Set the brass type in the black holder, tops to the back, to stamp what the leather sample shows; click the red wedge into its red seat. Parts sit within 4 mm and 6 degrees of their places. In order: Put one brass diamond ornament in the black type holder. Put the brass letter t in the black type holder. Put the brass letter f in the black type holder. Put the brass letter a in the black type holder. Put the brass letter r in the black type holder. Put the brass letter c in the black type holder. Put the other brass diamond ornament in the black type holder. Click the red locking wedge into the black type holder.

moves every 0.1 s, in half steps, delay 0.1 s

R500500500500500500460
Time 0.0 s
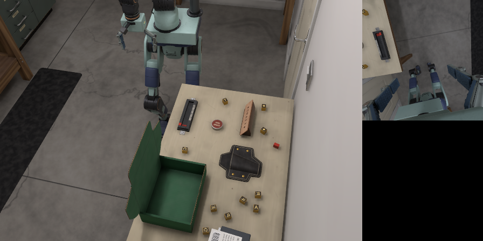C553 R430775569500600499401500517138e457671646

R508500494500498500460
R520500482500496500460
R537502463500490500460
R557506445500486500460
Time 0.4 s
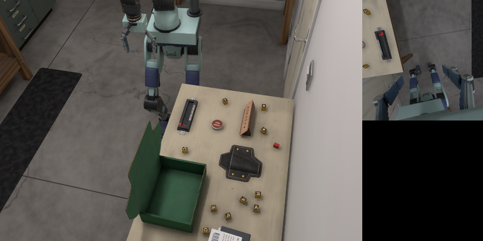C553 R434775565500600499401500513102e457671643

R572514430500482500460
R580520424500478500460
R580526424500478500467
R582534424498478500500
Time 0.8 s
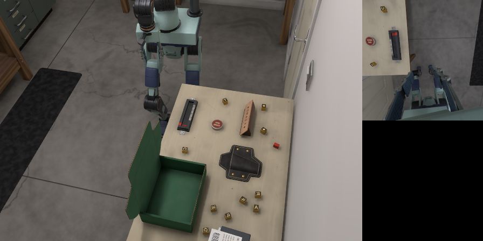C553 R449778551499600500400499500051e459672632

R576544428498478498500
R565552438498478498500
R551556451498478498500
R535554467498480498500
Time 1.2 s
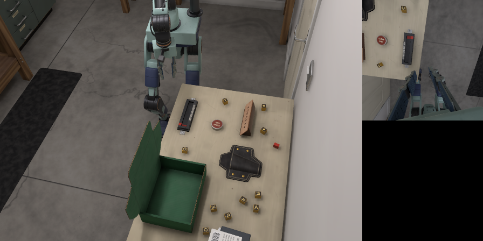C553 R466790535499600500402499481040e463677612

R518544482498484500500
R508534492498488500500
R502520498
hold
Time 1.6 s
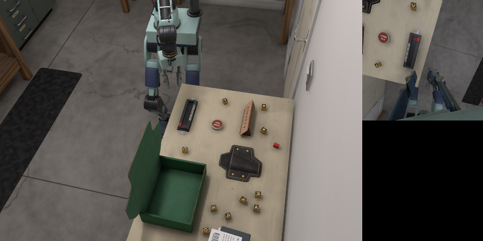C553 R469797533499600500404499472040e464680606

hold
R500500500
hold
B501499501
B503497504
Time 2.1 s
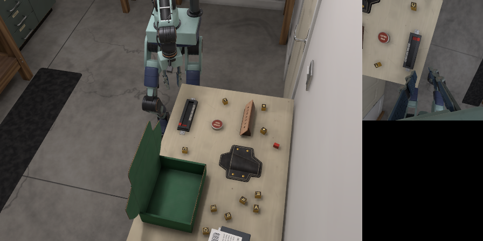C553 R469797533500600499404499473040e464680606

B505495508
B508492512
B510489516
B513486520
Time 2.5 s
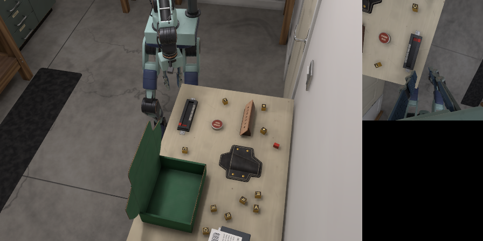C553 R469797531500600499405499470040e463680605

B516483523
B519481527
B521479530
B522477534
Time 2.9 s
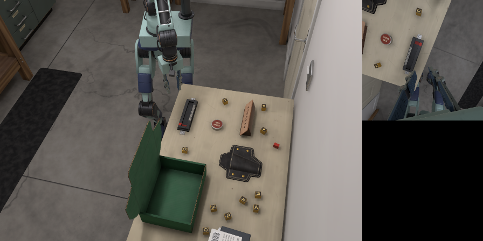C553 R469797525500600499408499462040e457680598

B525474537
B527473539
B528471541
B530469545
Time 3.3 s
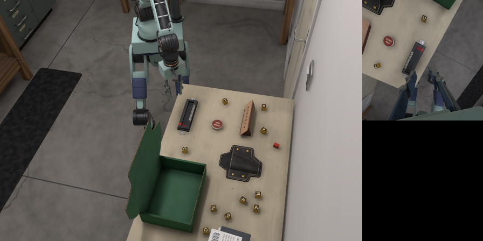C553 R471797518500600499412499453040e452680591

B532468547
B534467549
B535465551
B537464553
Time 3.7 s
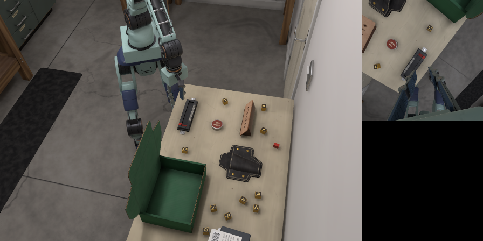C553 R475797508500600499421499439040e443680574

B537463554
B538463554
B537463554
B538463555
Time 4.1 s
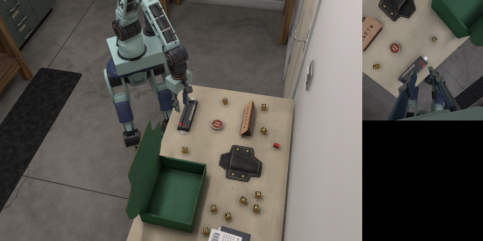C553 R480797498500600499432499426040e438680558

B538463555
B538463555
B538463555
B537463554
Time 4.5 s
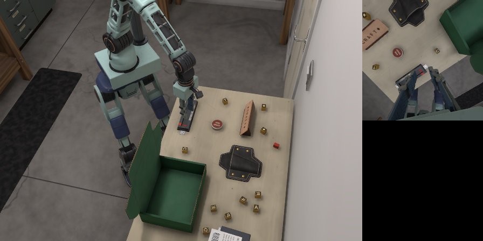C553 R487797489500600499446499416040e436680542

B537463554
B535465551
B534466550
B533468548
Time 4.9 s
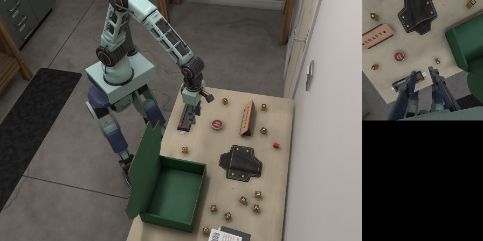C553 R495797482500600499460499408040e436680525

B532469546
B530470543
B528471541
B526473539
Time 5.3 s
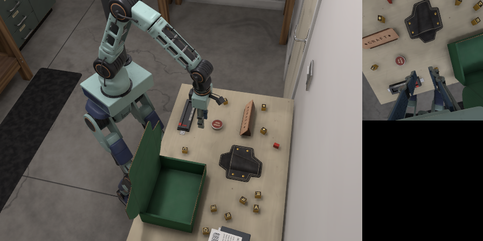C553 R502797477500600499471499404040e438680515

B524476536
B522478532
B519480528
B516482525
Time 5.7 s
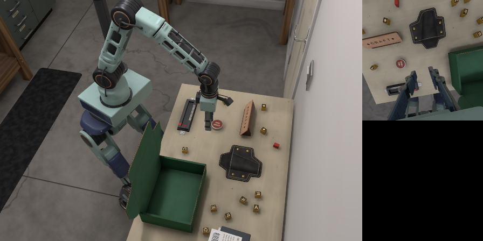C553 R509797473500600499482499402040e441680502

B514485521
B512487518
B510490514
B507493510
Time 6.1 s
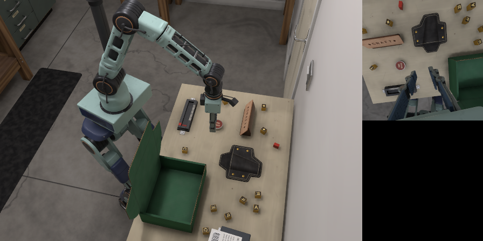C553 R513797472500600499488499401040e443680497

B504496507
hold
hold
hold
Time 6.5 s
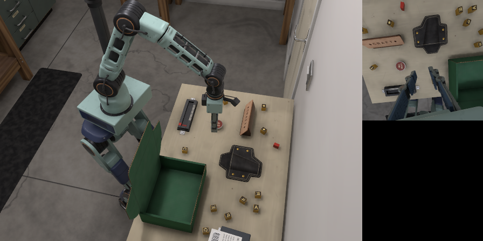C553 R513797472500600499489499401040e444680496

hold
R500502500
R500510500e500510500
R500524500e500524500
R500532500e500532500
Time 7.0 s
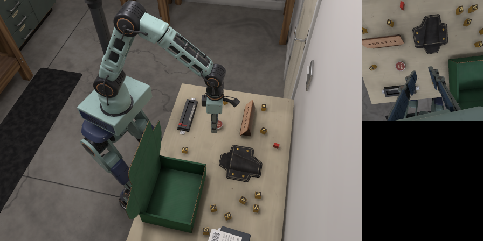C553 R513800472501600499489499401040e444682496

R500526500e498530500
R500512500
hold
hold
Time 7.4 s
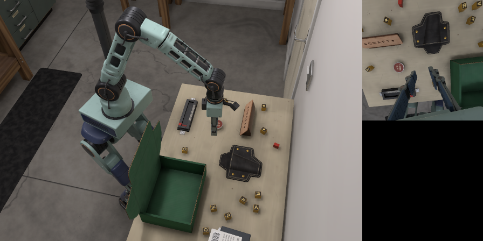C553 R513803472501600499489499401040e443686496

R500502500
hold
R502500500500500500494
R516500506500494500500
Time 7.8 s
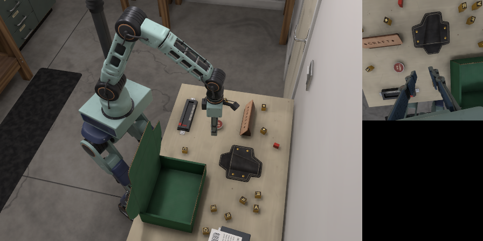C553 R513804472501600499489499401037e444686496

R536502511500488500500
R566506520500476500500
R595508528500466500500
R613514533500458500500
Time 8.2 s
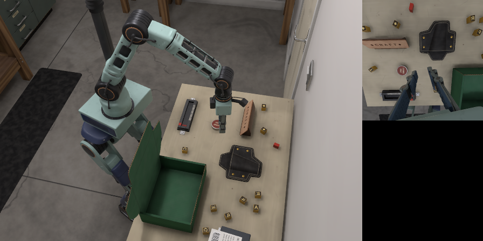C553 R527804476500600499506499400034e453691495

R619522535500454500500
R619530535502454500500
R619536535502452498500
R611548533500452498500
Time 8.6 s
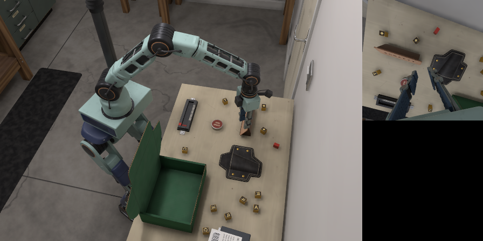C553 R553810484499600500540501408034e473708493

R601556530500454498500
R579562522500458496500
R552562515502464496500
R528550507500476496500
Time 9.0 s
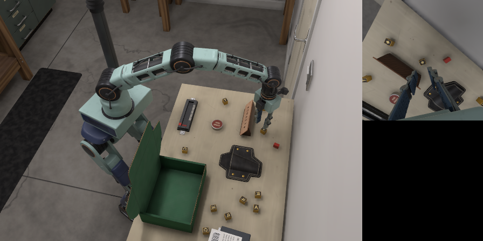C553 R570823489499600500567501425034e487728494

R512536502500488498500
R504518500500496498500
hold
hold
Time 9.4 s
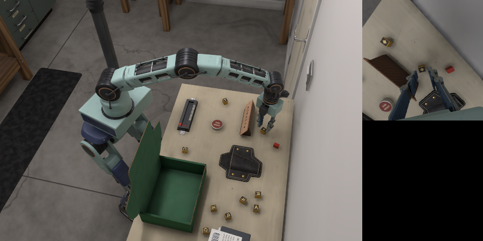C553 R571828489499600500571500429034e488732494

hold
hold
R500508502
R498518504500498500500
R498528502
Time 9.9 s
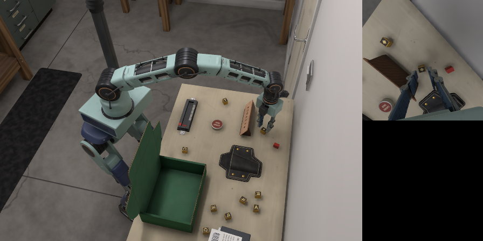C553 R571829490500600500571500429034e488732494

R500530500
R500522500
R500510500
R500504500
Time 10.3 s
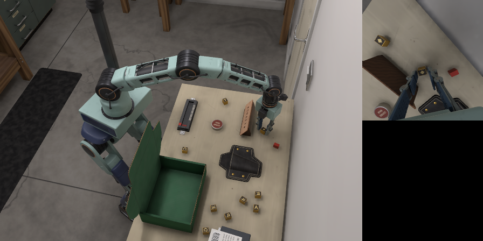C553 R571834490500600500571500430034e489734493

R500502500
hold
R500498500500500500466
hold
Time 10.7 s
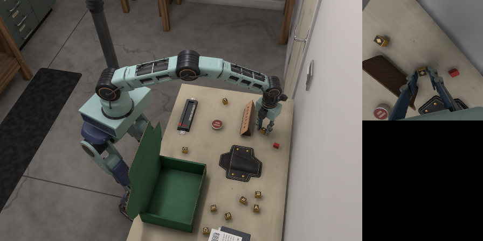C553 R571834490500600500571500430034e489734493

hold
hold
hold
hold
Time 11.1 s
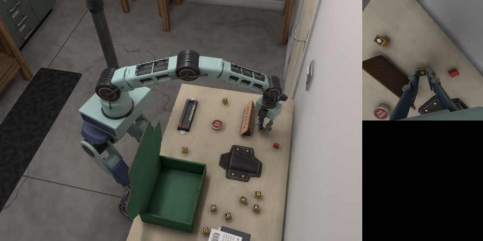C553 R571834490500600500571500430023e489734493

R500484500
R498464502
R486436508500498500500
R468420517500494500500
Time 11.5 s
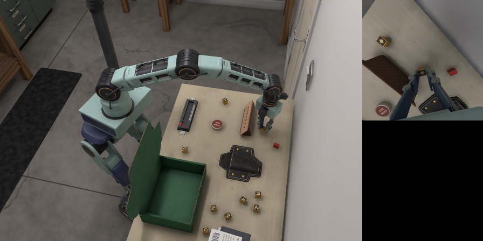C553 R571829490500600500571500430023e487729494

R441428531500490500500
R415454546500486500500
R401478554500482502500
R397492556500482502500
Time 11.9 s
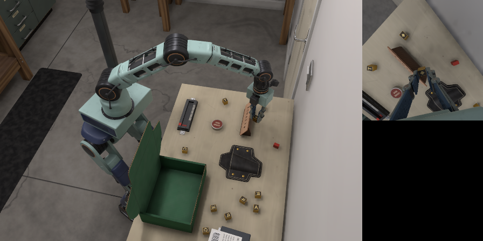C553 R556816498501600500577499436023e474708497

R397500556502482504500
R395500556502480504500
R393498556500480502500
R395498556500482502500
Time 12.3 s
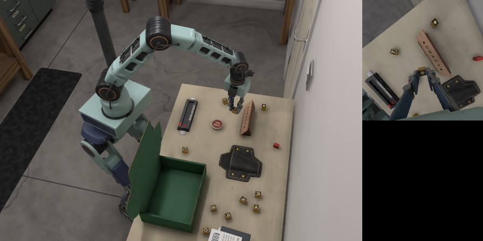C553 R534816510501600500586499448023e460695500

R393498556500480502500
R395498556500480502500
R395500556500480502500
R397500556500482502500
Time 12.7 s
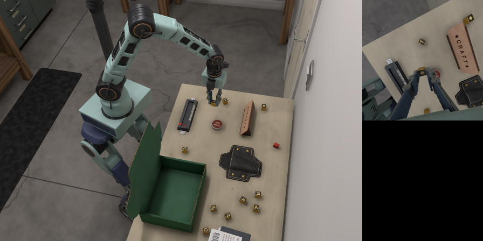C553 R513816521501600500592499460023e449688504

R405506552500484502500
R415516546500486502500
R441536531502490502500
R470550517502494502500
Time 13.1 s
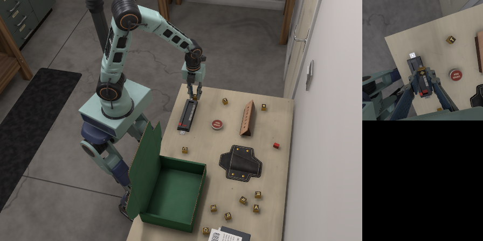C553 R492818532501600499596499472023e438683508

R488546506
R498530502
R500512500500500500500
hold
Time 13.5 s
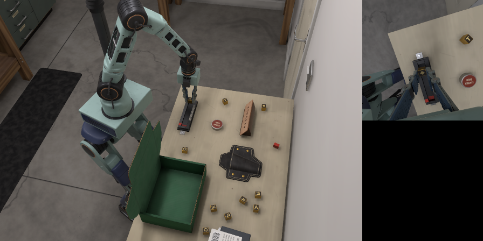C553 R488827535500600500597500474023e444686509

hold
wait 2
R502508504
R504516506
R504520506
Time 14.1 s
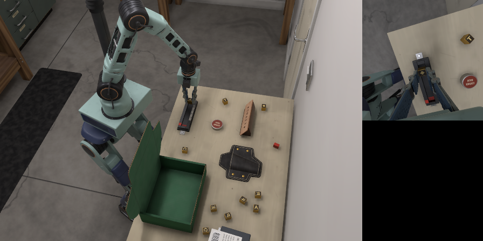C553 R488828535500600500597500474023e446686510

R502520504
R500514504
R500510502
hold
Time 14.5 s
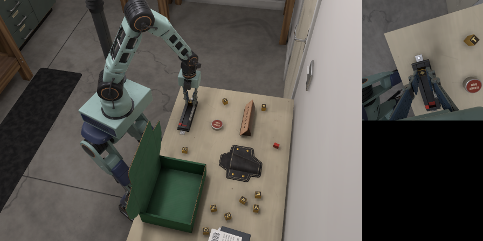C553 R489832536500600500597500474023e449688511

R500502500
hold
hold
R500502500500500500517
hold
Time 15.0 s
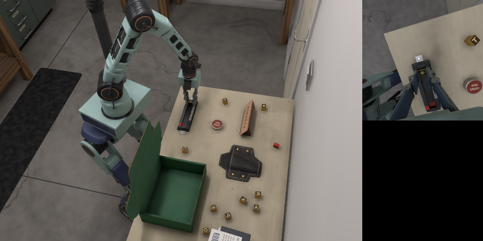C553 R489832536500600500597500474024e449688511

R500502500
hold
R500490500
R500474500
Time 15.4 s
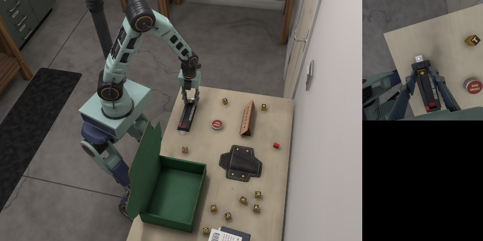C553 R489832536500600500597500474041e449688511

R522462501500512500500
R558458503500528500500
R594464506500544500500e520512510
R610478507500556500500
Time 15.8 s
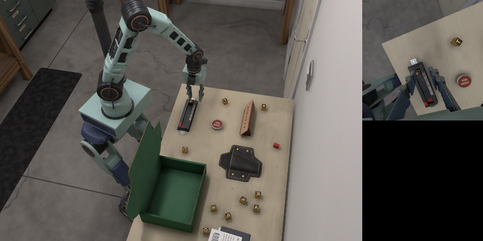C553 R500823537500600500590500456041e448688511

R616490507500564500500
R612502505500566500500
R598510506500564500500
R578516504498560498500
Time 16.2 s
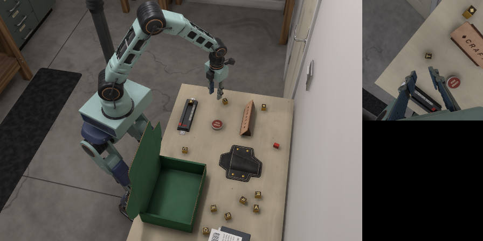C553 R522822538499600500563501423041e458694514

R556520503498548498500
R530522503500530498500
R512518500500514496500
hold
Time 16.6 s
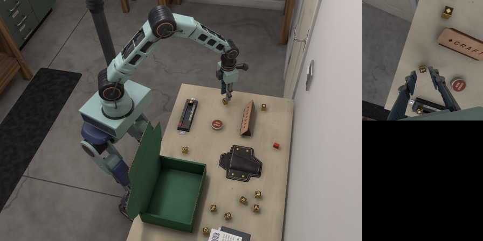C553 R532827539500600500536500407041e467702518

R500500500
hold
hold
R500512500
R500524500
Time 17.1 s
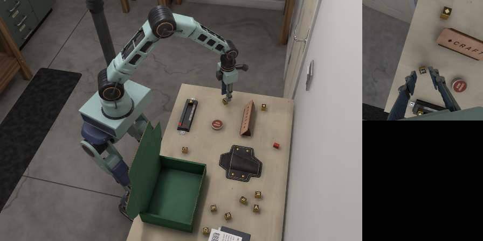C553 R532827539501600500536500407041e467702519

R500532500500498502500
R500530500
R500522500
R500510500
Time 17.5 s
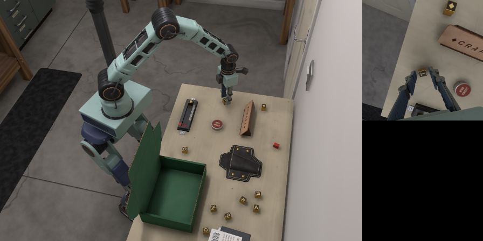C553 R532833539500600500537500407041e470705519

R500504500
hold
R500500500500500500460
hold
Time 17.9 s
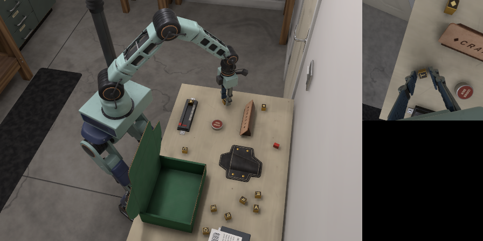C553 R532834539500600500537500407041e471706519

hold
hold
hold
hold
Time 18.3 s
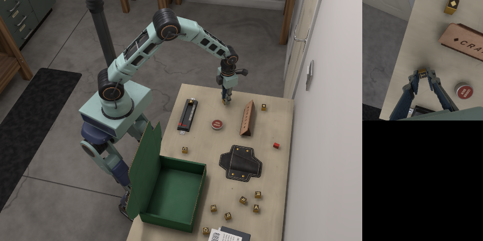C553 R532834539500600500537500407024e471706519

hold
hold
R500486500500502500500
R498472500500506500500
R488462498500518500500
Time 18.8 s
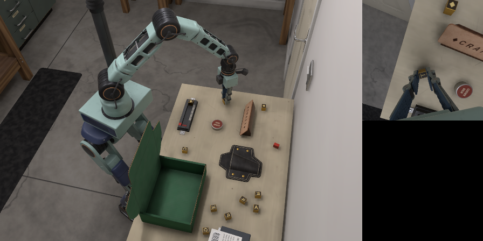C553 R532831539500600500535500406023e469704519

R476460497500532500500
R460460493500552500500
R446466489500570500500
R438472487500582500500
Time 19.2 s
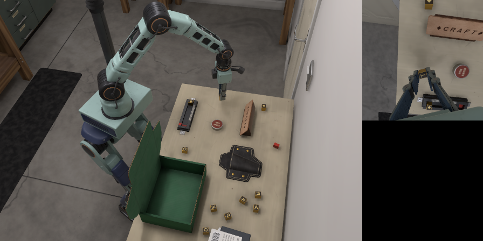C553 R524823537501600500498500400023e460696520

R434478488498588502500
R434484488498588502500
R432488488498590502500
R430492486500590502500
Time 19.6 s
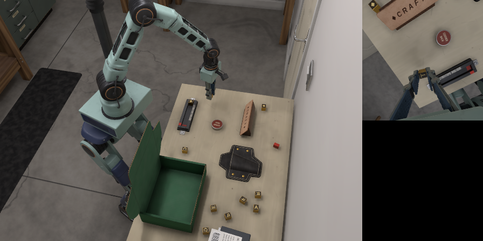C553 R511820535501600500443500418023e450690522

R432496488500590502500
R436500487500588502500
R440506489498588502500
R446512489498584502500
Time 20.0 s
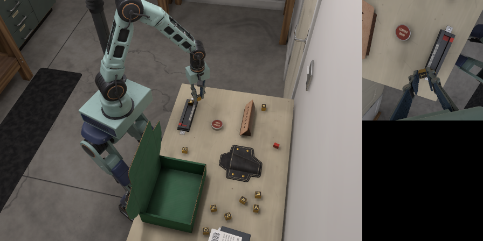C553 R495820532500600501402500480023e437684522

R456516491498572500500
R468520493500554500500
R480524496500536500500
R490526498500518502500
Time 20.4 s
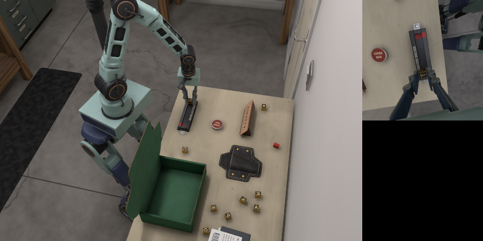C553 R487824530500600500403500522023e435684524

R496524500
R500512500500500500500
hold
hold
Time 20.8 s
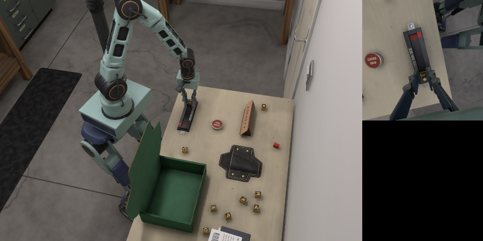C553 R487828530500600500403500525023e438685525

R500506502
R502514504
R502518504
R502518502502502498500
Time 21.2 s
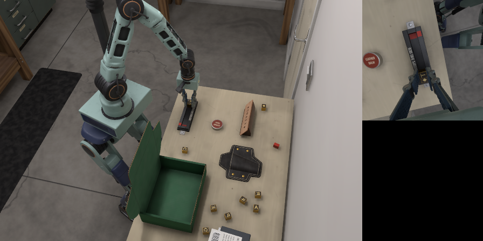C553 R487830531500600500403500525023e439686526

R500514502
R500508502
R500504502
hold
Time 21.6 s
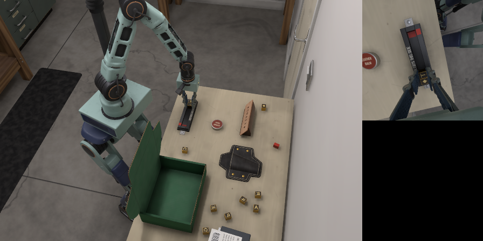C553 R487832531501600501403501526023e442687527

hold
R500504500500500500517
hold
R500502500
hold
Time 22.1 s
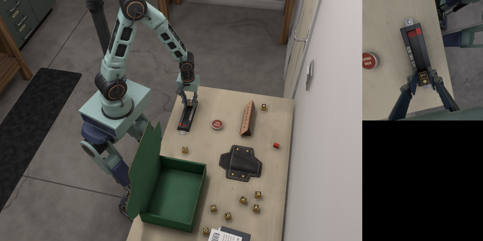C553 R487832531501600501403501526041e442687527

hold
hold
R500490500
R500474498
R510464480
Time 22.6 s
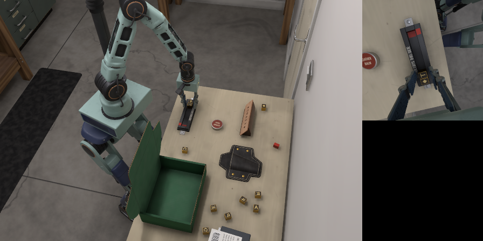C553 R487831531501600501403500526041e440686526

R523462445
R536468413500502502500
R542478397500506502500
R545486389498508500500
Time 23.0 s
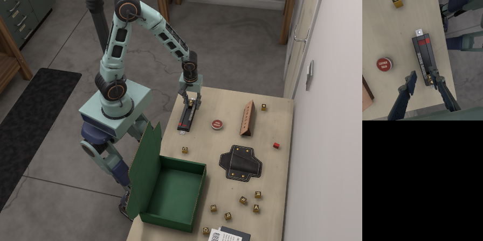C553 R492824520501600501404500526041e438684520

R545492389498508500500
R543496389498510500500e543516477
R543500387500512500500e547520475
R545502387500512500500
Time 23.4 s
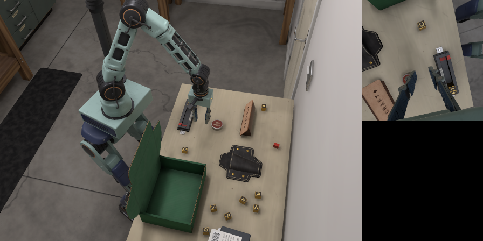C553 R503822493500600501406500534041e449688512

R545502387498510500500
R545500389498510498500
R543500391498512498500
R545500387498512498500
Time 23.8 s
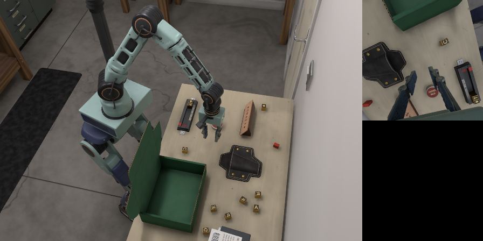C553 R511822471500600501408499540041e457693506

R545502387498510500500
R545502387498510500500
R545500387498512498500
R545500389500512498500
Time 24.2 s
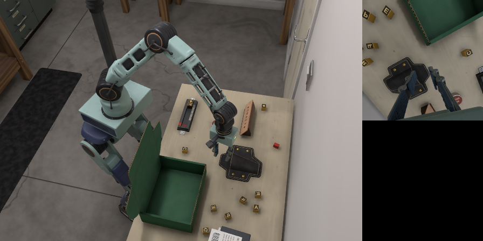C553 R523822443499600500413499549041e470706491

R543502389500510498500
R543506389498510498500
R542508395498508498500
R538510407498508498500
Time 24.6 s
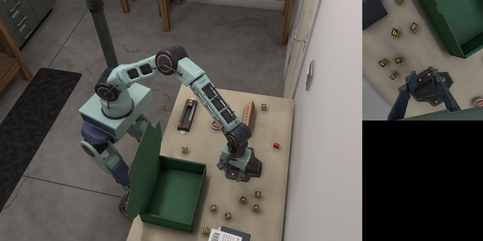C553 R532822419499600501417499556041e477721475

R532514423498506498500
R523516447
R513518470498502498500
R508516488
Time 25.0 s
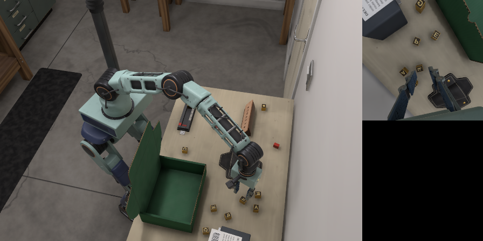C553 R538825404499600501419499558041e480734465

hold
hold
R500498500
hold
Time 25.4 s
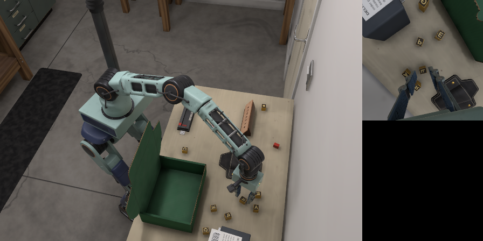C553 R538827403500600500419500559041e480735465

R500506500
R500518500500502500500
R498526500
R498530500
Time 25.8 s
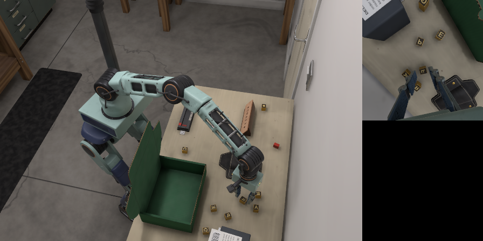C553 R538829403500600500420500559041e480736465

R500524500
R500516500
R500508500
hold
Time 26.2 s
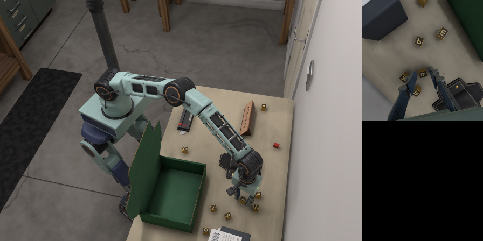C553 R538834403500600500420500560041e481738464

hold
R500500500500500498460
hold
R500498500500500500500
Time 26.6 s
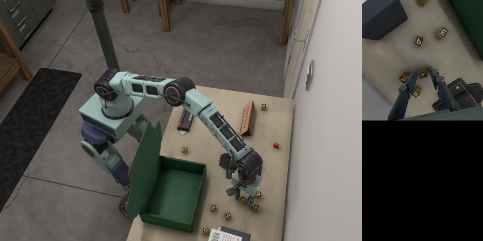C553 R538834403500600500420500559037e481738464

hold
hold
R500500500
hold
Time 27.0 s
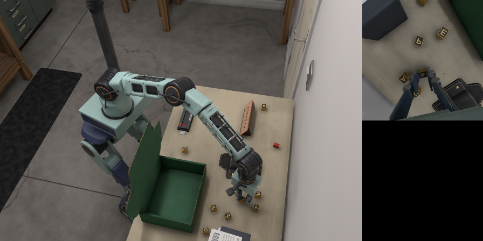C553 R538834403500600500420500560023e481738464

hold
R500482502
R496466508
R485450536500498500500
R472448567500496500500
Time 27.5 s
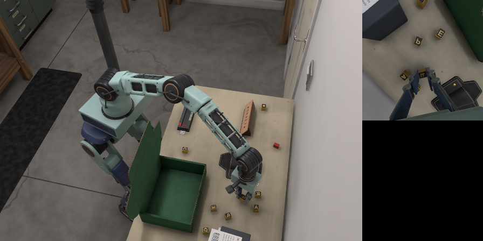C553 R537828406501600500419500559023e479731468

R462452593500494500500
R454462605500494502500
R453472609500492502500
R453478609502490504500
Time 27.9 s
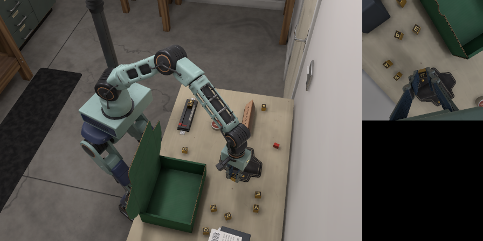C553 R527820428502600499416502555023e472709485

R453482609502490504500
R453486609502488502500
R451488613502488502500
R453490609500490502500e449456559
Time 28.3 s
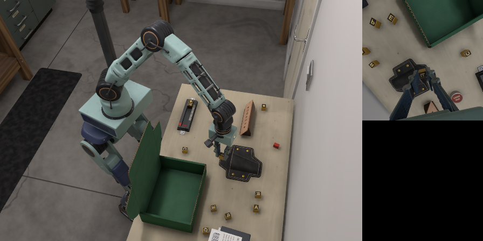C553 R518817449501600500412501548023e464699495

R453492611500490502500
R453494611502488502500
R453496611502488500500
R453498611502488500500
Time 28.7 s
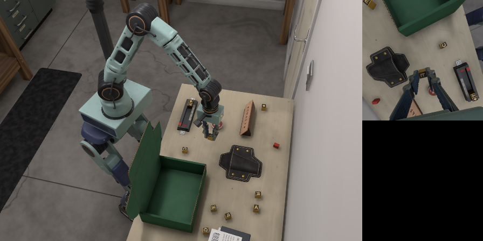C553 R506816477501600500408502540023e448687509

R453502609500488502500
R453506609500490502500
R453508611502490502500
R453510611502490502500
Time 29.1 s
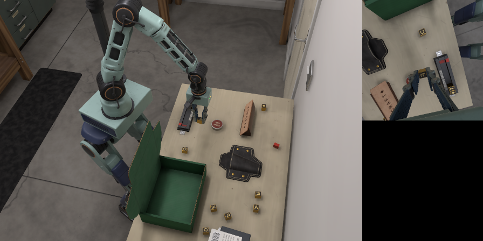C553 R496817501501600500405501532023e437683514

R454516605500490500500
R458524597502492500500
R468530573502496500500
R477536553502496502500
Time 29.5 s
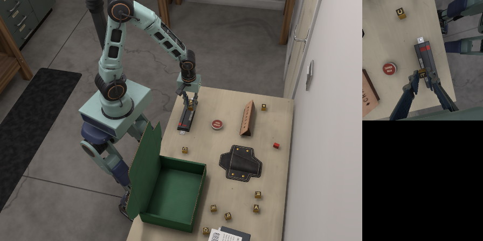C553 R488821520501600500404501527023e433682518

R489534528
R496526508502500500500
R500514498
hold
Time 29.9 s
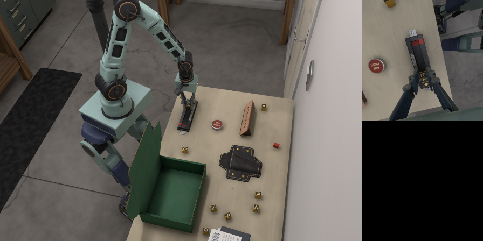C553 R485828525501600500403501526023e437684522

hold
hold
R500504502
R502510506
R502516506
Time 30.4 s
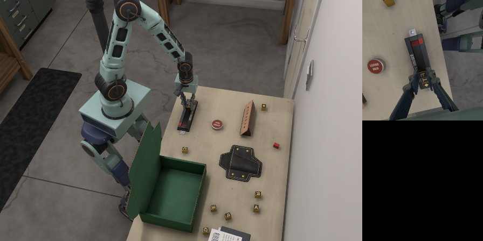C553 R486829526501600500403501526023e438685523

R500518504
R500514502
R500508502
R500504502
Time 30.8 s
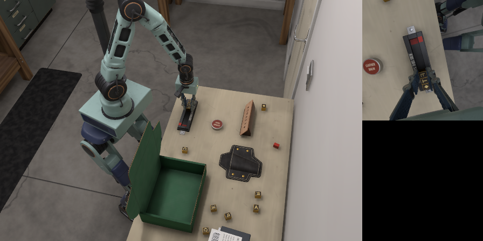C553 R486832526501600500403501526023e441686524

hold
hold
R500502500500500500517
hold
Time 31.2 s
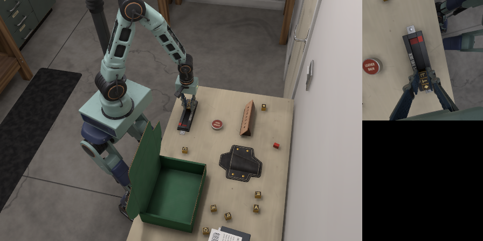C553 R486832526501600500403501526024e441686524

hold
hold
R500490498
R502472498
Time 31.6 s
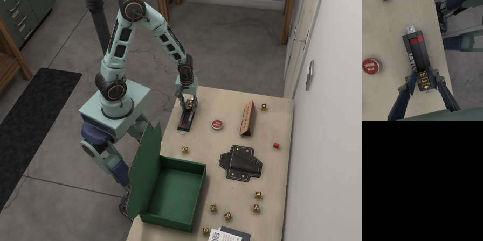C553 R486832526501600500403501526041e441686524

R511462476498496500500
R531462439498490498500
R546470411498484498500
R554478395496478500500
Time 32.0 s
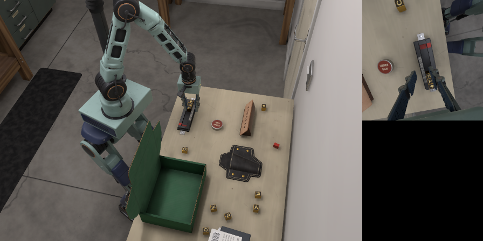C553 R492824515502600499402502519041e438684518

R557488387494470500500
R555494387494462500500
R555498387494456498500
R557500387494452500500
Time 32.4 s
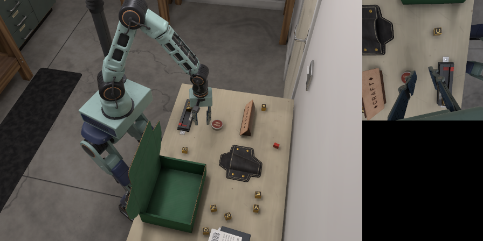C553 R503822493502600497400502496041e444686512

R557500387494452500500
R555500387494452500500
R555502385492450500500
R555502389494450500500
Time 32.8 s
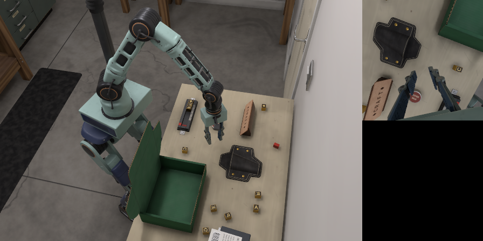C553 R516822465503600493410500456041e456693499

R557500387494450500500
R555500387492452500500
R557500387492452500500
R557502385492452502500
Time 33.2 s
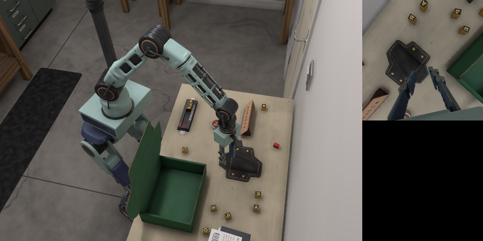C553 R527822443505599490429496429041e463699488

R555502387494452502500
R557500387492452502500
R555502389492456502500
R556504395492460500500
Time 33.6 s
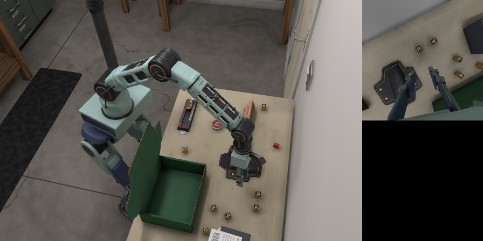C553 R541822415505599487463490408041e471717469

R548508403494466500500
R540510421494476500500
R531514445496484500500
R519518468496490498500
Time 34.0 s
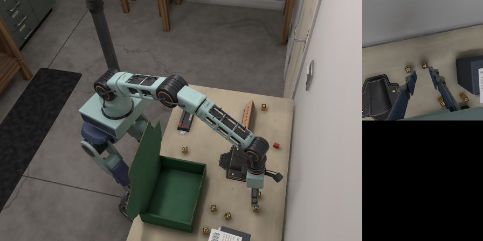C553 R550824397506599485482487403041e476736458

R510516484
hold
hold
hold
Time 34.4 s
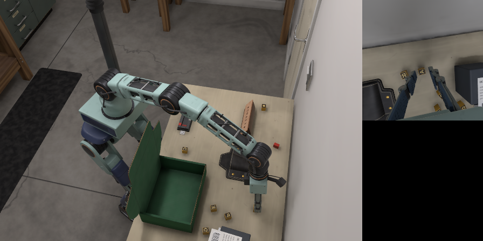C553 R551826395508598484483485402041e476739457

hold
R500514500
R500526500
R500532500
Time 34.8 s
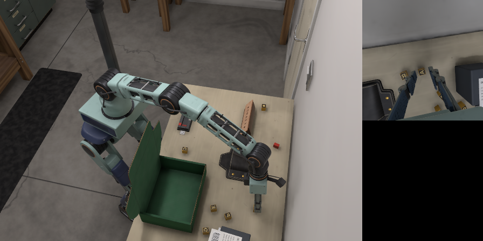C553 R551828395508598484483485402041e476739457

R502528500
R500520500
R500512502
R500504500
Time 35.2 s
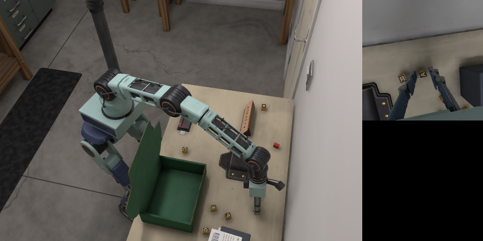C553 R551833395508598484483485402041e477742456

R500502500
hold
R500500500500500500460
hold
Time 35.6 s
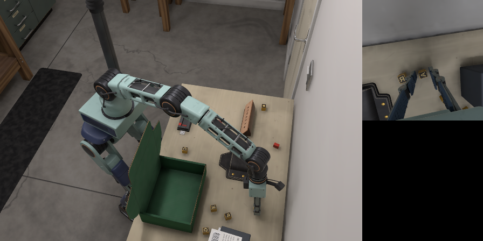C553 R551833395508598484483485402040e477742456

hold
hold
hold
hold
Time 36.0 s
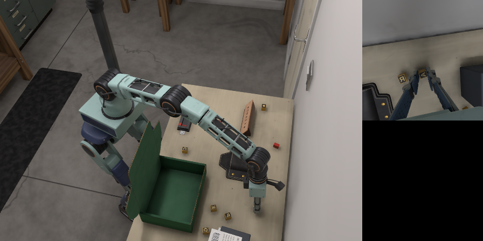C553 R551833395508598484483485402024e477742456

hold
hold
R500480502
R496460508500502500500
R481442534502508502500
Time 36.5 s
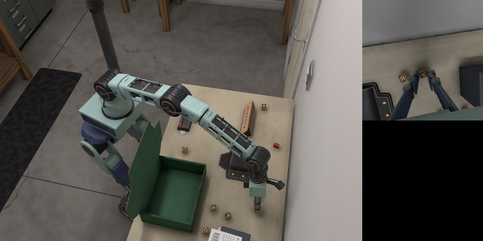C553 R551831395508598484483485403024e477741457

R465438565502516502500
R454450591502522502500e480390568
R444470607504530504500
R441488611506540504500
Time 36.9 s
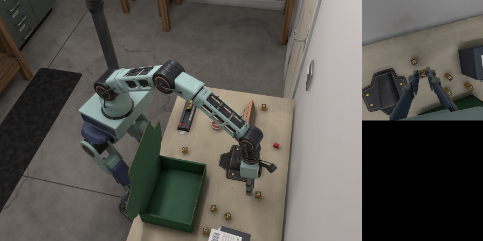C553 R541820414505599484467487406024e472716471

R439496613506546502500
R439498615504548502500
R441500615504550502500
R443500611502550502500
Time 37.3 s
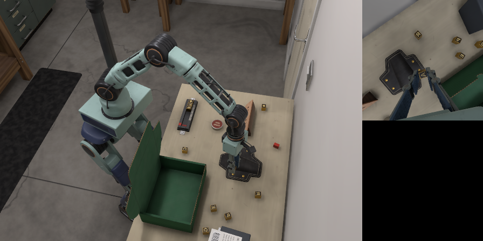C553 R528819439500599487436490423024e465702487

R441500613502550504500
R439498617502552504500
R441498613502550502500
R441500613500550502500
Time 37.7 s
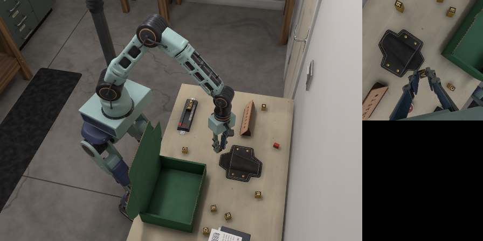C553 R516819461496599488414490449024e460695498

R443498611500550504500
R443500613500550504500
R441500613498550502500
R441498613498548502500
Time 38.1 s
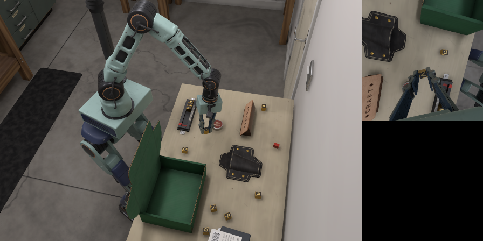C553 R502819489491599491401490489024e449688513

R441498613498546504500
R444500607498540506500
R448504599498532504500
R456518581500524504500
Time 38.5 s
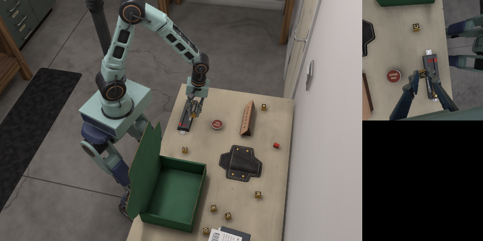C553 R489820512486599492403488519024e441685521

R469532557500516504500
R487534528500510502500
R496528510
R500516500
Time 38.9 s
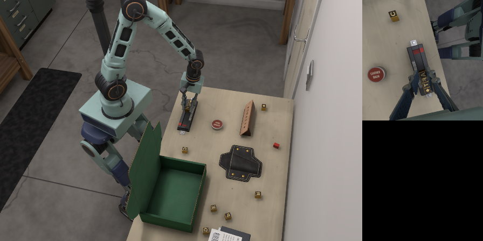C553 R485826520484598493405486527024e444688525

hold
hold
R500498500
R500500500
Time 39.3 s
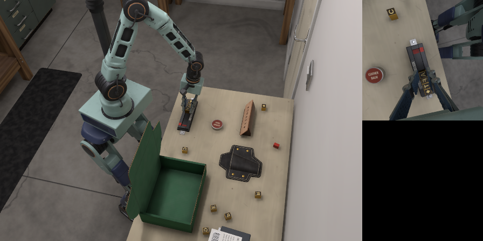C553 R485827520484598493405486527024e444688525

R500506502502498500500
R500512504
R502516504
R502518506
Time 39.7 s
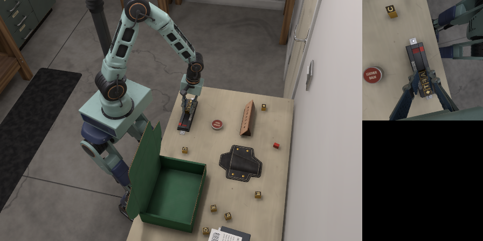C553 R485829521484599494404486526024e446689526

R500514504
R500508502
R500504500
hold
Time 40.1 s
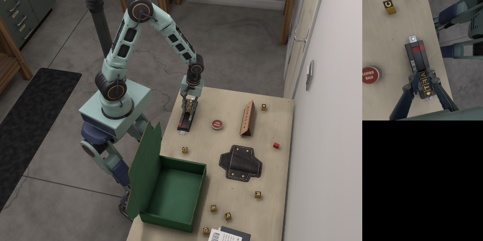C553 R485832521484599494404486526024e448690527

hold
R500502500500500500516
hold
hold
hold
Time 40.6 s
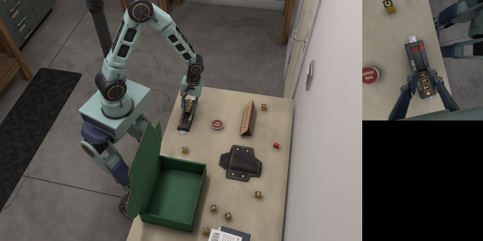C553 R485832522484599494404486526039e448690527

hold
hold
R502490500
R502474498
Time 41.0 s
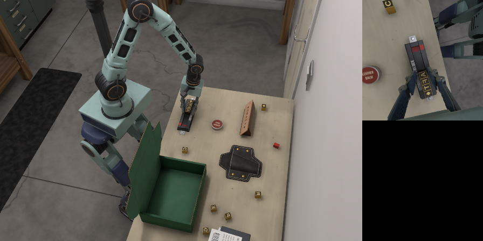C553 R485831521484599494404486526040e447690527

R513462478
R535462443500500498500
R554472413500498496500
R564480397500496494500
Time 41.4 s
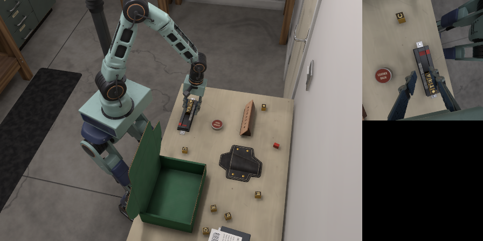C553 R492823510486599494404488525040e446688521

R564490395498496494500
R566494392498496494500
R567498390498496494500
R566500392498494494500
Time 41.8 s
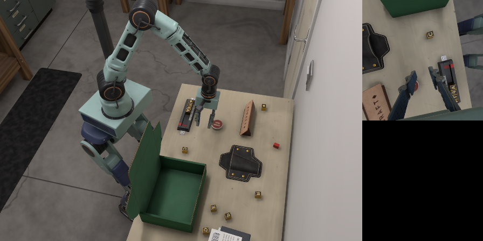C553 R507822487490599493403492522040e454691513

R566500392498494494500
R568502392498496494500
R566502394498496494500
R566502392498494492500
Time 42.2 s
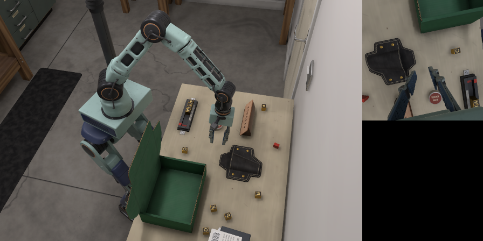C553 R521822463493599492402495519040e465699503

R566500392498494492500
R568500392498494492500
R568502394498494492500
R567502390498496492500
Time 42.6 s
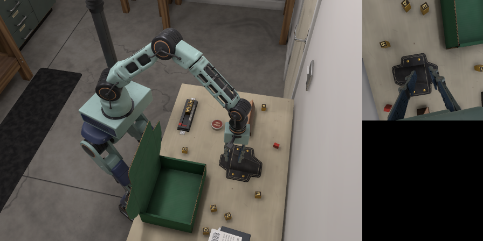C553 R535821439498600491401499514040e474710490

R566502394498496494500
R564504401498494494500
R558510411498496492500
R548514425498498492500
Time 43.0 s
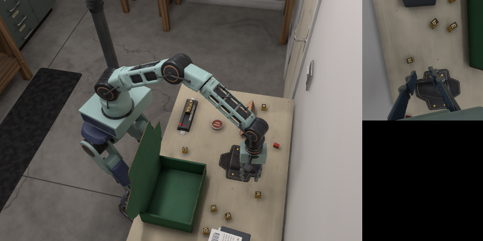C553 R548822419501600490401502511040e480723478

R535516447
R521518470
R510516488
hold
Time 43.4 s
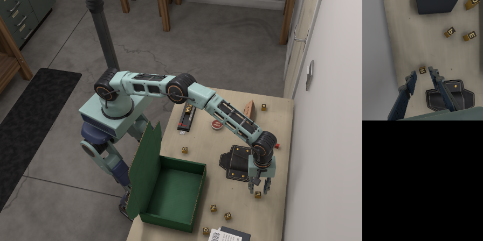C553 R554826409503599490401504511040e483738468

R502502500500498498500
hold
R500500500
R500506500
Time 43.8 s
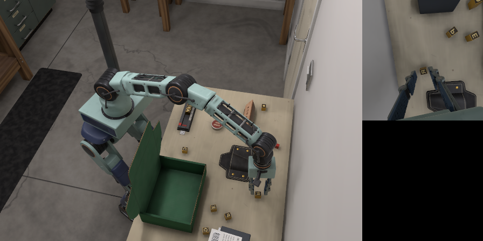C553 R554826409504599490401505510040e482738467

R502518500
R502528500
R500532500
R500526500
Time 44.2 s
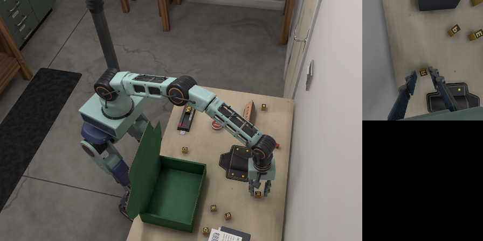C553 R554831409504599490401505510040e483741467

R500516500
R500506502
hold
hold
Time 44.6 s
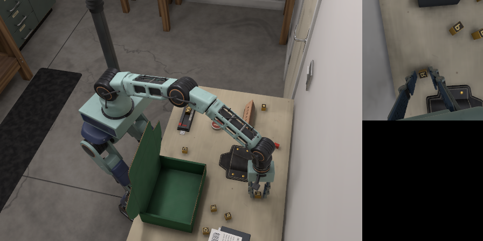C553 R554834409504599490401505510040e483741467

hold
R500500500500500500460
hold
hold
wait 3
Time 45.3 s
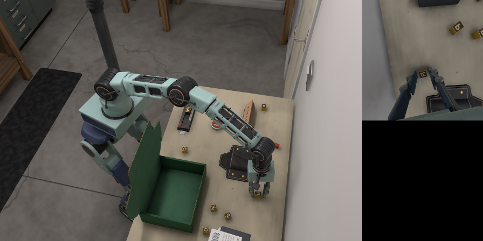C553 R554834409504599490401505510025e483741467

hold
hold
hold
hold
R500482500
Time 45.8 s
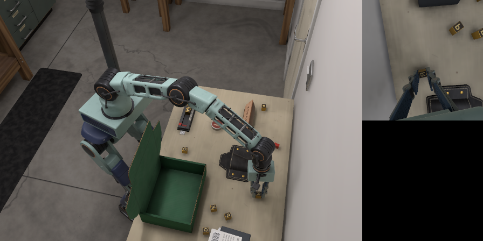C553 R554833409504599490401505510023e483741467

R496462506
R479440532500502500500
R457436563
R442446587498502500500e468382581
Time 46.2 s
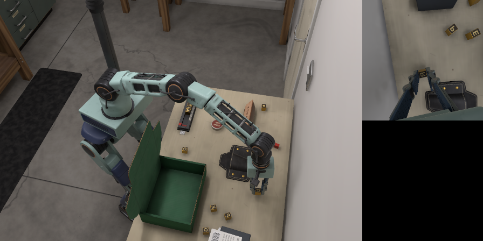C553 R551825414505599490401506511023e480726474

R432470600500504502500
R430488606
R426496608500504504500
R426500608500506502500
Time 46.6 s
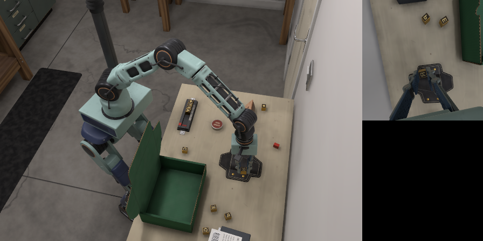C553 R536819436505599489401507513023e470705491

R428500606502506502500
R428498608502506502500
R430498606500506502500
R428500606500504502500
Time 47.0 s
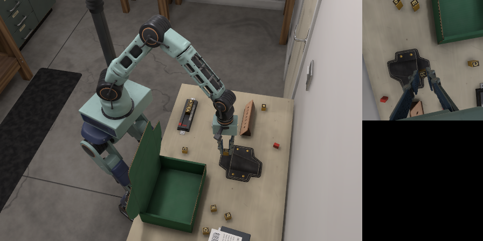C553 R521819459505599489402507517023e458693504

R428500608502504502500
R426498608502506502500
R428498606500506502500
R428500606500504502500
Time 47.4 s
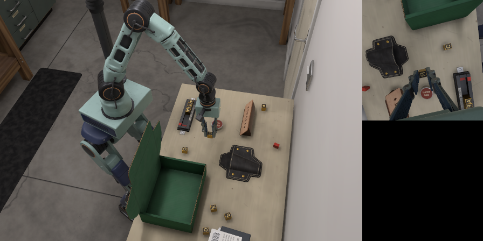C553 R507819480505599489402507520023e447687511

R430500606500504502500
R432500604502504502500
R436502595502504502500
R448518577
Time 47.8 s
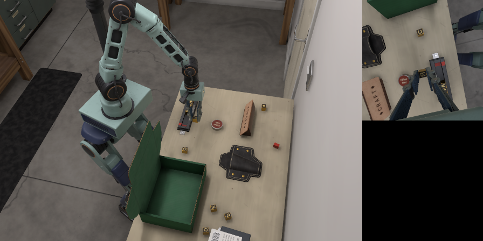C553 R490819505504599489403507524023e431681518

R463532557
R481534528
R494528508
R500516500500502500500
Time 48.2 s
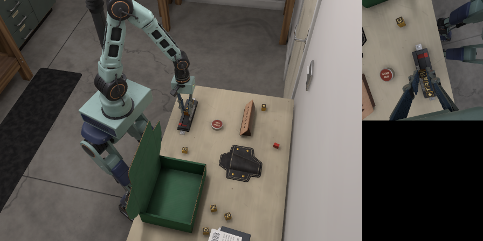C553 R483825516503599489403506524023e432682522

R502504500500502500500
hold
hold
R502506504
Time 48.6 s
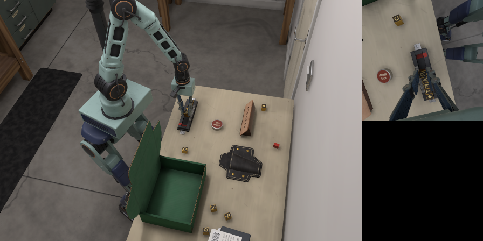C553 R483827516503599489403506525023e434683523

R502514506502498500500
R502518506
R500518502
R500514502
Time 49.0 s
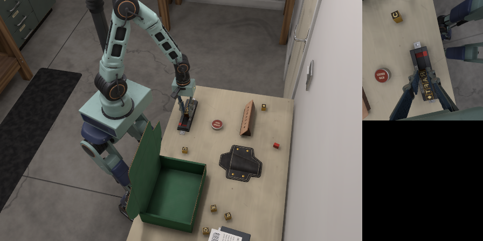C553 R483830517503599490403505524023e437685525

R502510504
hold
hold
hold
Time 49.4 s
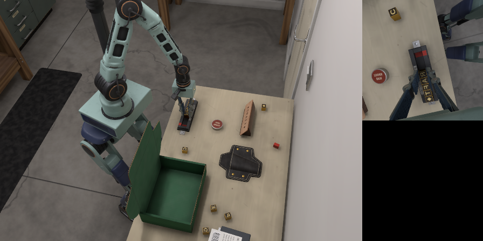C553 R483832517503599490403505524023e439685525

R500502500500500500517
hold
hold
hold
hold
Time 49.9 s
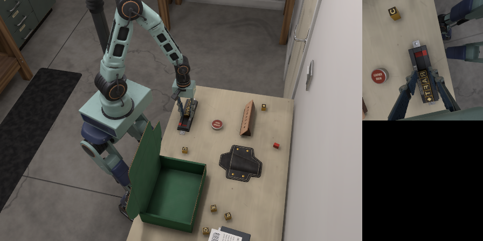C553 R483832517503599490403505524041e439686525

hold
R500490498
R500470498
R499460474
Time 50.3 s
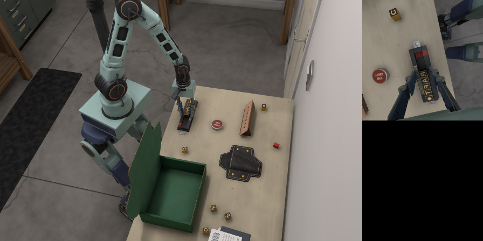C553 R483830517503599490403505524041e438685525

R496458432504498500500
R494468396508496502500
R491480380508496504500
R493494376506496504500
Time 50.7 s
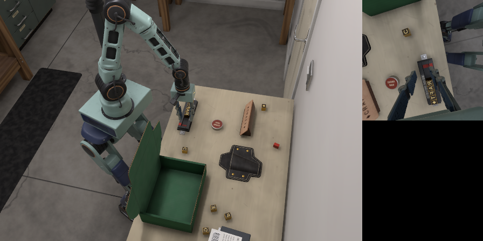C553 R482822497502600495403504522041e431681512

R493502380506496504500
R496510392506496502500
R496516408504496502500
R497520436502496502500
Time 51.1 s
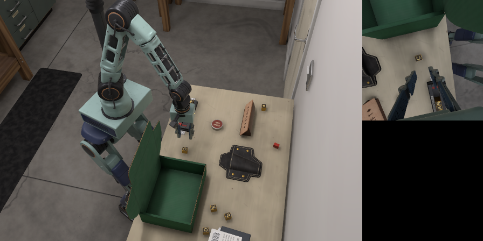C553 R481823473501600500402501520041e438683503

R497522466
R498518486
R500510496
hold
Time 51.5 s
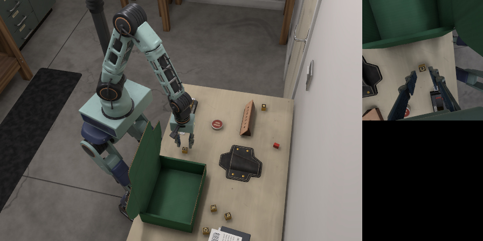C553 R480827468500600501402500519041e442685500

hold
hold
R500512500
R500526498
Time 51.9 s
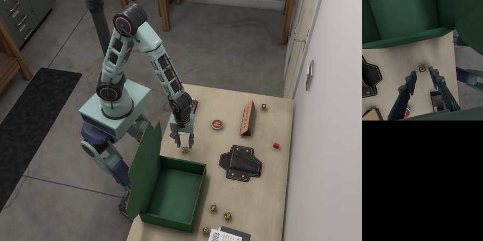C553 R481827468500600500402500519041e442685500

R500534498
R500532500
R498520500
R498510500
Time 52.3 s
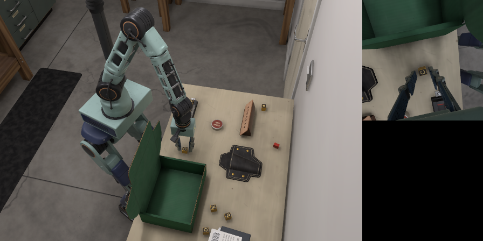C553 R480834468500600500402500519041e448688498

hold
hold
R502500500500502500460
hold
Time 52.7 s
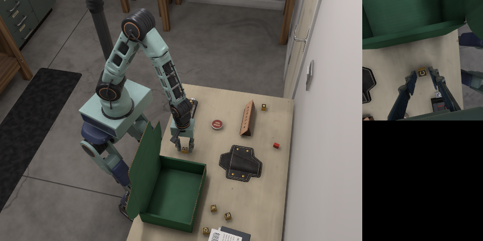C553 R480835468500600500402500519039e449689498

R500500500
hold
hold
hold
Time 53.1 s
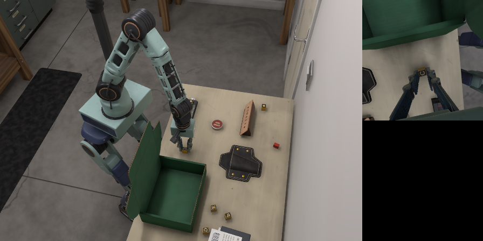C553 R480835468500600500402500519024e449689498

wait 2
R500488500500498500500
R500478500500496500500
R500470504500486500500
R500470508500474500500
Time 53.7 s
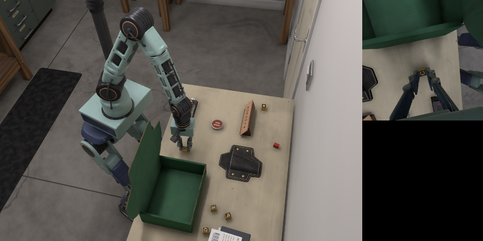C553 R480832468500600500401500517023e445687499

R500470518500458500500
R501470528500444500500
R501472536500428500500
R503474542500418500500
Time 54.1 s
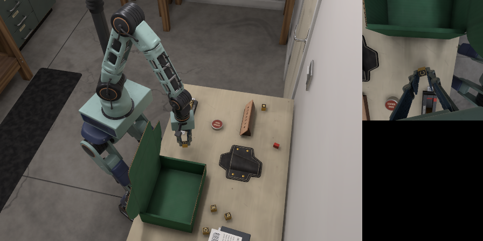C553 R480825473500600500402500481023e437683501

R503478546502410500500
R501484548502408500500
R501488548500410500500
R501488550500408500500
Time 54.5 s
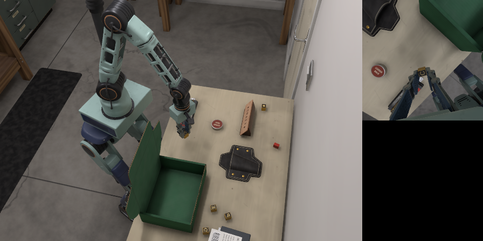C553 R481821483501600500436500423023e431681502

R503490550502408500500
R501494550502408500500
R501496548500408500500
R501498548500408500500
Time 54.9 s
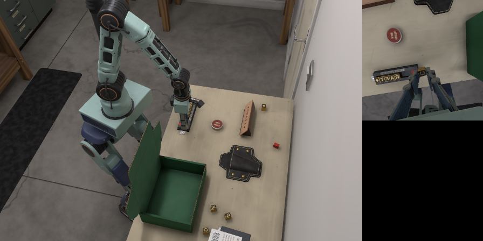C553 R481819494501600500500500400023e428680504

R501502546500408502500
R501504544502408500500
R503508540502410500500
R501510534500416500500
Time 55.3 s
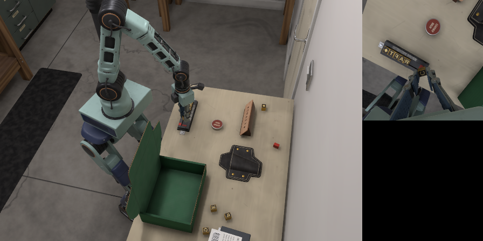C553 R481820503500600499558499419023e428680505

R503514530500428500500
R501516524502442500500
R500518516502458500500e520504506
R500518508500472500500
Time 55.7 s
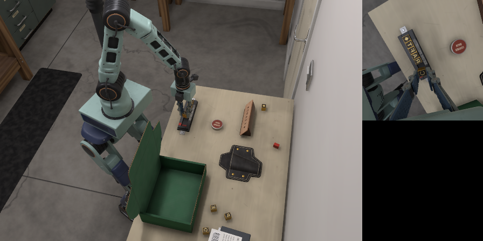C553 R482823510500600499592499462023e431681505

R500520504500484500500
R500520500
hold
hold
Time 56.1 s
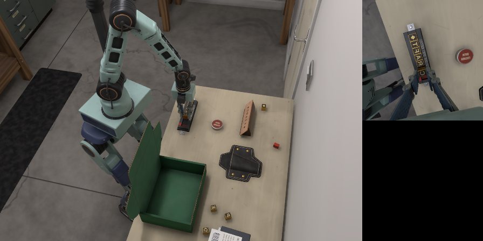C553 R482827511500600500597500475023e436682506

hold
R500500500
R500502500
R500508502
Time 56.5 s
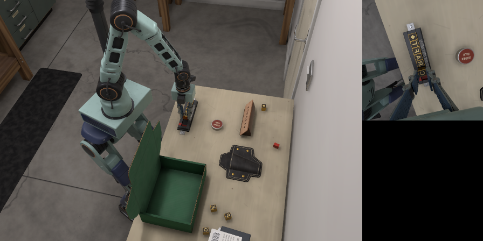C553 R482827511500600500597499475023e437682506

R500514504
R500518504
R500520502
R500514502
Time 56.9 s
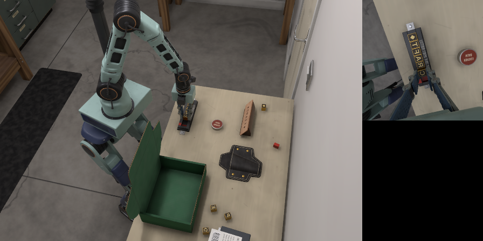C553 R482830511500600500597500475023e440684506

R500510502
hold
hold
R500502502500498500517
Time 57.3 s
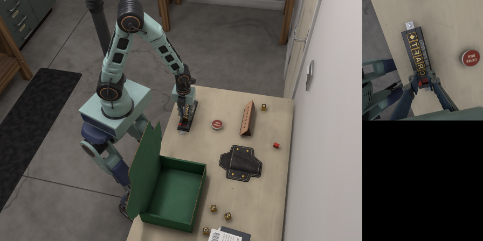C553 R482832512501600500597499475023e442685506

hold
R500502500500500500500
R500502500
hold
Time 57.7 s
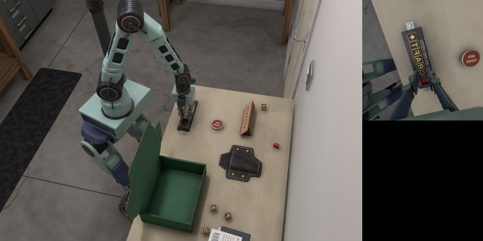C553 R482833512501600499597499475032e442685506

hold
R500498500
R500482500
R506460502
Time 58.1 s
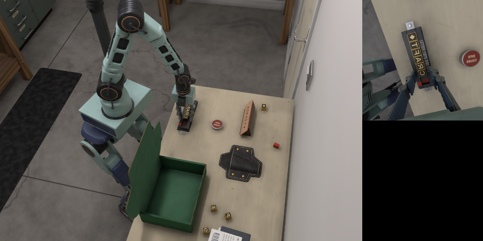C553 R482832512500600500597499475041e442685506

R532440505
R562430509
R592438514
R612458517500502502500
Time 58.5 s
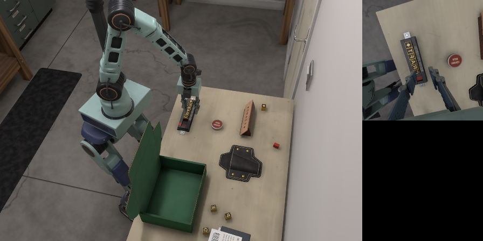C553 R494817514501600499597499475041e436682506

R624478517500514502500
R626492517500526500500
R624498519500544498500
R628500519500562498500
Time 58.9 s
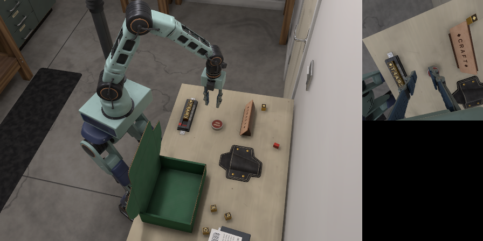C553 R518814517499600499592500462041e449688507

R626502519500570498500
R626504519500574498500
R626504519500576498500
R624506517500574496500
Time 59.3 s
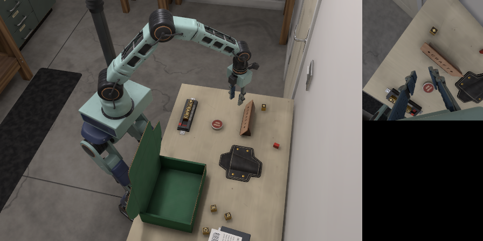C553 R545814521499600500560501420041e467701512

R618516517500572496500
R608528516500570498500
R586540512500564498500
R562548509498556498500
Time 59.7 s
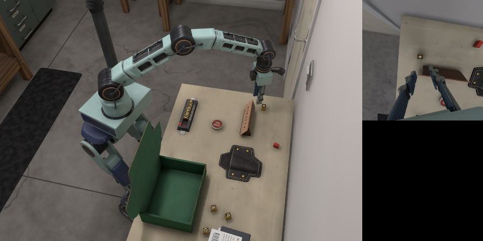C553 R571819525498600500504500400041e487729518

R536544505500540496500
R518534504500520496500
R506516500500508498500
hold
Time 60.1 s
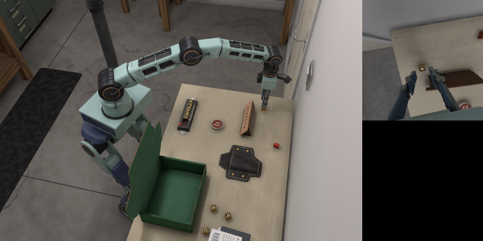C553 R576827526499600500485500401041e491739519

hold
hold
R500512500
R500526500
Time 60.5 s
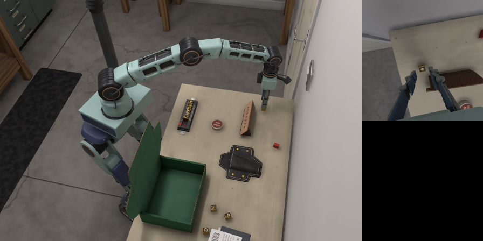C553 R576827526500600500485500401041e491739519

R500534500
R502530500500500498500
R500520500
R500510500
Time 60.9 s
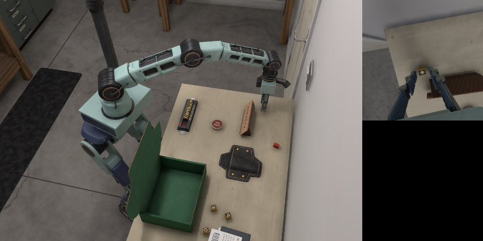C553 R577833526500600500485500401041e492741519

R500504500
hold
R500500500500500500460
hold
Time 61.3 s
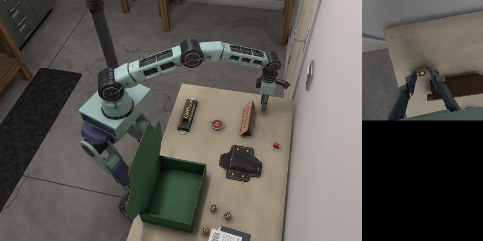C553 R577834526500600500485500401039e492742519

hold
hold
hold
hold
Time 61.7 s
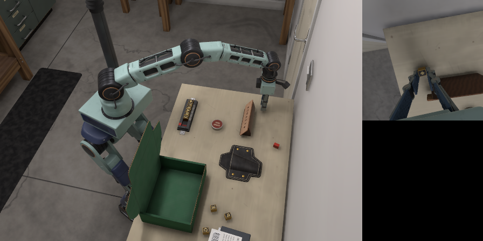C553 R577834526500600500485500401023e492742519

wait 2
R500482500
R498462500
R490432498
R478412495
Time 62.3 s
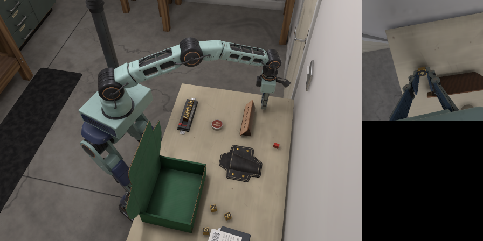C553 R576830526500600500485500401023e491739519

R454402491e456404505
R430412486e438388505
R408436480500498502500
R389464477500494502500
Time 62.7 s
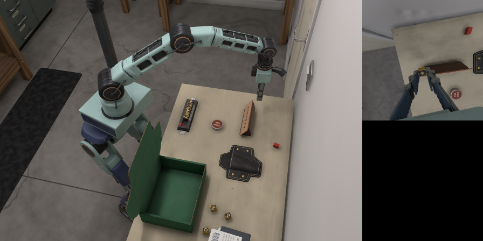C553 R565809523501600500485500401023e477713519

R381486477500484502500
R379494477500472502500
R381498475500458502500
R383498475498444502500
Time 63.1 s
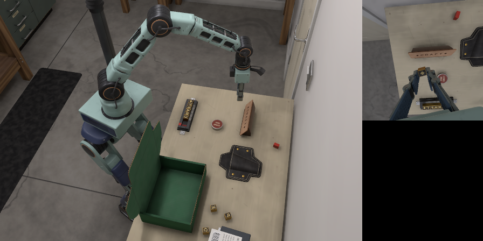C553 R539807518502600501501501400023e458694515

R381500475498436502500
R381498475500434502500
R381498475500434504500
R381500475500432502500
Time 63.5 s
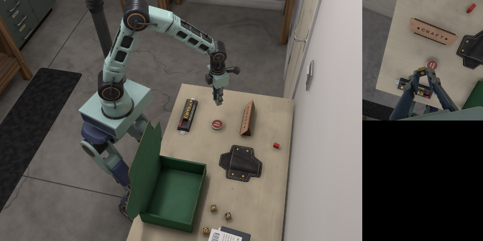C553 R513807512502600501547500411023e439683509

R381506477500432502500
R387516477498434502500
R408542480498436502500
R432568486500442502500
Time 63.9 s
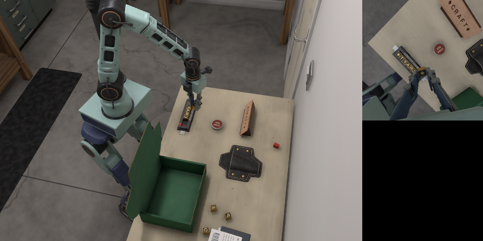C553 R488809507502600500584499445023e424679506

R460576491500454502500
R480564494500468500500
R492546498500482500500
R498530500
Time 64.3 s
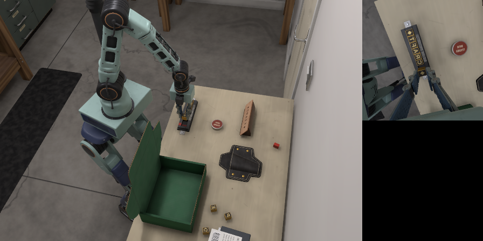C553 R480825505501600501596500474023e434681505

R500514502
hold
R500498500
hold
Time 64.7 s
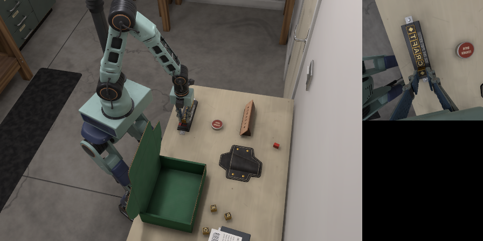C553 R480828506501600501597499475023e435682505

R500500500
R500506502498500500500
R502512506
R502518506
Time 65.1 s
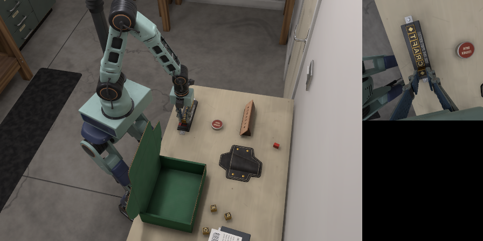C553 R480829506501600500597499475023e437683506

R502518504
R500514502
R502508502
R500504502
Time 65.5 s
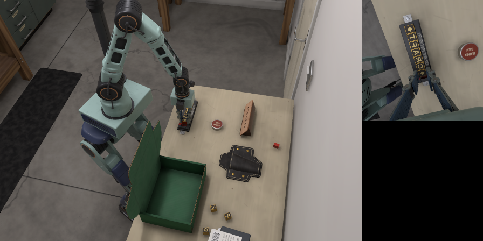C553 R481832507501600500597499475023e441684506

hold
hold
R500502500500500500517
hold
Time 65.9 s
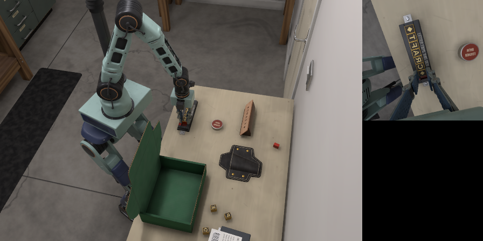C553 R481832507501600500597499475023e441684506

hold
hold
hold
hold
R500490500
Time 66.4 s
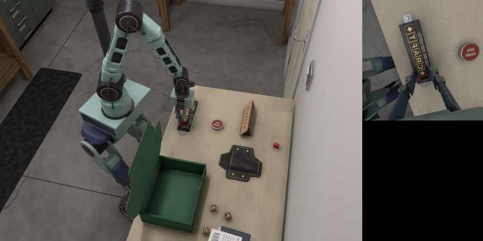C553 R481832507501600500597499475041e441684506

R500474500
R518456494
R550446483500502498500
R581446472500504496500e496500500
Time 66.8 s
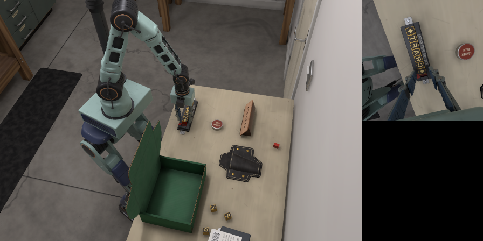C553 R484825506502600500597498474041e435682505

R601458464498506496500
R611470461498508494500
R613480457498510494500
R613486457498510492500
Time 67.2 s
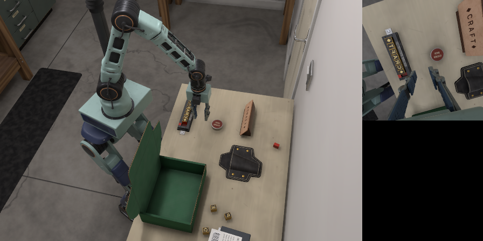C553 R503817499504600499595495470041e440684505

R617490457498510492500
R617492459498510492500
R617496459498510492500
R615500459500510490500
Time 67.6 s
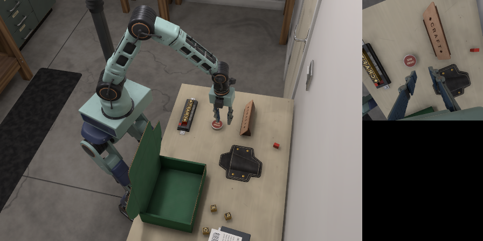C553 R531814489509600497592491462041e458693501

R615504457500510490500
R617508457498510490500
R615512459498510492500e568568490
R611518461500510492500e568578490
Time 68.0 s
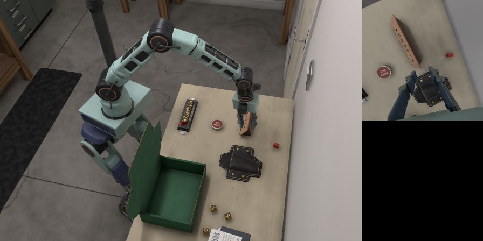C553 R556815480513599496588486455041e473707497

R607524464500510490500
R593530466498508490500
R573532474498506492500
R550534483500504494500
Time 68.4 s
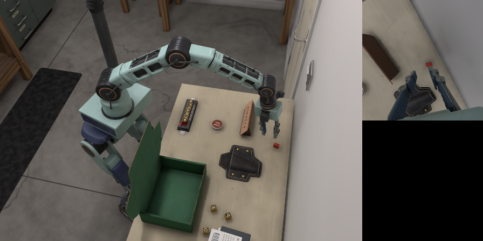C553 R578820472517598494585482450041e485726494

R526530491
R510520498
R504508500
hold
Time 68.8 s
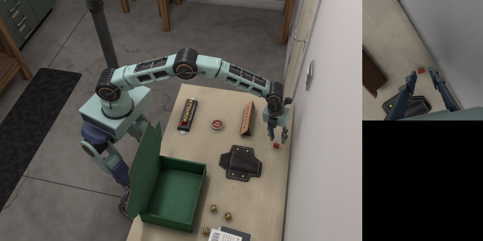C553 R583825470519598494584481449041e488731493

hold
hold
R500512502500502500500
R500526502500504500500
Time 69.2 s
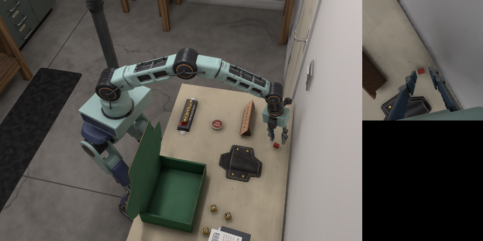C553 R583826470519598494583480449041e488731493

R500534500
R500530500
R498520500
R500510500
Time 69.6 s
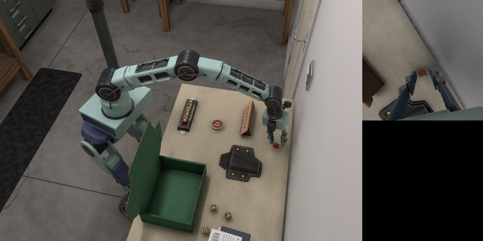C553 R583833470519598494583481447041e489734493

hold
hold
R500500500500500500460
hold
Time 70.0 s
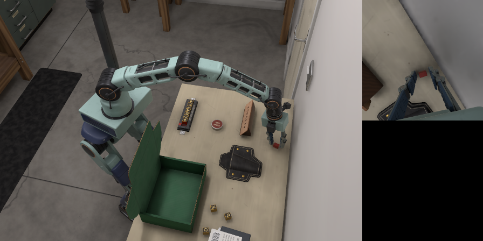C553 R583833470519598494583480447040e489734493

hold
hold
hold
hold
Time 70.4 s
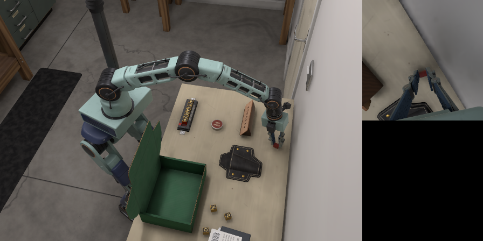C553 R583833470519598494583480447024e489734493

hold
hold
R500484500
R494468500500504500500
R470456497502512502500
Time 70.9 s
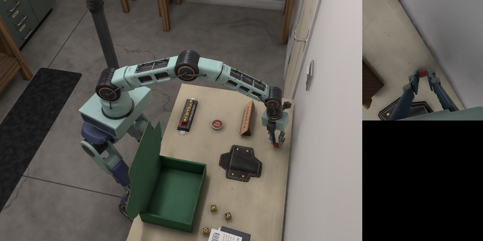C553 R582830470519598493582480446023e488732493

R442454493504522504500
R420456492508536506500
R406464494510552508500
R400474498510566510500
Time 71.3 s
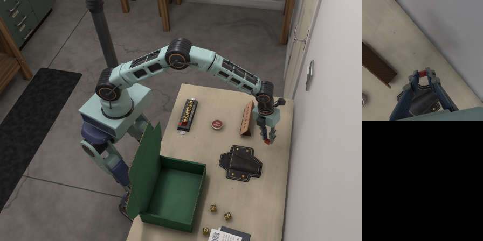C553 R569822469516599494569485429023e482720494

R398480502510576510500
R398484506510582510500
R396486510508586510500e461456539
R398488516506586510500
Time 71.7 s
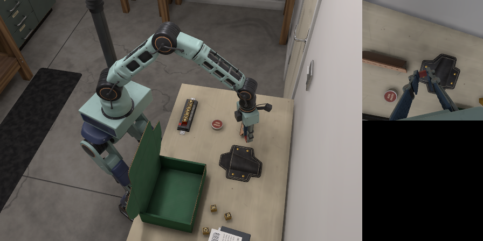C553 R547817470508600495519494402023e471705499

R400490522504586510500
R399492526504588512500
R401496530502588512500
R403498534498588512500
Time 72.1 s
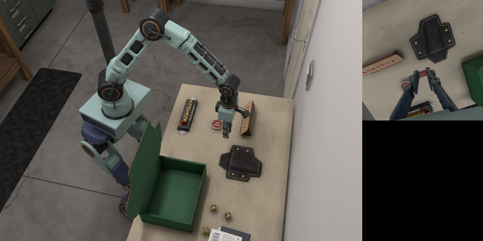C553 R522815476498600497448497414023e459695510

R405500540496588510500
R405502546496588510500
R407504550494586512500e463482543
R411508554492584512500e467488545
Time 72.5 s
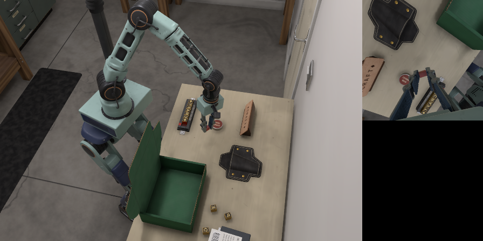C553 R504816484492600498410492456023e452690515

R415514556492580512500
R423518554492568510500
R435522550492554510500
R451528541494538508500
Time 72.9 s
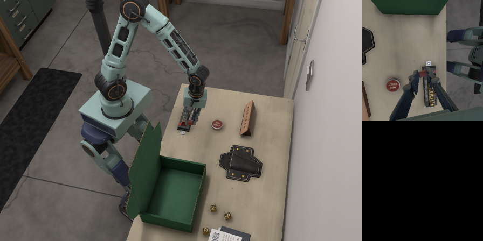C553 R486819496484599500402484510023e444687523

R467532529496524506500
R482530514
R494524504500504500500
R498514500
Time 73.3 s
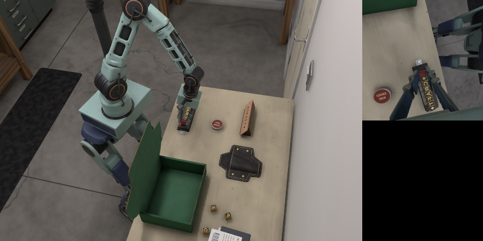C553 R480826501480598500405481525023e445689528

hold
hold
hold
R502504504500500502500
R504510508
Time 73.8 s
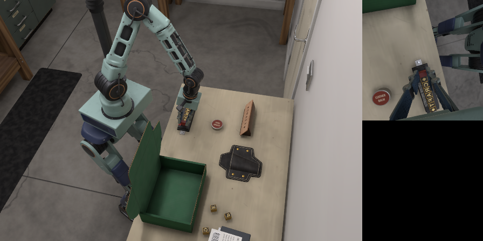C553 R480827501481598500405481526023e446690528

R504514506500498502500
R502514502
R500512500
R500510500
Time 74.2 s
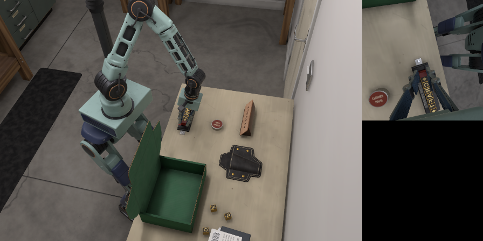C553 R480830502479598500405480525023e450692530

R500506500
hold
hold
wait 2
R502506502
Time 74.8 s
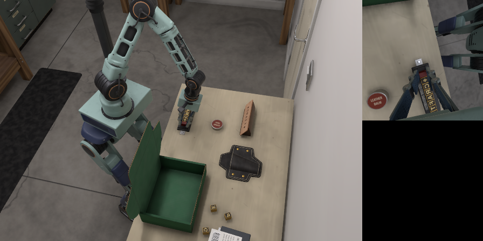C553 R480831502479598500405480525023e450692530

R502512502
R502514500
R500518500
R502518502
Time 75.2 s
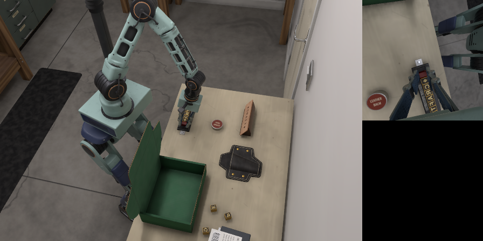C553 R480831502479598500405480525023e451693530

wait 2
R502508502
R502498502
hold
R502496502
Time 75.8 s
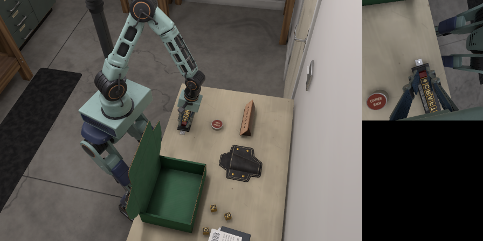C553 R480831502479598500405480525023e451693530

hold
hold
R502496502500502500517
hold
hold
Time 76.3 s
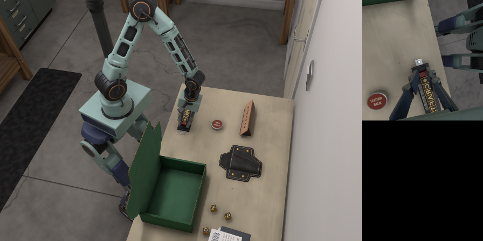C553 R481831502479598500406480526035e450692530

hold
hold
hold
R500492500
R500476500
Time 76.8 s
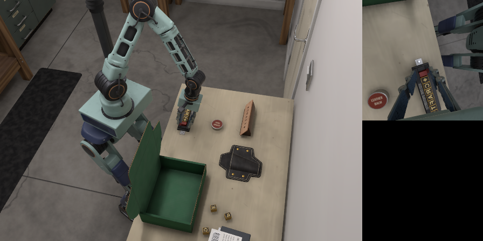C553 R481831502479598500406480526041e450692530

R500456500500500500540
R500438500500498500540
R500428500500498500540
R500424500500500502540e442472481
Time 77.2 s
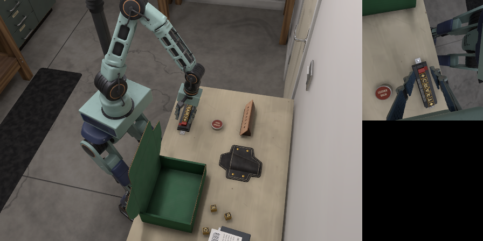C553 R481818502480598500405481526062e439686526

R500434500500500502540
R500450500500500502540
R500468500500500502540
R500486500500500502534
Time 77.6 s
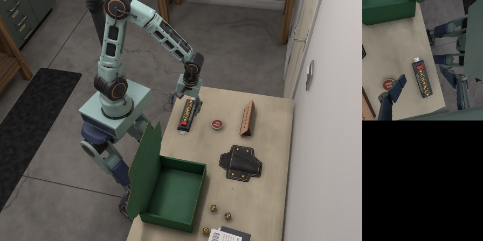C553 R480806502479598500405480526118e430682521

R500498500
hold
hold
hold
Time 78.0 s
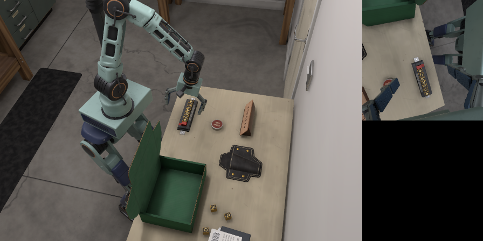C553 R480806502479598500406479526138e430682521

hold
hold
hold
hold
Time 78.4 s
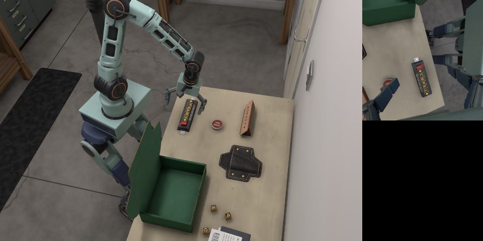C553 R480806502479598500406479526138e430682521

hold
hold
hold
hold
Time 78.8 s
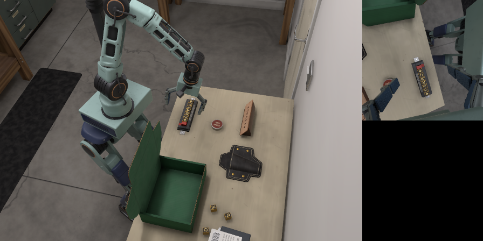C553 R480806502479598500406479526138e431682521

done
